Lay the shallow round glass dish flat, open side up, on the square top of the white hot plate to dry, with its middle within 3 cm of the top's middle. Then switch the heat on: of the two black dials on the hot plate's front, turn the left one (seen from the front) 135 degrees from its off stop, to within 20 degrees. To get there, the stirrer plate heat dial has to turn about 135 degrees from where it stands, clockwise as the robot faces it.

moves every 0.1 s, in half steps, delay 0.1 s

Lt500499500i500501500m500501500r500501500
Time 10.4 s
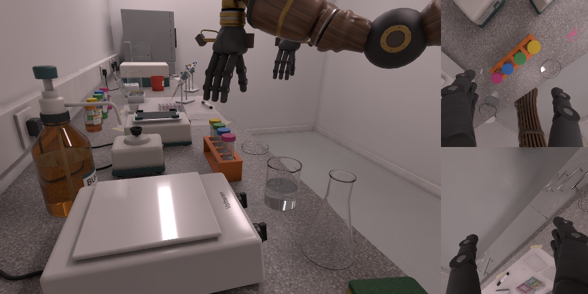C522 R567529518500600500450500414126t500425645i523574647m500574647r477574647e637498477 L507529416500600500550500586126t500576645i523426647m500426647r477426647e577498375

L505502504501504502500t500491500i500509500m500509500r500509500
L510508512504512502500t500488500i500512500m500512500r500512500
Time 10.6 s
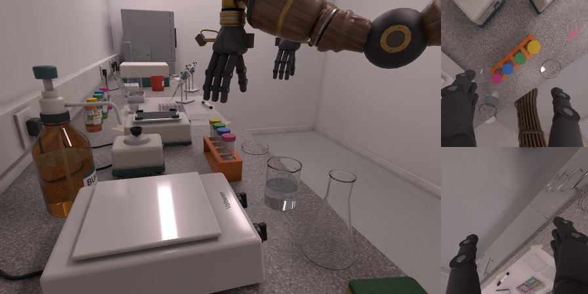C522 R567529518500600500450500414126t500425645i523574647m500574647r477574647e637498477 L507529416500600500551500586126t500575645i523427647m500427647r477427647e577498375

R502498499 L518514519506520506500t500489500i500511500m500511500r500511500
L522516526508526509500t500497500i500499500m500499500r500499500
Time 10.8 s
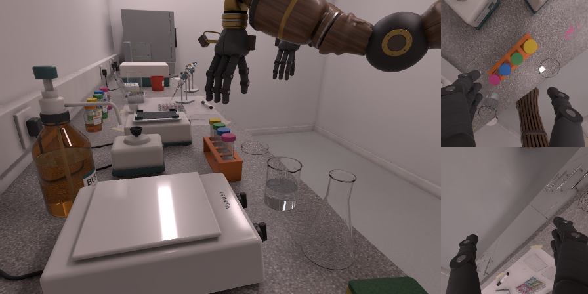C522 R567529518500600500450500414126t500425645i523574647m500574647r477574647e637498477 L508530418499600502556499583113t500567645i523436647m500436647r477436647e578500375

L525520531509530511500t500496502i500501501m500501501r500501501
L526522533511532509500t500500499i500503500m500503500r500503500
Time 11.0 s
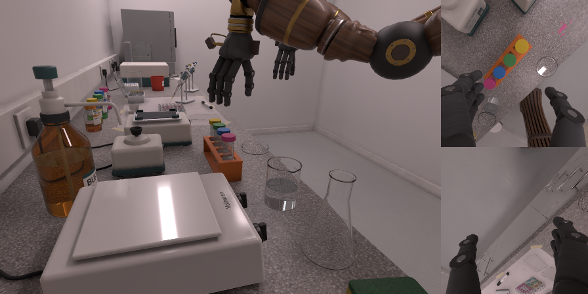C522 R567529518500600500450500414126t500425645i523574647m500574647r477574647e637498477 L511532421495600506564499577111t500565646i523436647m500436647r477436647e581503376

L526522533511532509500t500498499i500504499m500504499r500504499
L526522533511532509500t500498499i500503499m500503499r500503499
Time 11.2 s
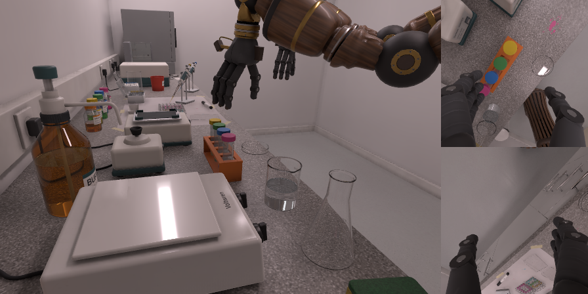C522 R567529518500600500450500414126t500425645i523574647m500574647r477574647e637498477 L514535425493599510573498568107t500563646i523439647m500439647r477439647e585507376

L526524533509532511500t500496500
L525524531509532511500t500489501i500504501m500504501r500504501
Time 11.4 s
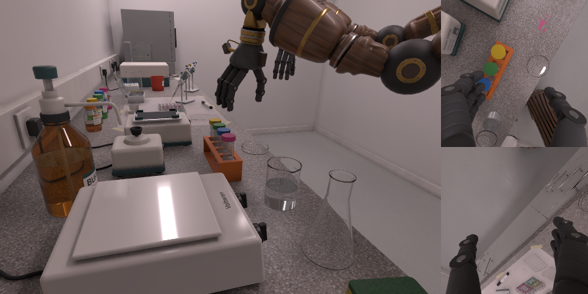C522 R567529518500600500450500414126t500425645i523574647m500574647r477574647e637498477 L516537429490598516581499558105t500562645i523440647m500440647r477440647e589510377

L526522533511532509500t500499500i500502500m500502500r500502500
L526522533511532509500i500499500m500499500r500499500
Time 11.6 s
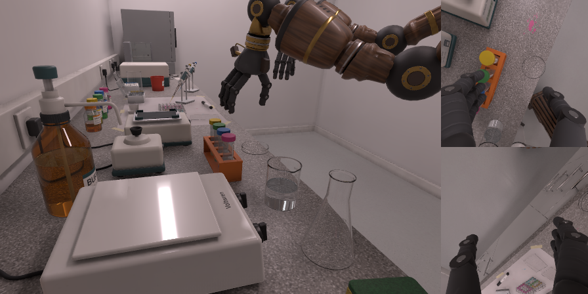C522 R567529518500600500450500414126t500425645i523574647m500574647r477574647e637498477 L519540433489597520588500547099t500558646i523442647m500442647r477442647e593513377

L526522533511534509500t500504499i500498500m500498500r500498500
L525522531511534509500
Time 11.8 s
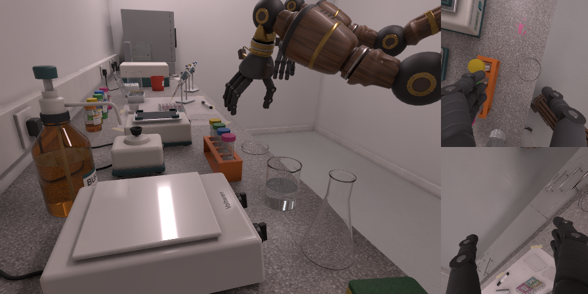C522 R567529518500600500450500414126t500425645i523574647m500574647r477574647e637498477 L522543436488596526593502536100t500559646i523441647m500441647r477441647e596516378

L525524531511532509500
L526528533511532509500
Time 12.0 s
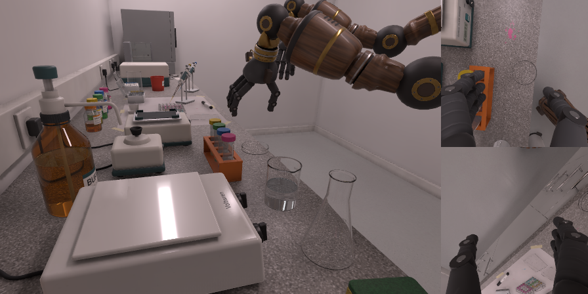C522 R567529518500600500450500414126t500425645i523574647m500574647r477574647e637498477 L525545440488594531597504524103t500561645i523440647m500440647r477440647e599518378

L524534530509530511500
L521542525508526509500
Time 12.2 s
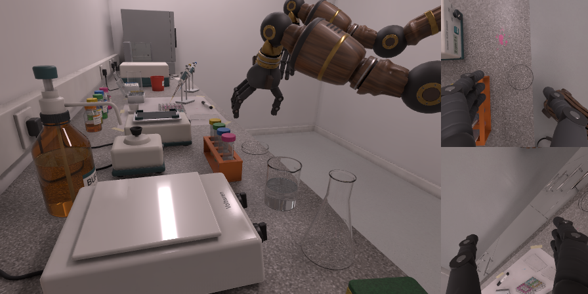C522 R567529518500600500450500414126t500425645i523574647m500574647r477574647e637498477 L528549444489593536599507512103t500561645i523440647m500440647r477440647e602519378

L514542517506518506500
L506534508504508502500
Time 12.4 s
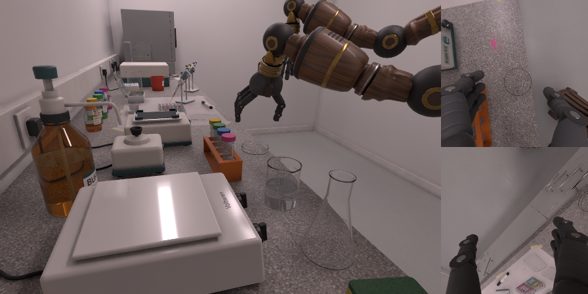C522 R567529518500600500450500414126t500425645i523574647m500574647r477574647e637498477 L530554446490591540599510503103t500561645i523440647m500440647r477440647e605521377

L504522502
L503510501
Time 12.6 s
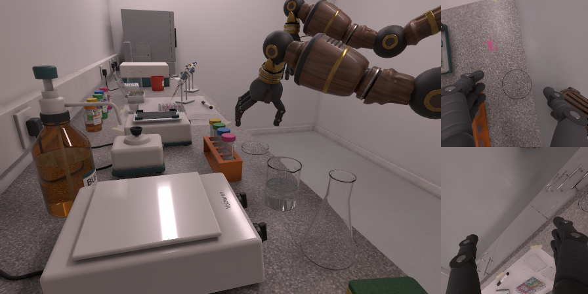C522 R567529518500600500450500414126t500425645i523574647m500574647r477574647e637498477 L530557447490591541599510501103t500561645i523440647m500440647r477440647e606522377

hold
L500498500
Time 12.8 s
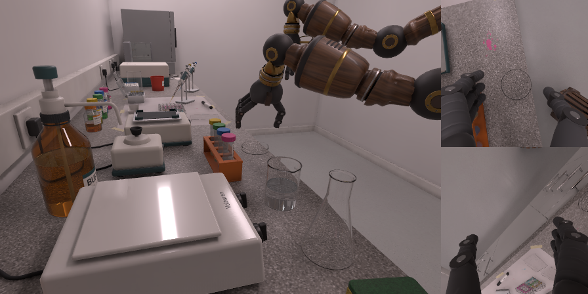C522 R567529518500600500450500414126t500425645i523574647m500574647r477574647e637498477 L530558447490591541599510501103t500561645i523440647m500440647r477440647e606522377

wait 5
L502498499
hold
hold
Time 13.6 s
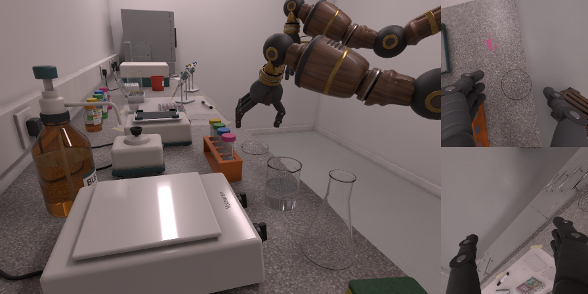C522 R567529518500600500450500414126t500425645i523574647m500574647r477574647e637498477 L530558447490591541599510501103t500561645i523440647m500440647r477440647e606522377

L500502500
L499518503
L501534504
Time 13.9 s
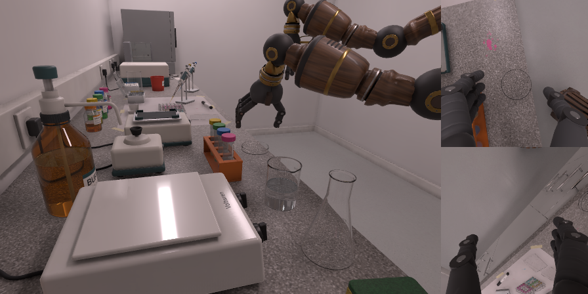C522 R567529518500600500450500414126t500425645i523574647m500574647r477574647e637498477 L530558447490591541599510501103t500561645i523440647m500440647r477440647e606522377

L500550507
L498558508
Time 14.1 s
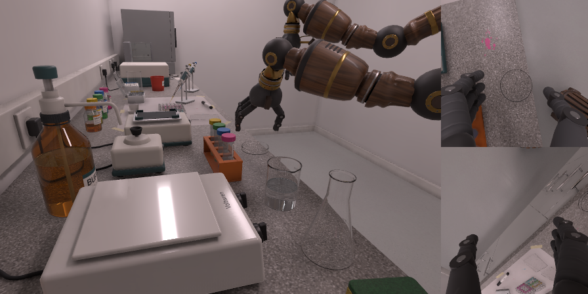C522 R567529518500600500450500414126t500425645i523574647m500574647r477574647e637498477 L530562448490591541599510501103t500561645i523440647m500440647r477440647e606522376

L500554507
L499544506
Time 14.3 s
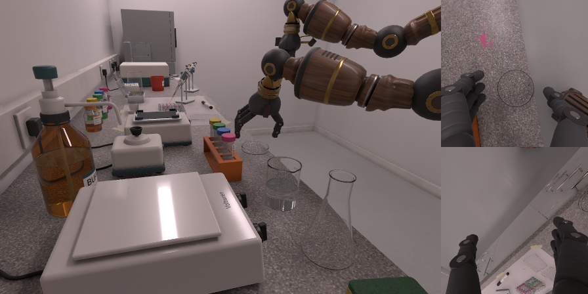C522 R567529518500600500450500414126t500425645i523574647m500574647r477574647e637498477 L530568449490591541599510501103t500561645i523440647m500440647r477440647e606523376

L499530503
L501518502
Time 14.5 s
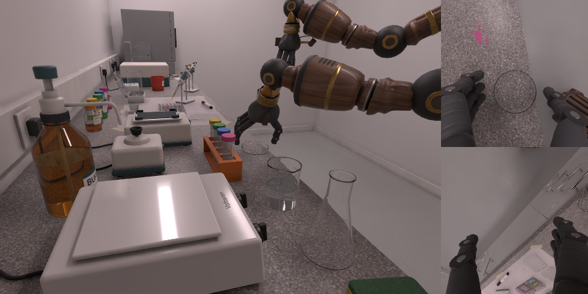C522 R567529518500600500450500414126t500425645i523574647m500574647r477574647e637498477 L530573450490591541599510501103t500561645i523440647m500440647r477440647e606522376

L501510502
L500504500
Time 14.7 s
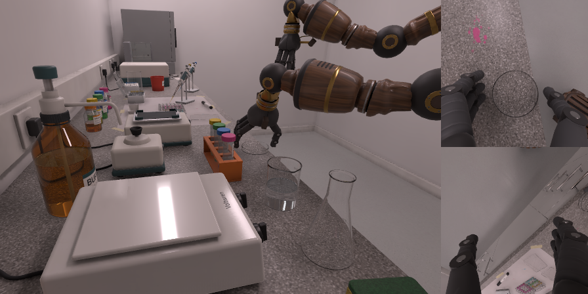C522 R567529518500600500450500414126t500425645i523574647m500574647r477574647e637498477 L530576450490591541599510501103t500561645i523440647m500440647r477440647e606522376

L500500500
hold
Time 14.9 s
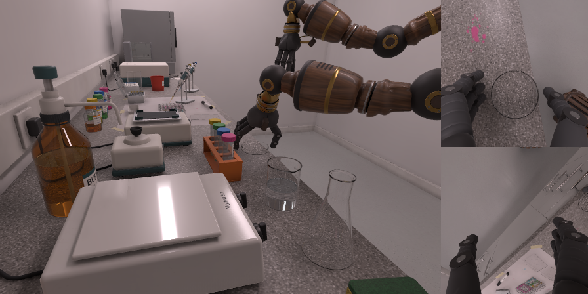C522 R567529518500600500450500414126t500425645i523574647m500574647r477574647e637498477 L530576450490591541599510501103t500561645i523440647m500440647r477440647e606522376

hold
Lt500489502r500509502
hold
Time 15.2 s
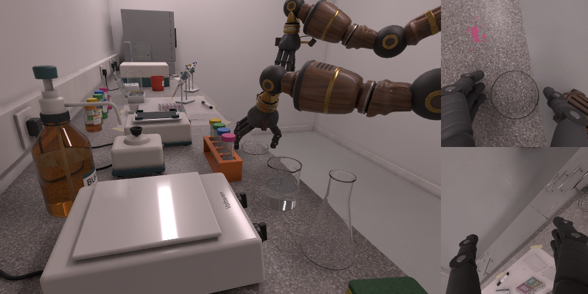C522 R567529518500600500450500414126t500425645i523574647m500574647r477574647e637498477 L530576450490591541599510501103t500561645i523440647m500440647r477440647e606522376

Lt500490501r500510501
Lt500494500r500510501
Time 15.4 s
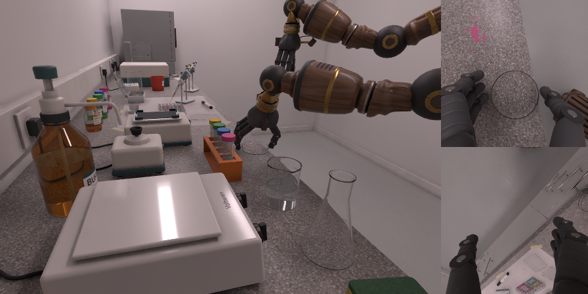C522 R567529518500600500450500414126t500425645i523574647m500574647r477574647e637498477 L530576450490591541599510501096t500553646i523440647m500440647r477447648e606522376

Lt500496500r500510501
Lt500496500r500509501
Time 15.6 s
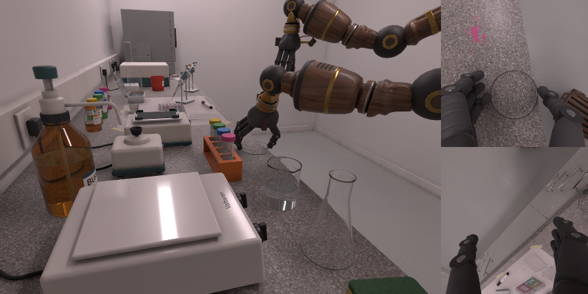C522 R567529518500600500450500414126t500425645i523574647m500574647r477574647e637498477 L530576450490591541599510501093t500551646i523440647m500440647r477451649e606522376

Lt500496499r500510500
hold
Lt500495500
Lt500492500
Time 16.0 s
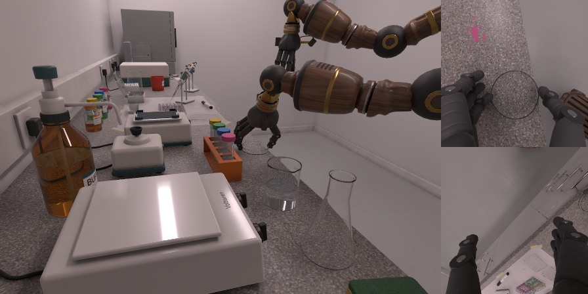C522 R567529518500600500450500414126t500425645i523574647m500574647r477574647e637498477 L530576450490591541599510501093t500551646i523440647m500440647r477453649e606522376

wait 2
L501488497
L501474494
L501458494
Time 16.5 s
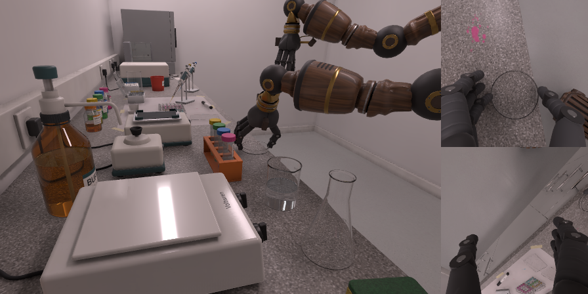C522 R567529518500600500450500414126t500425645i523574647m500574647r477574647e637498477 L530575450490591541599510501093t500550646i523440647m500440647r477453649e606522376

L503446493
L502444492
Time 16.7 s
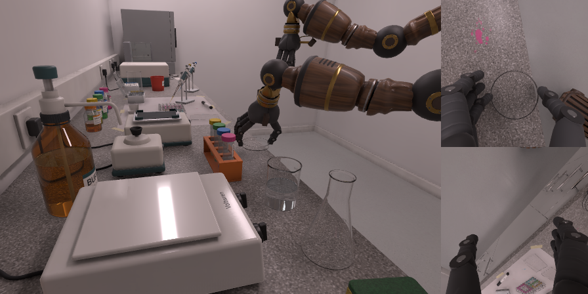C522 R567529518500600500450500414126t500425645i523574647m500574647r477574647e637498477 L530571449490591541599510501093t500550646i523440647m500440647r477453649e606523376

L503450493
L502464496
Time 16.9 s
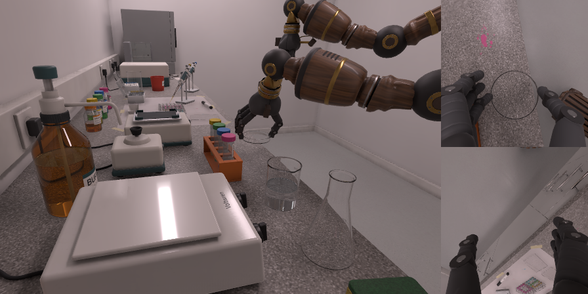C522 R567529518500600500450500414126t500425645i523574647m500574647r477574647e637498477 L530565448490591541599511501093t500550646i523440647m500440647r477452649e607523376

L501478497
L499488498
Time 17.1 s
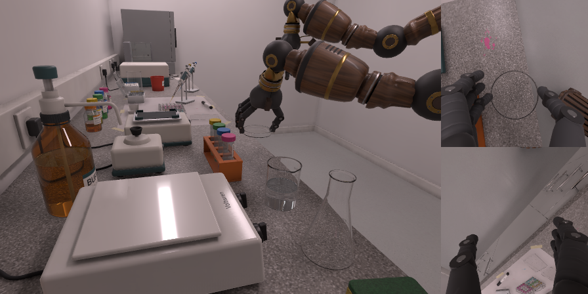C522 R567529518500600500450500414126t500425645i523574647m500574647r477574647e637498477 L531561448490591541599510501093t500550646i523440647m500440647r477452649e607523376

L500494500500502500500
L502498499
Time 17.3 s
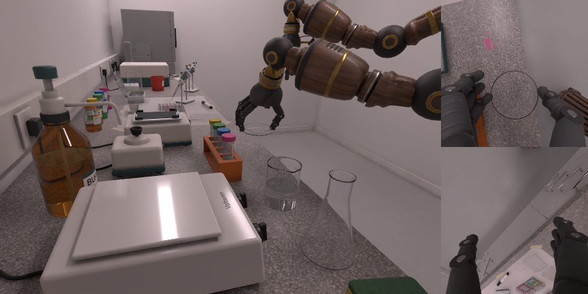C522 R567529518500600500450500414126t500425645i523574647m500574647r477574647e637498477 L530560447490591541599510501093t500550646i523440647m500440647r477452649e606522376

hold
hold
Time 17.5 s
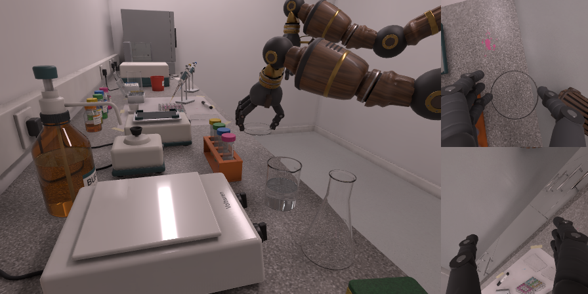C522 R567529518500600500450500414126t500425645i523574647m500574647r477574647e637498477 L530559447490591541599510500093t500550646i523440647m500440647r477452649e606522377

hold
L495478489500496500500
L488454474500490500500
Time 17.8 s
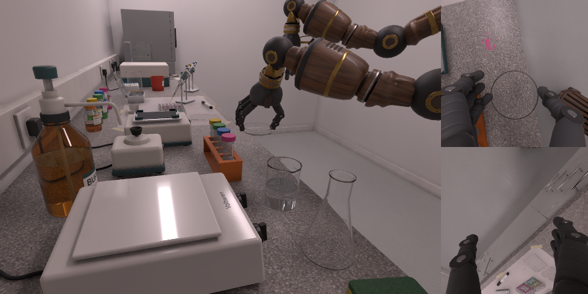C522 R567529518500600500450500414126t500425645i523574647m500574647r477574647e637498477 L531559447490591541599510500093t500550646i523440647m500440647r477452649e606522376

L481434460500486500500
L476424446500482500500
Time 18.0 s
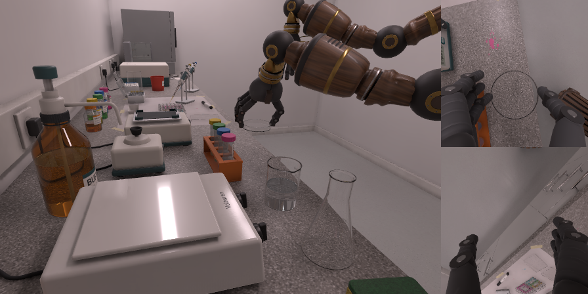C522 R567529518500600500450500414126t500425645i523574647m500574647r477574647e637498477 L529555445489591541599510504093t500550646i523440647m500440647r477452649e605523376

L468426433500478500500
L463438422500474500500
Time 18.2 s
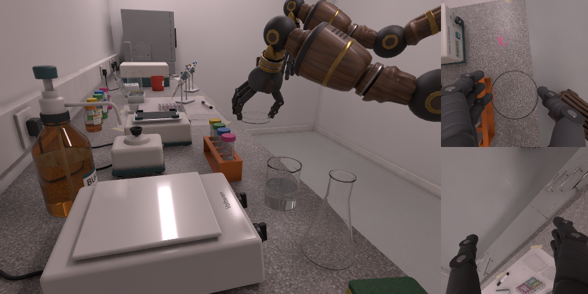C522 R567529518500600500450500414126t500425645i523574647m500574647r477574647e637498477 L526546439486591540599511511093t500550646i523440647m500440647r477452649e603523373

L458454415500470500500
L457470409499468498500
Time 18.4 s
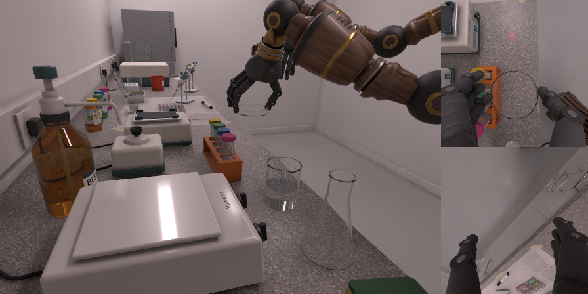C522 R567529518500600500450500414126t500425645i523574647m500574647r477574647e637498477 L522539431482590539597511521093t500550646i523440647m500440647r477452649e599523368

L456486404499468498500
L453498404500466500500
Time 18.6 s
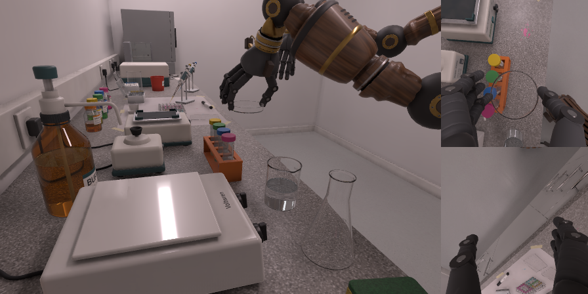C522 R567529518500600500450500414126t500425645i523574647m500574647r477574647e637498477 L517536421478591536594510532093t500550646i523440647m500440647r477452649e596523361

L453504404500466500500
L453506404500466500500
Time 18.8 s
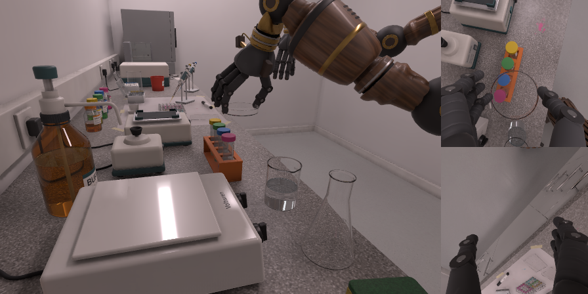C522 R567529518500600500450500414126t500425645i523574647m500574647r477574647e637498477 L512536410473591533589510544093t500550646i523440647m500440647r477452649e593523353

L453506404498466501500
L455506403498468501500
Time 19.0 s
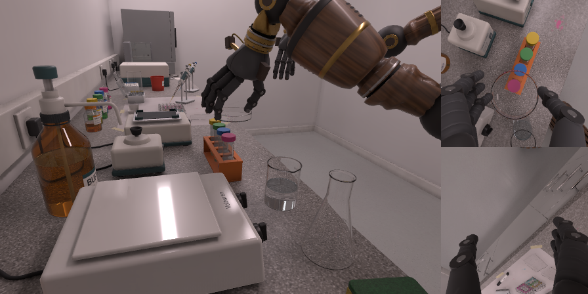C522 R567529518500600500450500414126t500425645i523574647m500574647r477574647e637498477 L506536399469591529582510556093t500550646i523440647m500440647r477452649e590523344

L453506404500468500500
L453506404500466500500
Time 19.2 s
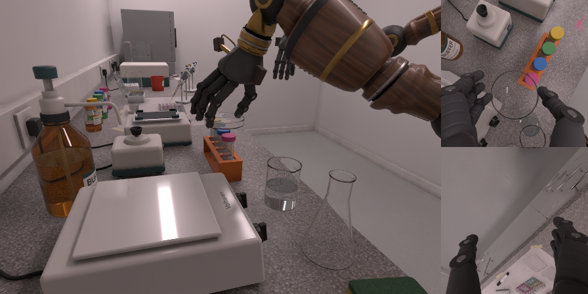C522 R567529518500600500450500414126t500425645i523574647m500574647r477574647e637498477 L501537388466591525575510565093t500550646i523440647m500440647r477452649e588522336

L453504404498466501500
L453506404498466501500
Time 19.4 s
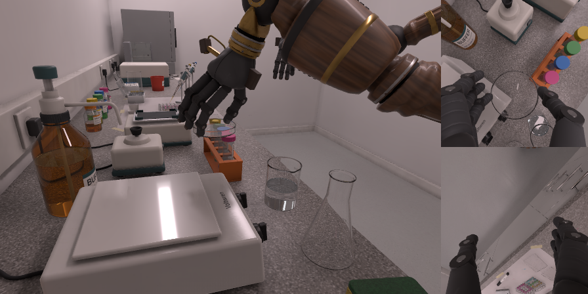C522 R567529518500600500450500414126t500425645i523574647m500574647r477574647e637498477 L495538378463591520566510575093t500550646i523440647m500440647r477452649e586520328

L454506405501466502500
L454506405501466502500
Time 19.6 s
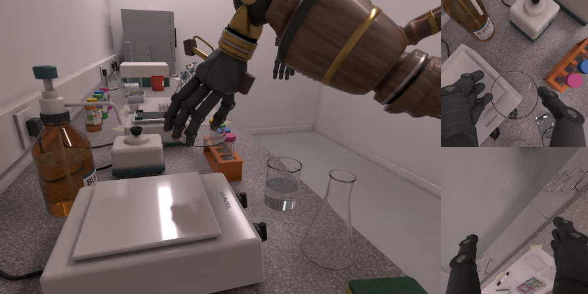C522 R567529518500600500450500414126t500425645i523574647m500574647r477574647e637498477 L490538367461591515555511583093t500550646i523440647m500440647r477452649e584517322

L453508404498466501500
L454512408498468501500
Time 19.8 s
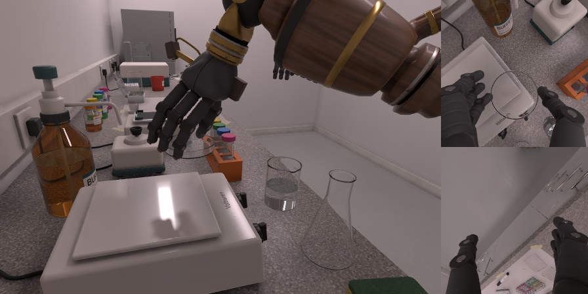C522 R567529518500600500450500414126t500425645i523574647m500574647r477574647e637498477 L485539356459591510544510589093t500550646i523440647m500440647r477452649e583514316

L462522420500472500500
L468530433500476500500
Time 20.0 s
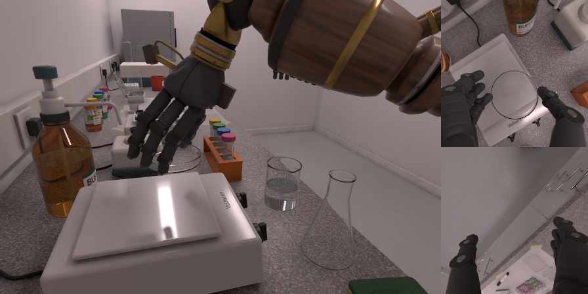C522 R567529518500600500450500414126t500425645i523574647m500574647r477574647e637498477 L479541346458591504533511594093t500550646i523440647m500440647r477452649e581511313

L475534452498482501500
L486534468498488501500
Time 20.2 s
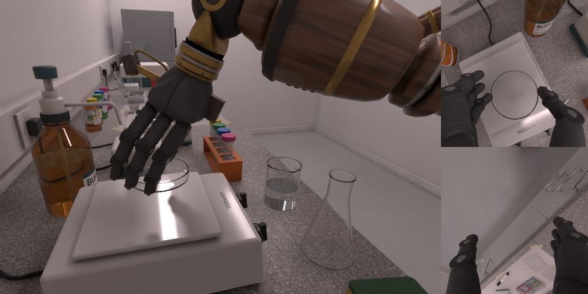C522 R567529518500600500450500414126t500425645i523574647m500574647r477574647e637498477 L475544338458591501524510597093t500550646i523440647m500440647r477452649e580509311

L495528484
L499520496
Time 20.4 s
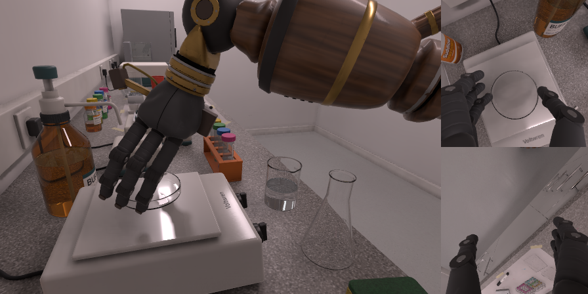C522 R567529518500600500450500414126t500425645i523574647m500574647r477574647e637498477 L474548334458591498519510598093t500550646i523440647m500440647r477452649e580509312

L500510500
hold
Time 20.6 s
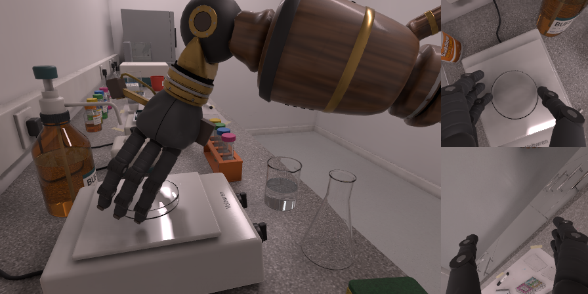C522 R567529518500600500450500414126t500425645i523574647m500574647r477574647e637498477 L473551333458591498518511598093t500550646i523440647m500440647r477452649e580510312

hold
L503500501
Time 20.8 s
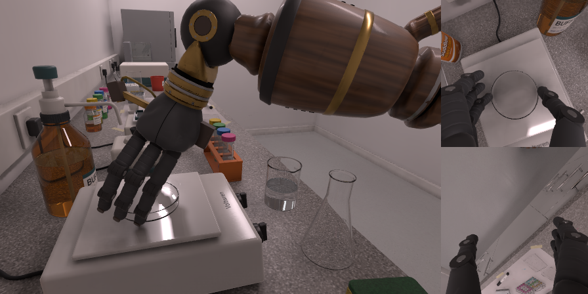C522 R567529518500600500450500414126t500425645i523574647m500574647r477574647e637498477 L473551333458591498518511598093t500550646i523440647m500440647r477452649e580510312

hold
hold
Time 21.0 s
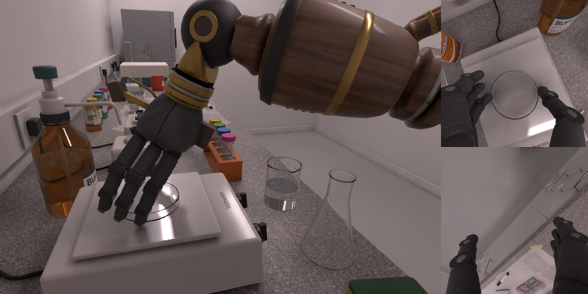C522 R567529518500600500450500414126t500425645i523574647m500574647r477574647e637498477 L473551334458591498518511598093t500550646i523440647m500440647r477452649e580510312

Lr500505500
Lt500498501i500493499m500498500r500500501
Lt500507502i500483497m500493500r500482500
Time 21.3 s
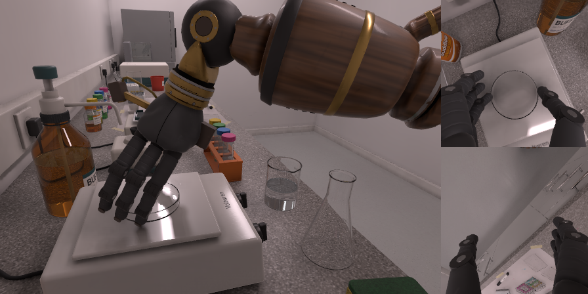C522 R567529518500600500450500414126t500425645i523574647m500574647r477574647e637498477 L473551334458591498518511598092t500550646i523440647m500440647r477452649e580510312

Lt500519501i500469490m500489500r500460490
Lt500522500i500468486m500489500r500456485
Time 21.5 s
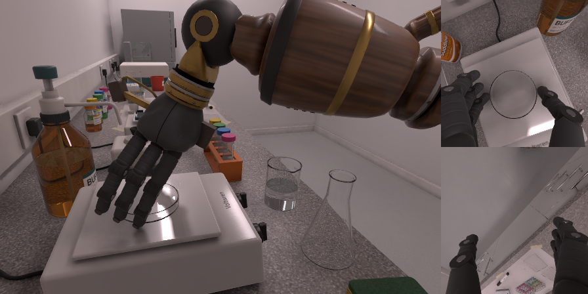C522 R567529518500600500450500414126t500425645i523574647m500574647r477574647e637498477 L473551334458591498518511598099t500552647i523429646m500436647r477443650e580510312

Lt500520498m500493500
Li500488492r500486492
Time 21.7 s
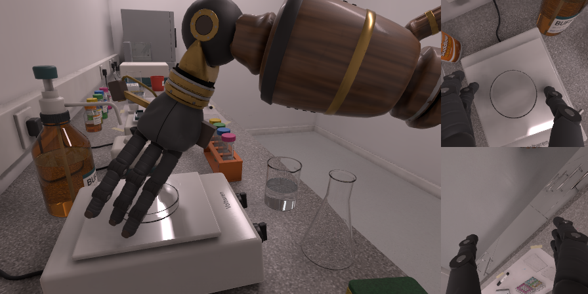C522 R567529518500600500450500414126t500425645i523574647m500574647r477574647e637498477 L473551333458591498518511598121t500566647i523408637m500428647r477412640e580510312

Lt500507498i500494495m500499500r500491493
Lt500505498i500495496
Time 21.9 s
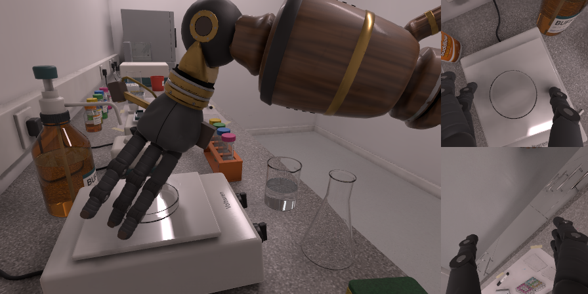C522 R567529518500600500450500414126t500425645i523574647m500574647r477574647e637498477 L473551334458591498518511598126t500573646i523402633m500426647r477404635e580510312

L500494500t500498499i500496497m500504500r500494495
L503474501t500489500m500512500
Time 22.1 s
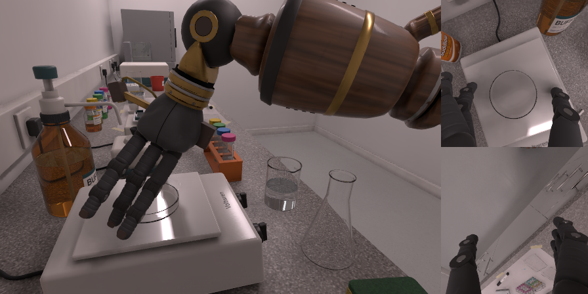C522 R567529518500600500450500414126t500425645i523574647m500574647r477574647e637498477 L473551334458591498518511598126t500576645i523399630m500426647r477400632e580510312

L512454499502496499500t500488500
L547456498508486497500t500489500m500510500
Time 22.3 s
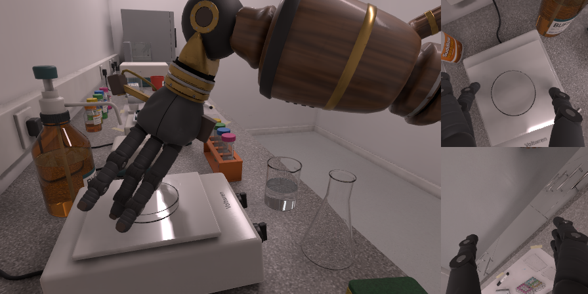C522 R567529518500600500450500414126t500425645i523574647m500574647r477574647e637498477 L474548334458591498518511598117t500569645i523397629m500434647r477398630e580509311

L582470496514478496500t500492499m500510499
L603486497517472493500t500493500m500511500
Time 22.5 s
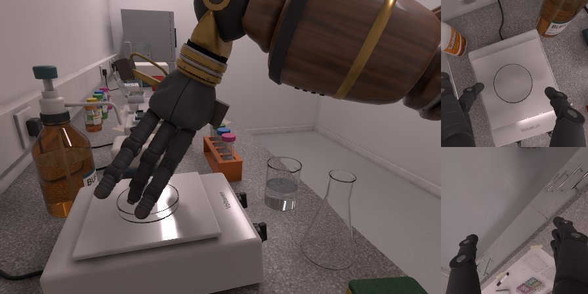C522 R566529518500600500450500414126t500425645i523574647m500574647r477574647e637498477 L480544334459591499512507599106t500563645i523397629m500439647r477398630e581509307

L609496498519470492500t500494500m500511500
L609510498518470491500t500494500m500512500
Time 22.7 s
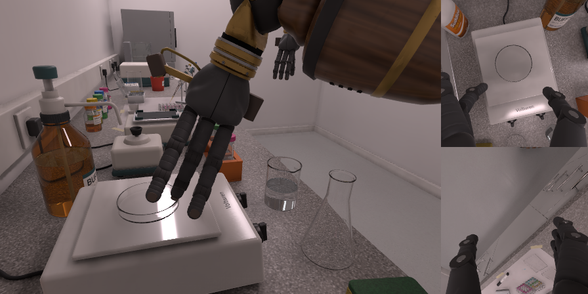C522 R567529518500600500450500414126t500425645i523574647m500574647r477574647e637498477 L492542333461592500500500600095t500559645i523397629m500447647r477398630e587509297

L607520499518470491500t500493500m500511500
L597528501516472492500t500492500m500511500
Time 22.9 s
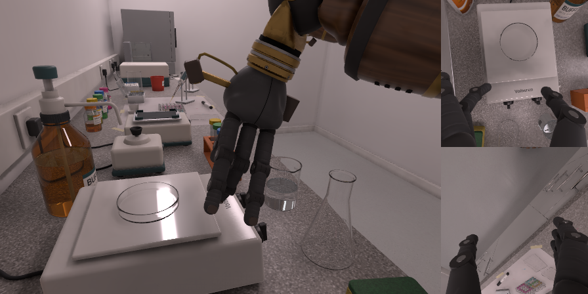C522 R567529518500600500450500414126t500425645i523574647m500574647r477574647e637498477 L504544333463593502489494599086t500556645i523397629m500453647r477398630e593507287

L579532500514478493500t500491500m500512500
L557528499510484493500t500491500m500512500
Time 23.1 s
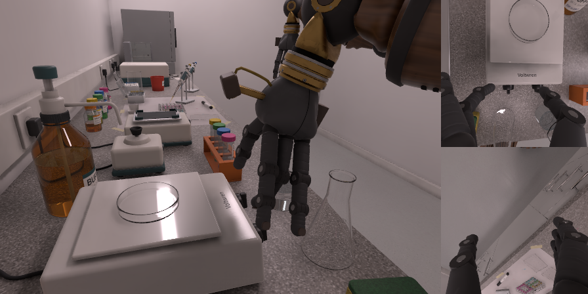C522 R567529518500600500450500414126t500425645i523574647m500574647r477574647e637498477 L514547333465594503479489597075t500552645i523397629m500459647r477398630e598502278

L535520498507490496500t500491500m500510500
L517510501t500491500m500505500
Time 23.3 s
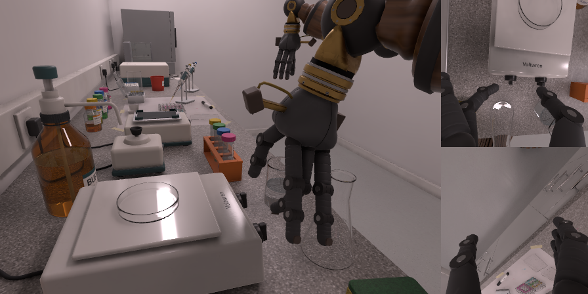C522 R567529518500600500450500414126t500425645i523574647m500574647r477574647e637498477 L519550333467594505474486595063t500547645i523397629m500467647r477398630e601498273

L507504500502498499500t500491500m500504500
Lt500489500
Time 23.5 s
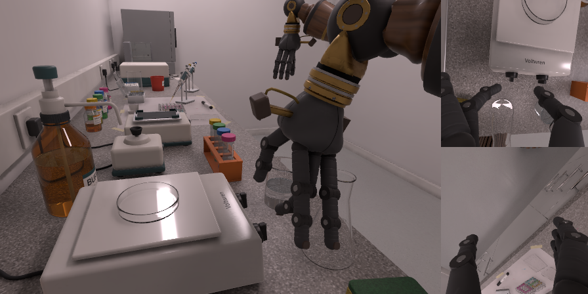C522 R567529518500600500450500414126t500425645i523574647m500574647r477574647e637498477 L520551333467594505472485595056t500543645i523397629m500470647r477398630e602497271

Lt500489500
Lt500494498i500502502m500511497r500501500
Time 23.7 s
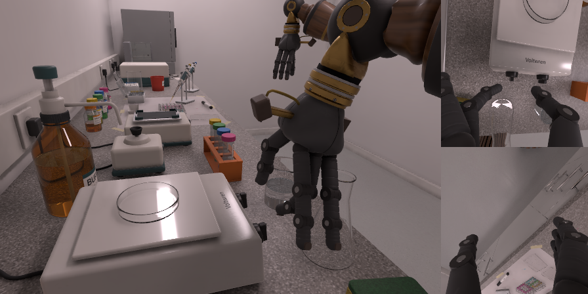C522 R567529518500600500450500414126t500425645i523574647m500574647r477574647e637498477 L521551333467594505472485595049t500537646i523397629m500471647r477398630e602496271

Lt500497500i500501500m500500499r500500499
L500502500t500497500m500498500r500499499
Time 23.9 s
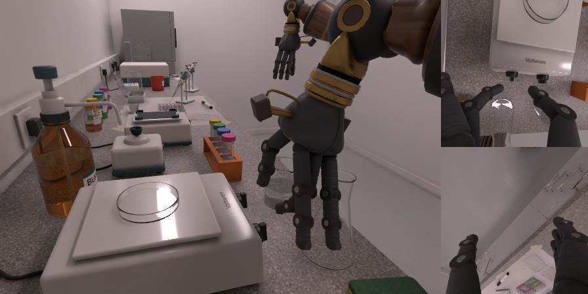C522 R567529518500600500450500414126t500425645i523574647m500574647r477574647e637498477 L521551333467594505472485595040t500533645i523398629m500476646r477399631e602496271

L496514498507500500500r500496496
L492530496514498503500i500496496r500496496
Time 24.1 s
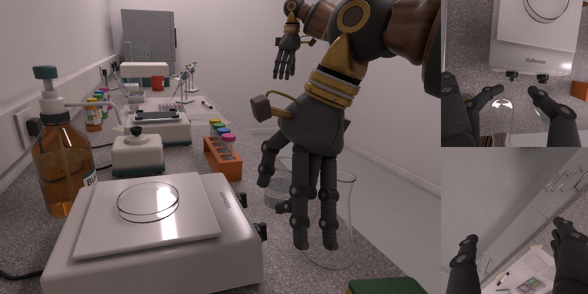C522 R567529518500600500450500414126t500425645i523574647m500574647r477574647e637498477 L520552333467594506472484595041t500532645i523401632m500473646r477401632e602497271

L490544492519498504500i500496496r500496496
L490552492522498505500i500496496
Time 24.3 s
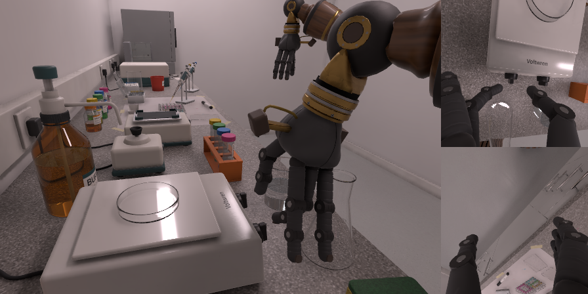C522 R567529518500600500450500414126t500425645i523574647m500574647r477574647e637498477 L519556333466593512471478593042t500531645i523401632m500472646r477400632e603495270

L490550492518498505500i500496496
L492542496514498503500i500496496
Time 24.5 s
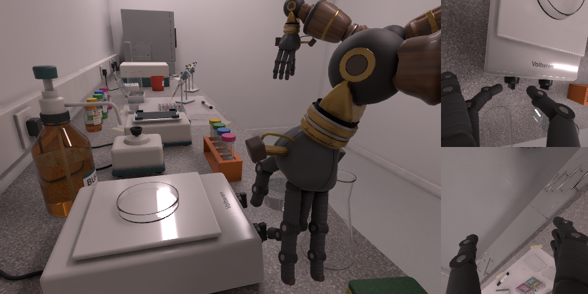C522 R567529518500600500450500414126t500425645i523574647m500574647r477574647e637498477 L518562332465592519471470591041t500530645i523401633m500472646r477400632e605495268

L496530498511498502500i500496496
L499522498508498502500
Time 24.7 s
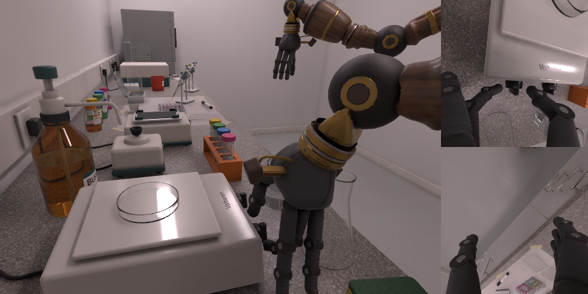C522 R567529518500600500450500414126t500425645i523574647m500574647r477574647e637498477 L517566331464590523471465589041t500530645i523402633m500472646r477400632e607497269

hold
hold
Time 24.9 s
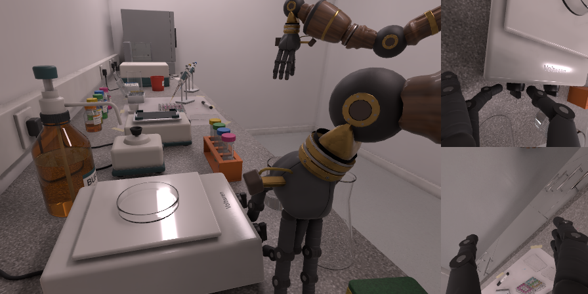C522 R567529518500600500450500414126t500425645i523574647m500574647r477574647e637498477 L517568331463589525470463588041t500530645i523402633m500472646r477400632e608498269

Li500496496
hold
Lt500495500m500504500r500497497
Lt500494500
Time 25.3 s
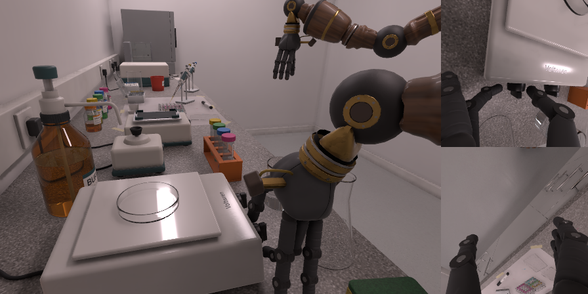C522 R567529518500600500450500414126t500425645i523574647m500574647r477574647e637498477 L517568331463589525470463588041t500530645i523402633m500472646r477400632e608498269

L500500500m500505500
Lt500494500m500505500r500497497
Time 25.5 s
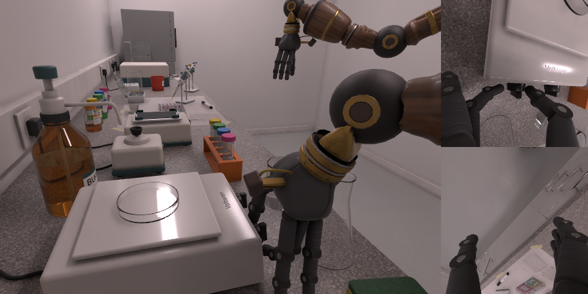C522 R567529518500600500450500414126t500425645i523574647m500574647r477574647e637498477 L517568331463589525470463588035t500527645i523402633m500475646r477400632e608498269

Lt500500499m500504500
Lm500504500
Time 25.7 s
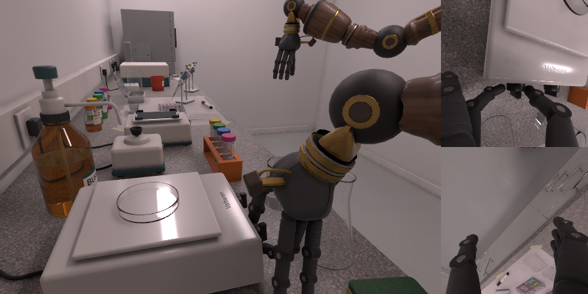C522 R567529518500600500450500414126t500425645i523574647m500574647r477574647e637498477 L517568332463589525470463588031t500526646i523402633m500477646r477401632e608499269

Lt500501499m500504500
Lm500505500
Lt500494499m500507498r500497497
Lt500483495i500498498m500522491r500499499
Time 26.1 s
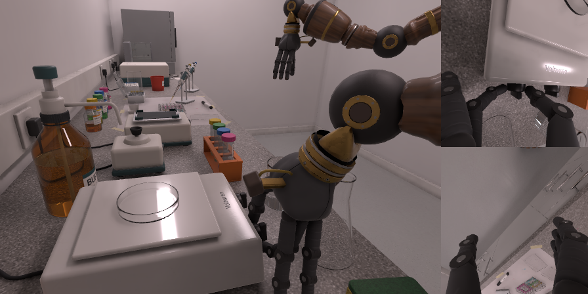C522 R567529518500600500450500414126t500425645i523574647m500574647r477574647e637498477 L517568331463589525470463588029t500527645i523402633m500480647r477401632e608499269

Lt500472489i500501501m500535480r500502502
Lt500471487i500504503m500539477r500505504
Lt500471487i500505504m500539477r500506504
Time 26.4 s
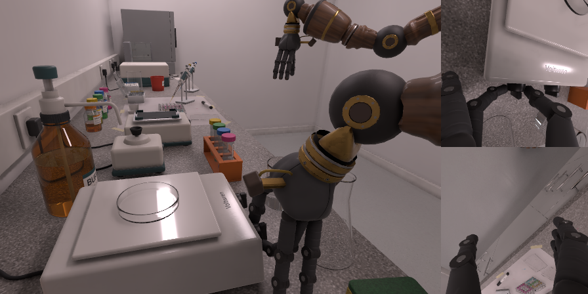C522 R567529518500600500450500414126t500425645i523574647m500574647r477574647e637498477 L517568331463589525470463588025t500524644i523404635m500482646r477403634e608499269

L501498502492502498500i500505504r500506504
L501498502483504497500i500505504r500505504
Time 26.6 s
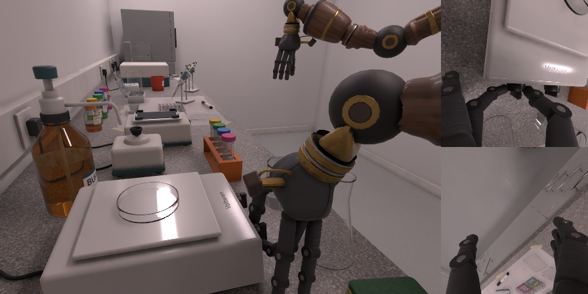C522 R567529518500600500450500414126t500425645i523574647m500574647r477574647e637498477 L517568331463590525471464588025t500524644i523407637m500482646r477408637e608499269

L499498503475504495500r500507504
L499498503467504493500
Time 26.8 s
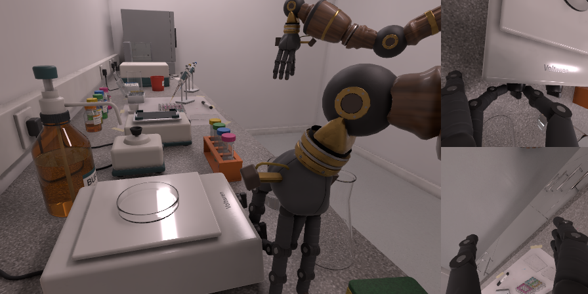C522 R567529518500600500450500414126t500425645i523574647m500574647r477574647e637498477 L517568332465592518472471591025t500524644i523409639m500482646r477410639e608502272

L501498504465504494500
L499500503467504493500r500504502
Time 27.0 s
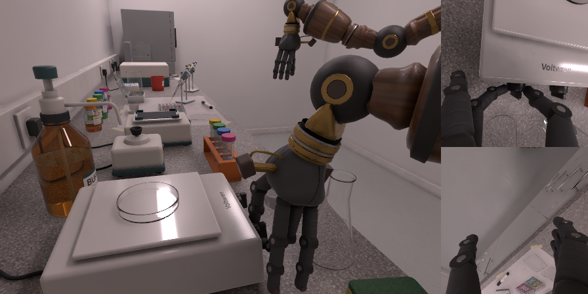C522 R567529518500600500450500414126t500425645i523574647m500574647r477574647e637498477 L517568332468594506472484595025t500524644i523412641m500482646r477415642e607508278

L499500503467506493500r500505502
L499500503466506492500
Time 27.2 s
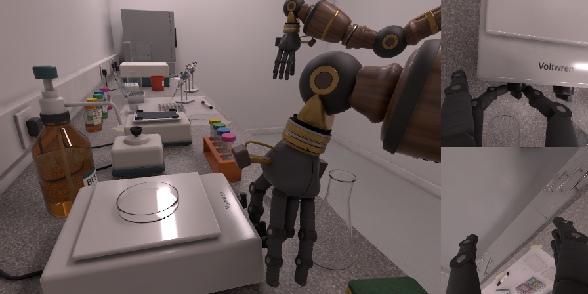C522 R567529518500600500450500414126t500425645i523574647m500574647r477574647e637498477 L517568332470595495474497596025t500524644i523413641m500482646r477416643e606515286

L499500503466504492500r500504502
L499502503465506494500
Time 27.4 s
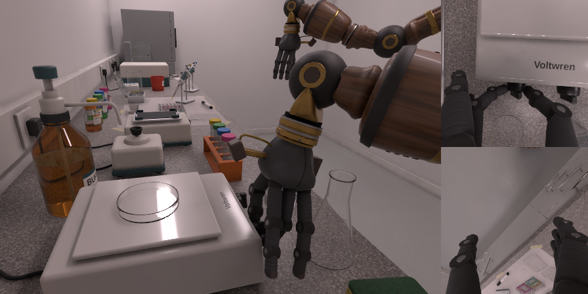C522 R567529518500600500450500414126t500425645i523574647m500574647r477574647e637498477 L517568332473595483476510597025t500524644i523413641m500482646r477420644e605520294

L501502502465506494500
L501502502467506493500
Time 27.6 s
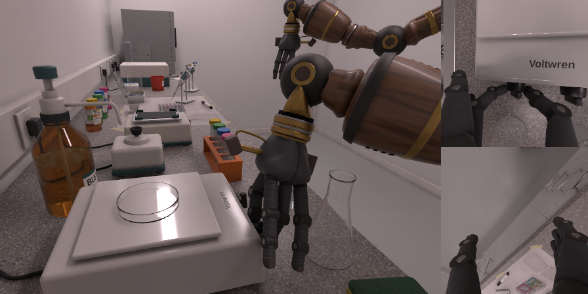C522 R567529518500600500450500414126t500425645i523574647m500574647r477574647e637498477 L517568333474592472479523595025t500524644i523413641m500482646r477421645e605525303

L501502502467506493500
L501502502464506493500
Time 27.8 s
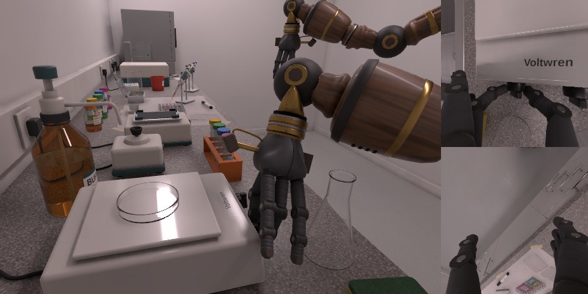C522 R567529518500600500450500414126t500425645i523574647m500574647r477574647e637498477 L517568333476589461481536592025t500524644i523413641m500482646r477421645e604528312

L501504502464506493500
L500504500467506493500
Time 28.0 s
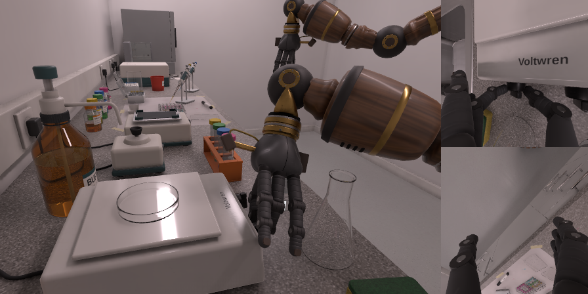C522 R567529518500600500450500414126t500425645i523574647m500574647r477574647e637498477 L517568333478583449485548586025t500524644i523413641m500482646r477421645e604530320

L502504499467506493500
L502504499467508493500
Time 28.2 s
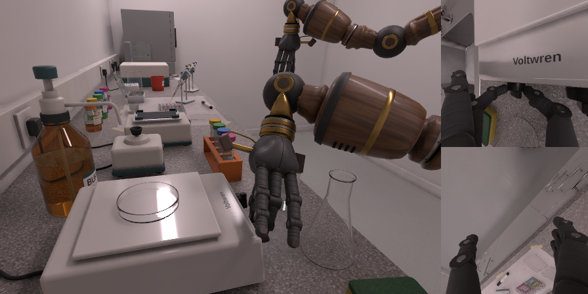C522 R567529518500600500450500414126t500425645i523574647m500574647r477574647e637498477 L516568334479577440488559580025t500524644i523413641m500482646r477421645e604531327

L502502499472506494500
L502502499481504496500
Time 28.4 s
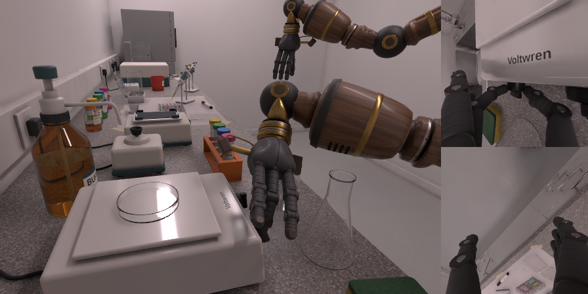C522 R567529518500600500450500414126t500425645i523574647m500574647r477574647e637498477 L516568334479570431492569572025t500524644i523413641m500482646r477421645e605532333

L502502496490504499500
hold
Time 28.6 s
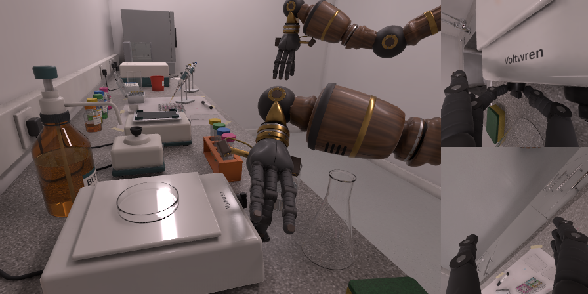C522 R566529518500600500450500414126t500425645i523574647m500574647r477574647e637498477 L516568334479566427493573568025t500524644i523413641m500482646r477421645e605532337

L502500496500500500500
hold
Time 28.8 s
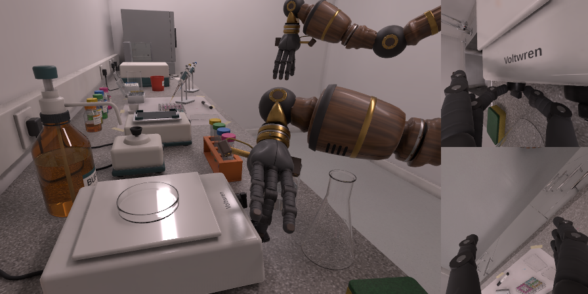C522 R567529518500600500450500414126t500425645i523574647m500574647r477574647e637498477 L516568334479565427493573568025t500524644i523413641m500482646r477421645e605532337

hold
Lt500478492i500499499m500531485r500501500
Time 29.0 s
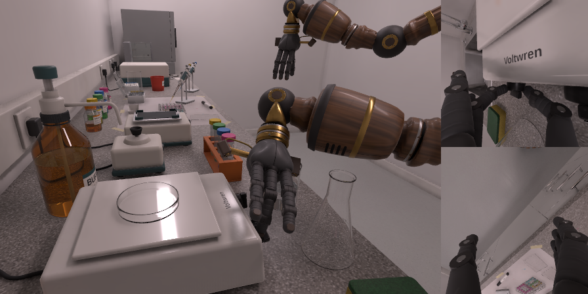C522 R566529518500600500450500414126t500425645i523574647m500574647r477574647e637498477 L516568334479565427494573568025t500524644i523413641m500482646r477421645e605532337

Lt500492498m500511496
Lt500501500i500499500m500499500r500499500
L501500494504500502500t500502500i500498499m500498500r500499500
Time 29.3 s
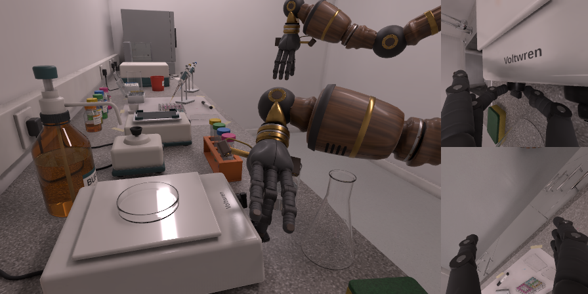C522 R567529518500600500450500414126t500425645i523574647m500574647r477574647e637498477 L516568334479565427494573568025t500524644i523414642m500482646r477422645e605532337

L501500494512498504500t500503500m500497500
L501500494520496506500t500504500m500497500
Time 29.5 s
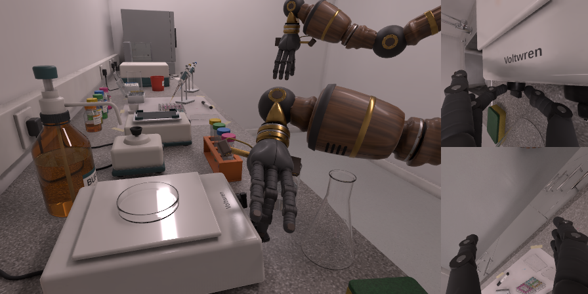C522 R567529518500600500450500414126t500425645i523574647m500574647r477574647e637498477 L517568334479566428493573568029t500526645i523414642m500480646r477421645e605532337

L501498494528496506500t500505500i500493495m500492500r500489494
L500496493533494507500i500490493r500486492
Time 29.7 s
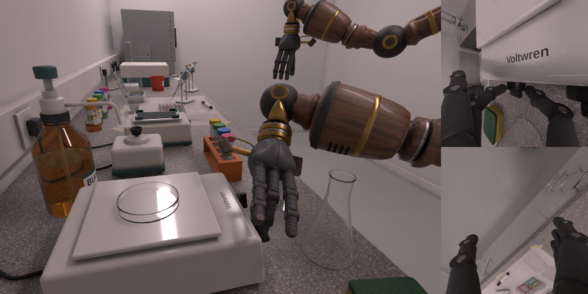C522 R567529518500600500450500414126t500425645i523574647m500574647r477574647e637498477 L517568334479571432491567573032t500528645i523412641m500478646r477421645e605532334

L500498493537494509500t500501500i500492494m500495500r500486492
L499498496537494509500i500490492r500488491
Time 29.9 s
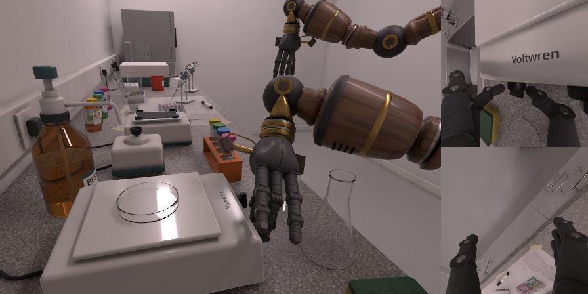C522 R567529518500600500450500414126t500425645i523574647m500574647r477574647e637498477 L517568333478578441488558581039t500530645i523409639m500474646r477413641e605532328

L501498494536494507500i500492493r500490493
L501496494538492506500r500493494
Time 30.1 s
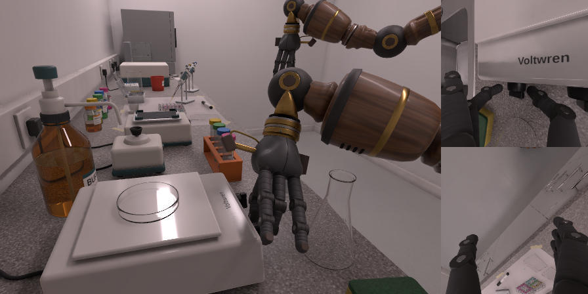C522 R567529518500600500450500414126t500425645i523574647m500574647r477574647e637498477 L517568333477585452484545588041t500531645i523405636m500472646r477405636e605530320

L501498494539494508500r500494494
L501498494539494508500
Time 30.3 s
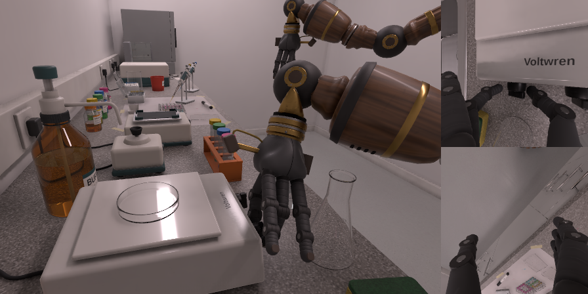C522 R567529518500600500450500414126t500425645i523574647m500574647r477574647e637498477 L517568333476590464480532593041t500530645i523402633m500472646r477401633e605528311

L501498494538494506500r500498498
L502498496536494507500
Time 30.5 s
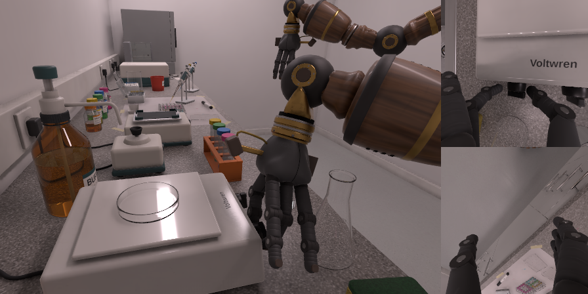C522 R567529518500600500450500414126t500425645i523574647m500574647r477574647e637498477 L517568332473593476477518596041t500530645i523402633m500472646r477399630e605524301

L502500496537494509500
L501500494539496508500
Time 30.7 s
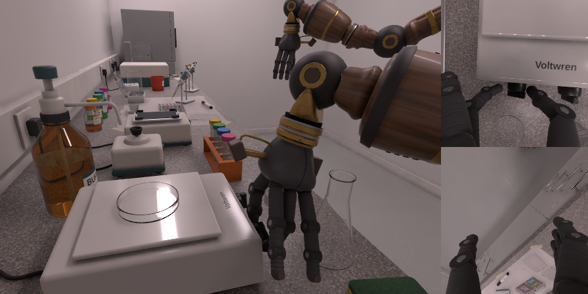C522 R567529518500600500450500414126t500425645i523574647m500574647r477574647e637498477 L517568332471595489475504597041t500530645i523402633m500472646r477397629e606519292

L501500494538496506500
L502500496536496507500
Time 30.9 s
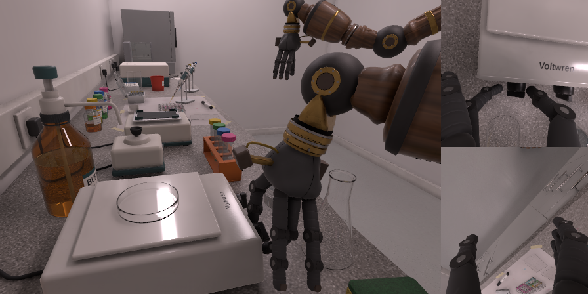C522 R567529518500600500450500414126t500425645i523574647m500574647r477574647e637498477 L517568332468595502473489596041t500530645i523402633m500472646r477397629e607513283

L501500497530496506500
L501500497522496505500
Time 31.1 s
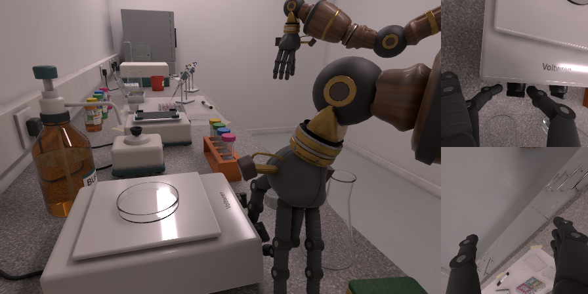C522 R567529518500600500450500414126t500425645i523574647m500574647r477574647e637498477 L517568332466593514472476593041t500530645i523402633m500472646r477397629e607506275

L501500497514498503500
hold
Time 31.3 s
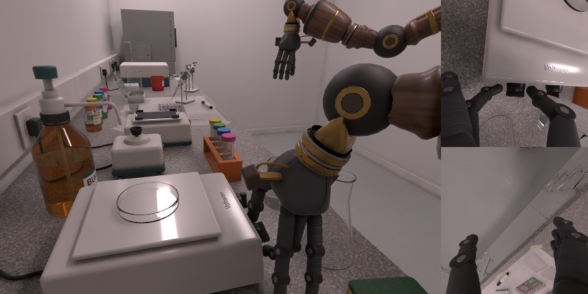C522 R567529518500600500450500414126t500425645i523574647m500574647r477574647e637498477 L517568332464591522471467590041t500530645i523402633m500472646r477397629e608501271

hold
hold
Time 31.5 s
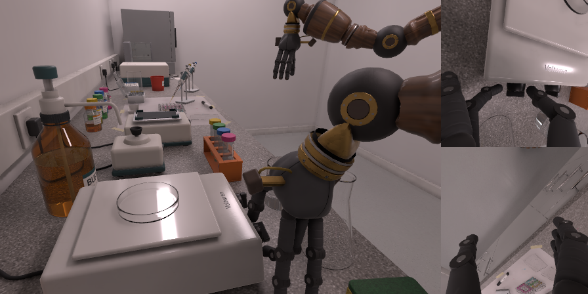C522 R567529518500600500450500414126t500425645i523574647m500574647r477574647e637498477 L517568332463590524471465589041t500530645i523402633m500472646r477397629e608500270

Lt500496500i500495496m500503500
Lm500504500
Lt500496500
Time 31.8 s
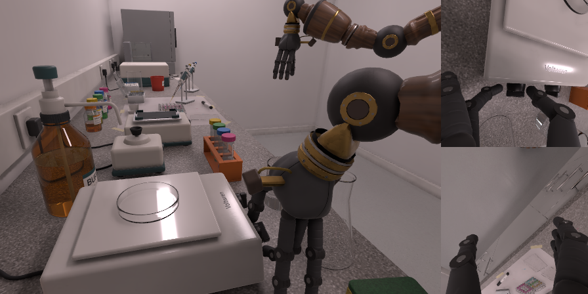C522 R567529518500600500450500414126t500425645i523574647m500574647r477574647e637498477 L517568332463590524471465589039t500529645i523401633m500473646r477397629e608500270

Lt500496500m500504500
Lt500501500m500504500
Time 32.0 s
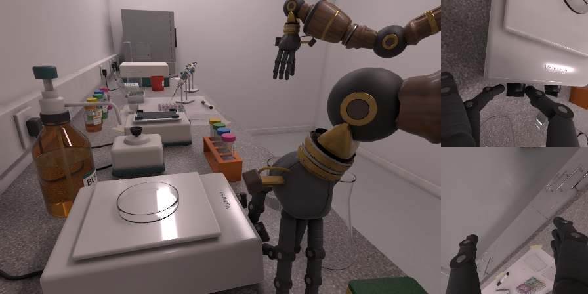C522 R567529518500600500450500414126t500425645i523574647m500574647r477574647e637498477 L517568332463590524471465589034t500527645i523399631m500475646r477397629e608500270

Lt500501500m500504500
Lm500504500
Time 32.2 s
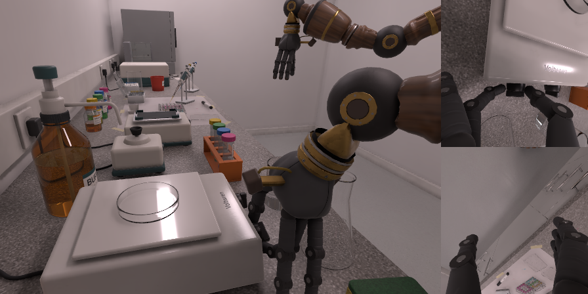C522 R567529518500600500450500414126t500425645i523574647m500574647r477574647e637498477 L517568332463590524471465589032t500527645i523399630m500478646r477397629e608500270

Lm500504500
Lm500504500
Lt500490497i500501500m500514495r500502502
Lt500481494i500503503m500526488r500506505
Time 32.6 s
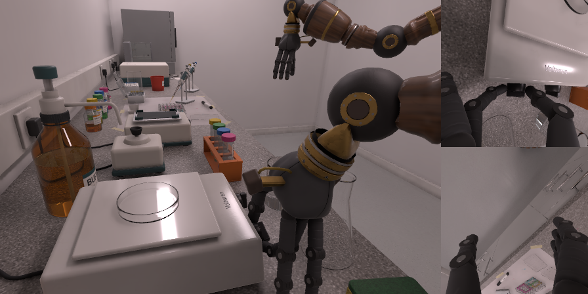C522 R567529518500600500450500414126t500425645i523574647m500574647r477574647e637498477 L517568331463590524471465589031t500528645i523399630m500480647r477397629e608500270

Lt500483495i500507505m500523490
L501498502497500499500t500483495i500507505m500524490r500506505
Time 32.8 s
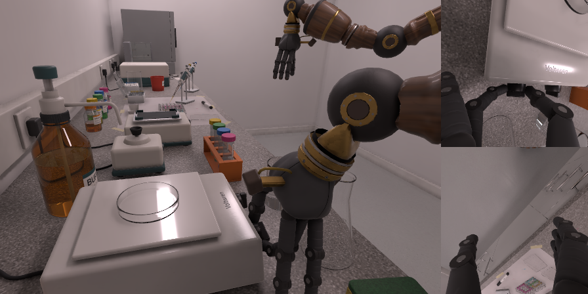C522 R567529518500600500450500414126t500425645i523574647m500574647r477574647e637498477 L517568331463590524471465589027t500526644i523401633m500482646r477399631e608500270

L501496502489502498500i500506505r500506505
L502498503481504496500i500507504m500525489r500507505
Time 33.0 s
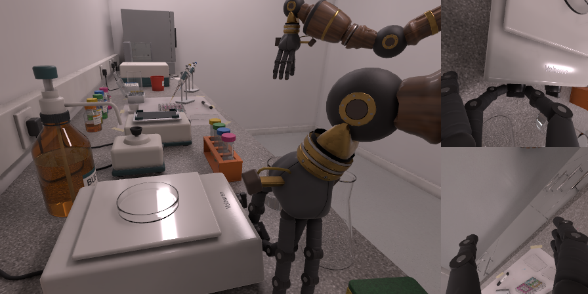C522 R567529518500600500450500414126t500425645i523574647m500574647r477574647e637498477 L517568331464590523470466589026t500525644i523406636m500482646r477403634e608500270

L501498504472504494500t500482494i500507504m500527488r500507505
L501498504467504493500t500481493i500506504m500529486r500507504
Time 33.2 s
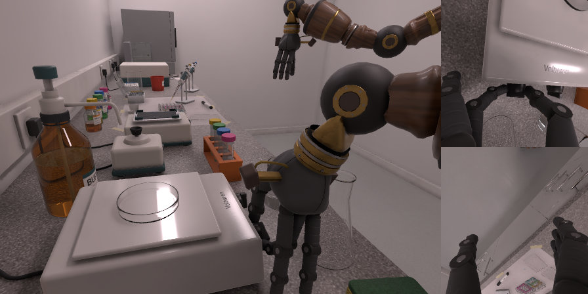C522 R567529518500600500450500414126t500425645i523574647m500574647r477574647e637498477 L517568332465592517471472592026t500525644i523409638m500482646r477406637e607504274

L501498504464506493500t500478491i500507504m500532483r500507504
L501500504461506492500t500475490i500507504m500536480r500507504
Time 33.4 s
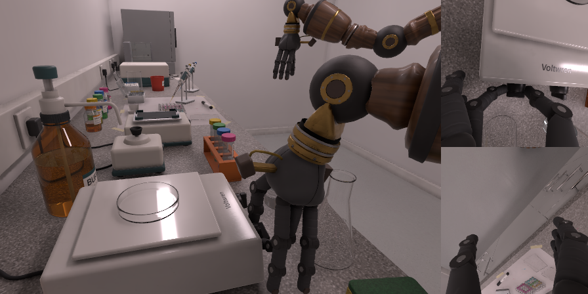C522 R567529518500600500450500414126t500425645i523574647m500574647r477574647e637498477 L517568332468594506472485595026t500525644i523413641m500482646r477411639e607510280

L501500504461506492500t500472488i500504502m500539477r500507504
L501500504461506492500i500503501r500506503
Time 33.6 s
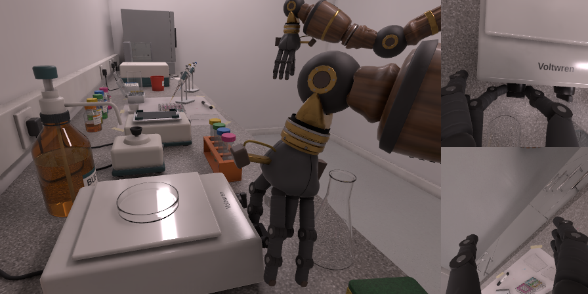C522 R567529518500600500450500414126t500425645i523574647m500574647r477574647e637498477 L517568332470595493474499597025t500525644i523417643m500482646r477415641e606517289

L501500504461506492500
L502502503461506492500i500502501r500503501
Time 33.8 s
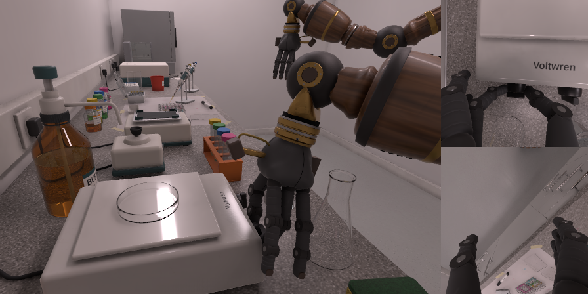C522 R567529518500600500450500414126t500425645i523574647m500574647r477574647e637498477 L516568332473594480477514596025t500525644i523419644m500482646r477419644e605523299

L502502503463506491500i500502501r500502501
L502502503463506491500
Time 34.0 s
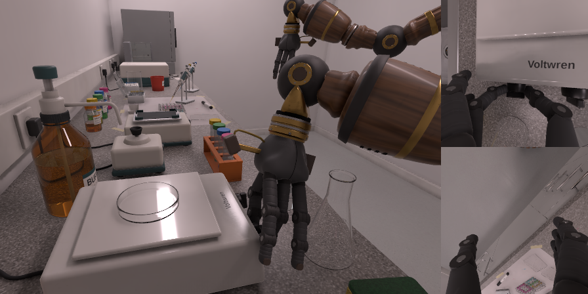C522 R567529518500600500450500414126t500425645i523574647m500574647r477574647e637498477 L516568333475591467479528594025t500525644i523420644m500482646r477421644e604527309

L502502503462508494500
L504502502462508494500
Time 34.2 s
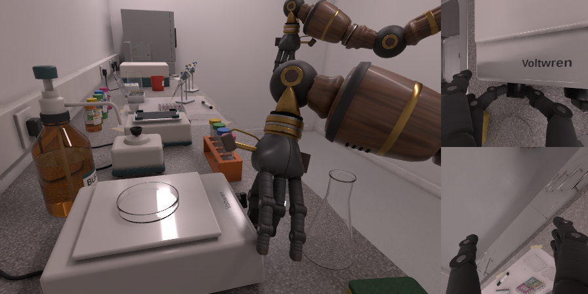C522 R567529518500600500450500414126t500425645i523574647m500574647r477574647e637498477 L516568333477587456483541589025t500525644i523421645m500482646r477422645e604529318

L504504502461508492500
L504504502463508491500
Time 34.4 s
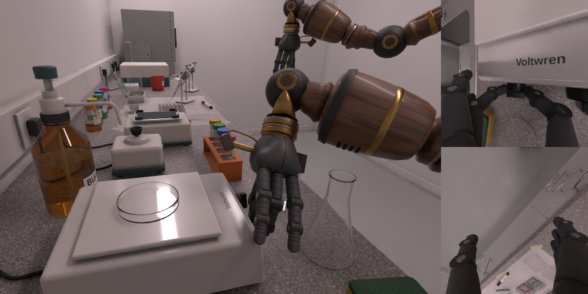C522 R567529518500600500450500414126t500425645i523574647m500574647r477574647e637498477 L516568333478580445486554583025t500525644i523422645m500482646r477422645e605531325

L503502501468506492500
L504502499477504494500
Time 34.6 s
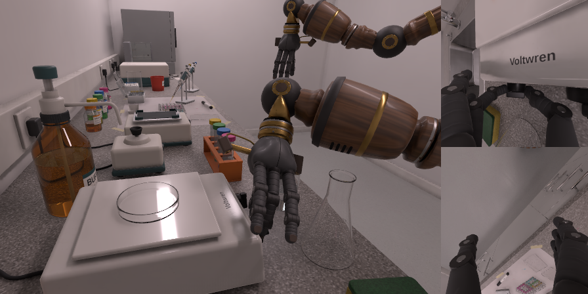C522 R566529518500600500450500414126t500425645i523574647m500574647r477574647e637498477 L516568334479572434490565575025t500525644i523422645m500482646r477422645e605532332

hold
L503502498496502501500
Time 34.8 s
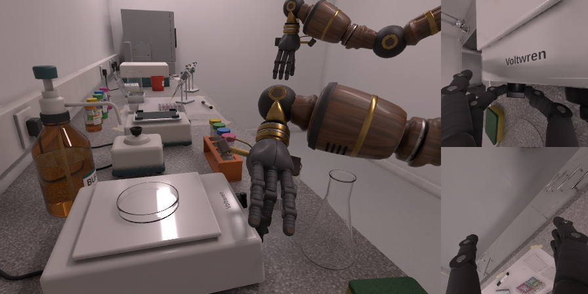C522 R566529518500600500450500414126t500425645i523574647m500574647r477574647e637498477 L516568334479566428493572569025t500525644i523422645m500482646r477422645e605532336

hold
L505500497
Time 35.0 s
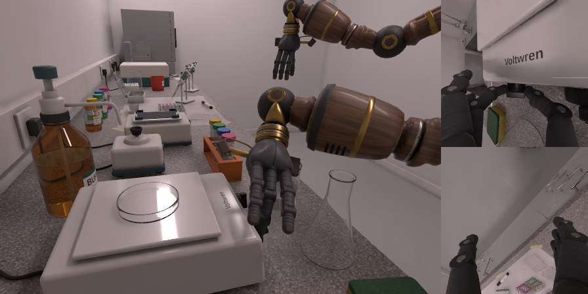C522 R566529518500600500450500414126t500425645i523574647m500574647r477574647e637498477 L516568334479565427493573568025t500525644i523422645m500482646r477422645e605532337

hold
Lt500479492m500530485
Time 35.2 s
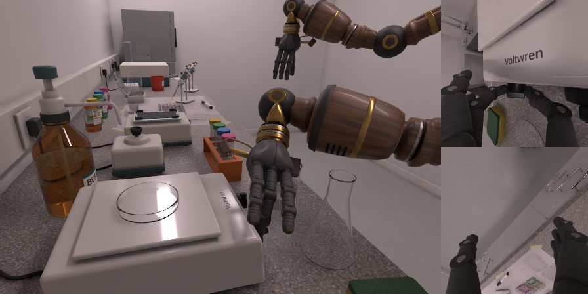C522 R567529518500600500450500414126t500425645i523574647m500574647r477574647e637498477 L516568334479565427493573567024t500524644i523422645m500483645r477422645e605532337

Lt500493498m500511496
L505500497502500499500t500501500m500499500
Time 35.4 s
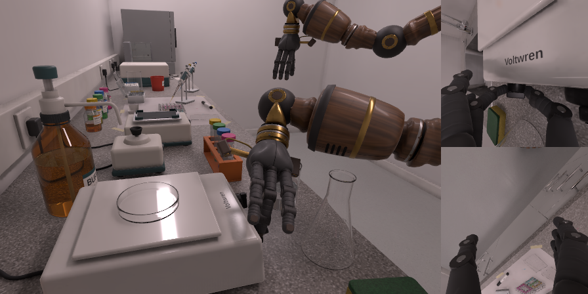C522 R566529518500600500450500414126t500425645i523574647m500574647r477574647e637498477 L516568334479565427493574567025t500525644i523422645m500482646r477422645e605532337

Lt500502500m500498500
L502502496503500501500t500503500m500497500
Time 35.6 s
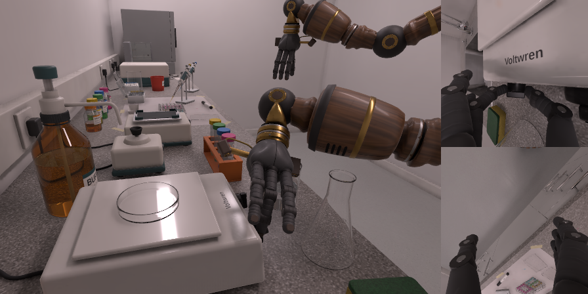C522 R567529518500600500450500414126t500425645i523574647m500574647r477574647e637498477 L516568334479565427493573568027t500526644i523422645m500481646r477422645e605532337

L502500496508500502500t500503500m500497500
L502496496514498503500t500513500i500488494m500484500r500488494
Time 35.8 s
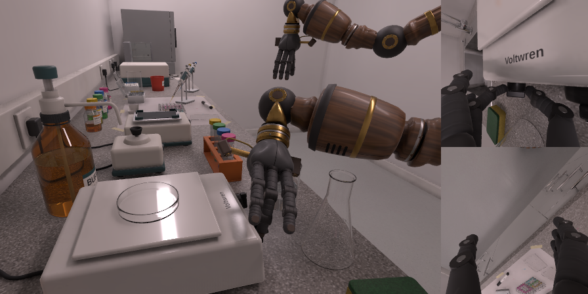C522 R567529518500600500450500414126t500425645i523574647m500574647r477574647e637498477 L516568334479566428493573568031t500528644i523422645m500479646r477422645e605532337

L500490500523496506500t500521500i500484491m500477500r500486492
L499480506530496509500t500520500i500482488m500478500r500486492
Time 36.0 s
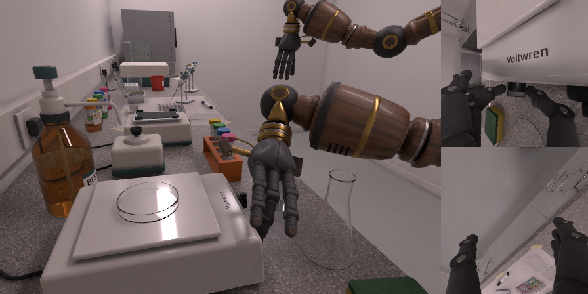C522 R567529518500600500450500414126t500425645i523574647m500574647r477574647e637498477 L517568333479569431491569572037t500530645i523420644m500476646r477420644e605532334

L502456511531498511500t500511500i500487490r500489492
L508432512532498512500i500490492m500494500r500490492
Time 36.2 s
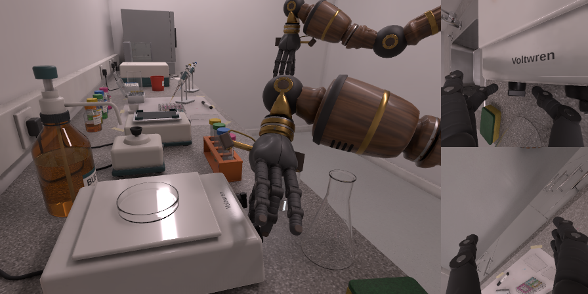C522 R567529518500600500450500414126t500425645i523574647m500574647r477574647e637498477 L516566334477576439488560579066t500543645i523408638m500460646r477409639e605532330

L514416503532498515500r500492493
L522414493528498517500r500491492
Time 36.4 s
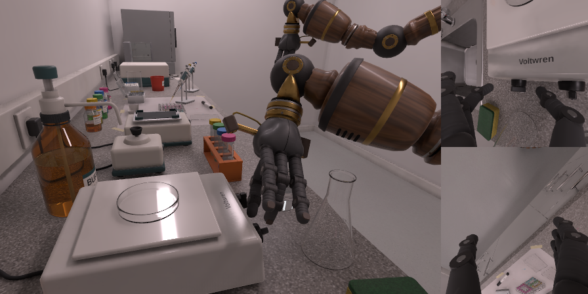C522 R567529518500600500450500414126t500425645i523574647m500574647r477574647e637498477 L517559336474581448485550586075t500547645i523401632m500455646r477405636e605531324

L524424489525500517500r500492493
L521436488522500515500i500499499r500496496
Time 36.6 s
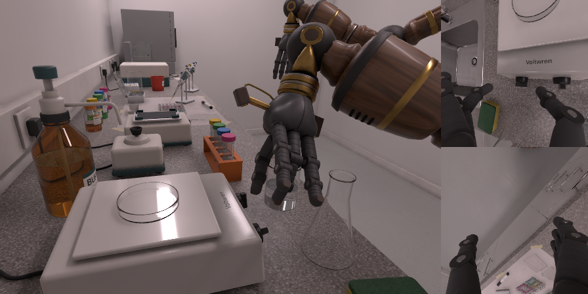C522 R567529518500600500450500414126t500425645i523574647m500574647r477574647e637498477 L519549336468585457481539590075t500547645i523398630m500455646r477402633e604528314

L515452490514500510500r500496497
L509470496509500506500
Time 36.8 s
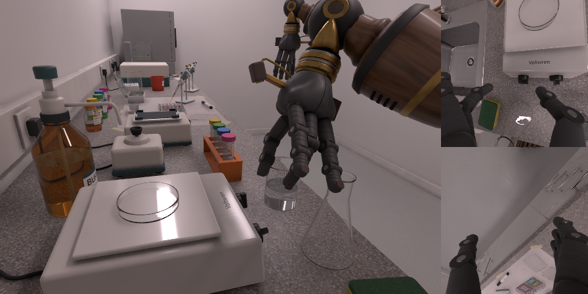C522 R567529518500600500450500414126t500425645i523574647m500574647r477574647e637498477 L522542335463586465480530593075t500547645i523398630m500455646r477399631e604524304

L504484499507500503500r500497497
Lr500499499
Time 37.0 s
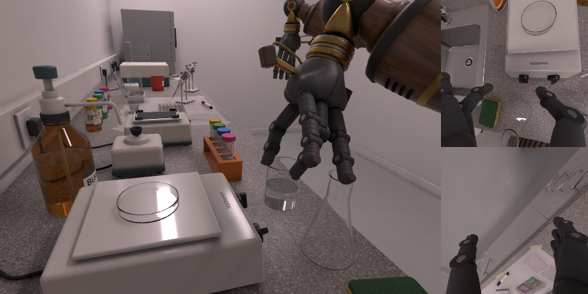C522 R567529518500600500450500414126t500425645i523574647m500574647r477574647e637498477 L523539334461586468479526594075t500547645i523397629m500455646r477398630e603521298

L502498499
hold
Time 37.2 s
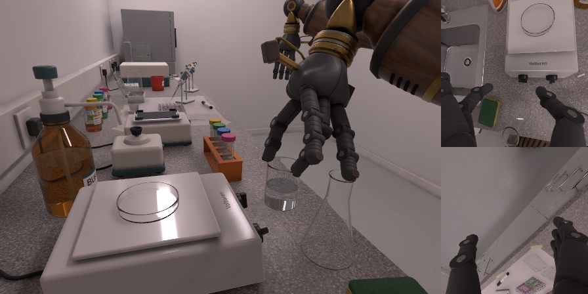C522 R567529518500600500450500414126t500425645i523574647m500574647r477574647e637498477 L523538334460586469479524595075t500547645i523397629m500455646r477397629e603520296

hold
hold
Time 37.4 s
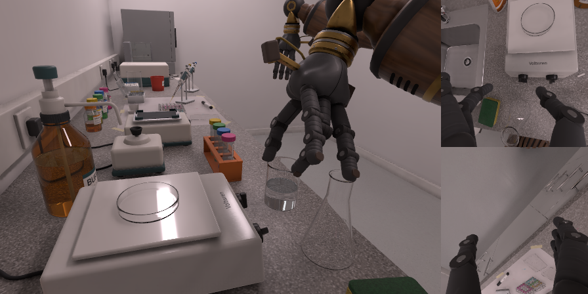C522 R567529518500600500450500414126t500425645i523574647m500574647r477574647e637498477 L523538334460586469479524595075t500547645i523397629m500455646r477397629e603520296

hold
hold
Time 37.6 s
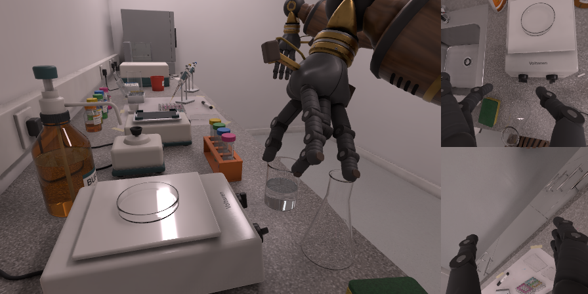C522 R567529518500600500450500414126t500425645i523574647m500574647r477574647e637498477 L523538334460586469479525595075t500547645i523397629m500455646r477397629e603520296

hold
hold
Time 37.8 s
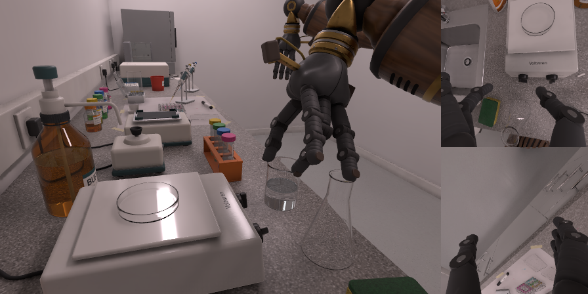C522 R567529518500600500450500414126t500425645i523574647m500574647r477574647e637498477 L523538334460586469479525595075t500547645i523397629m500455646r477397629e603520297

hold
hold
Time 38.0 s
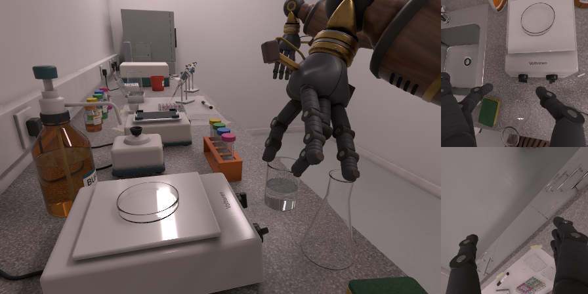C522 R567529518500600500450500414126t500425645i523574647m500574647r477574647e637498477 L523538334460586469479525595075t500547645i523397629m500455646r477397629e603520297

done
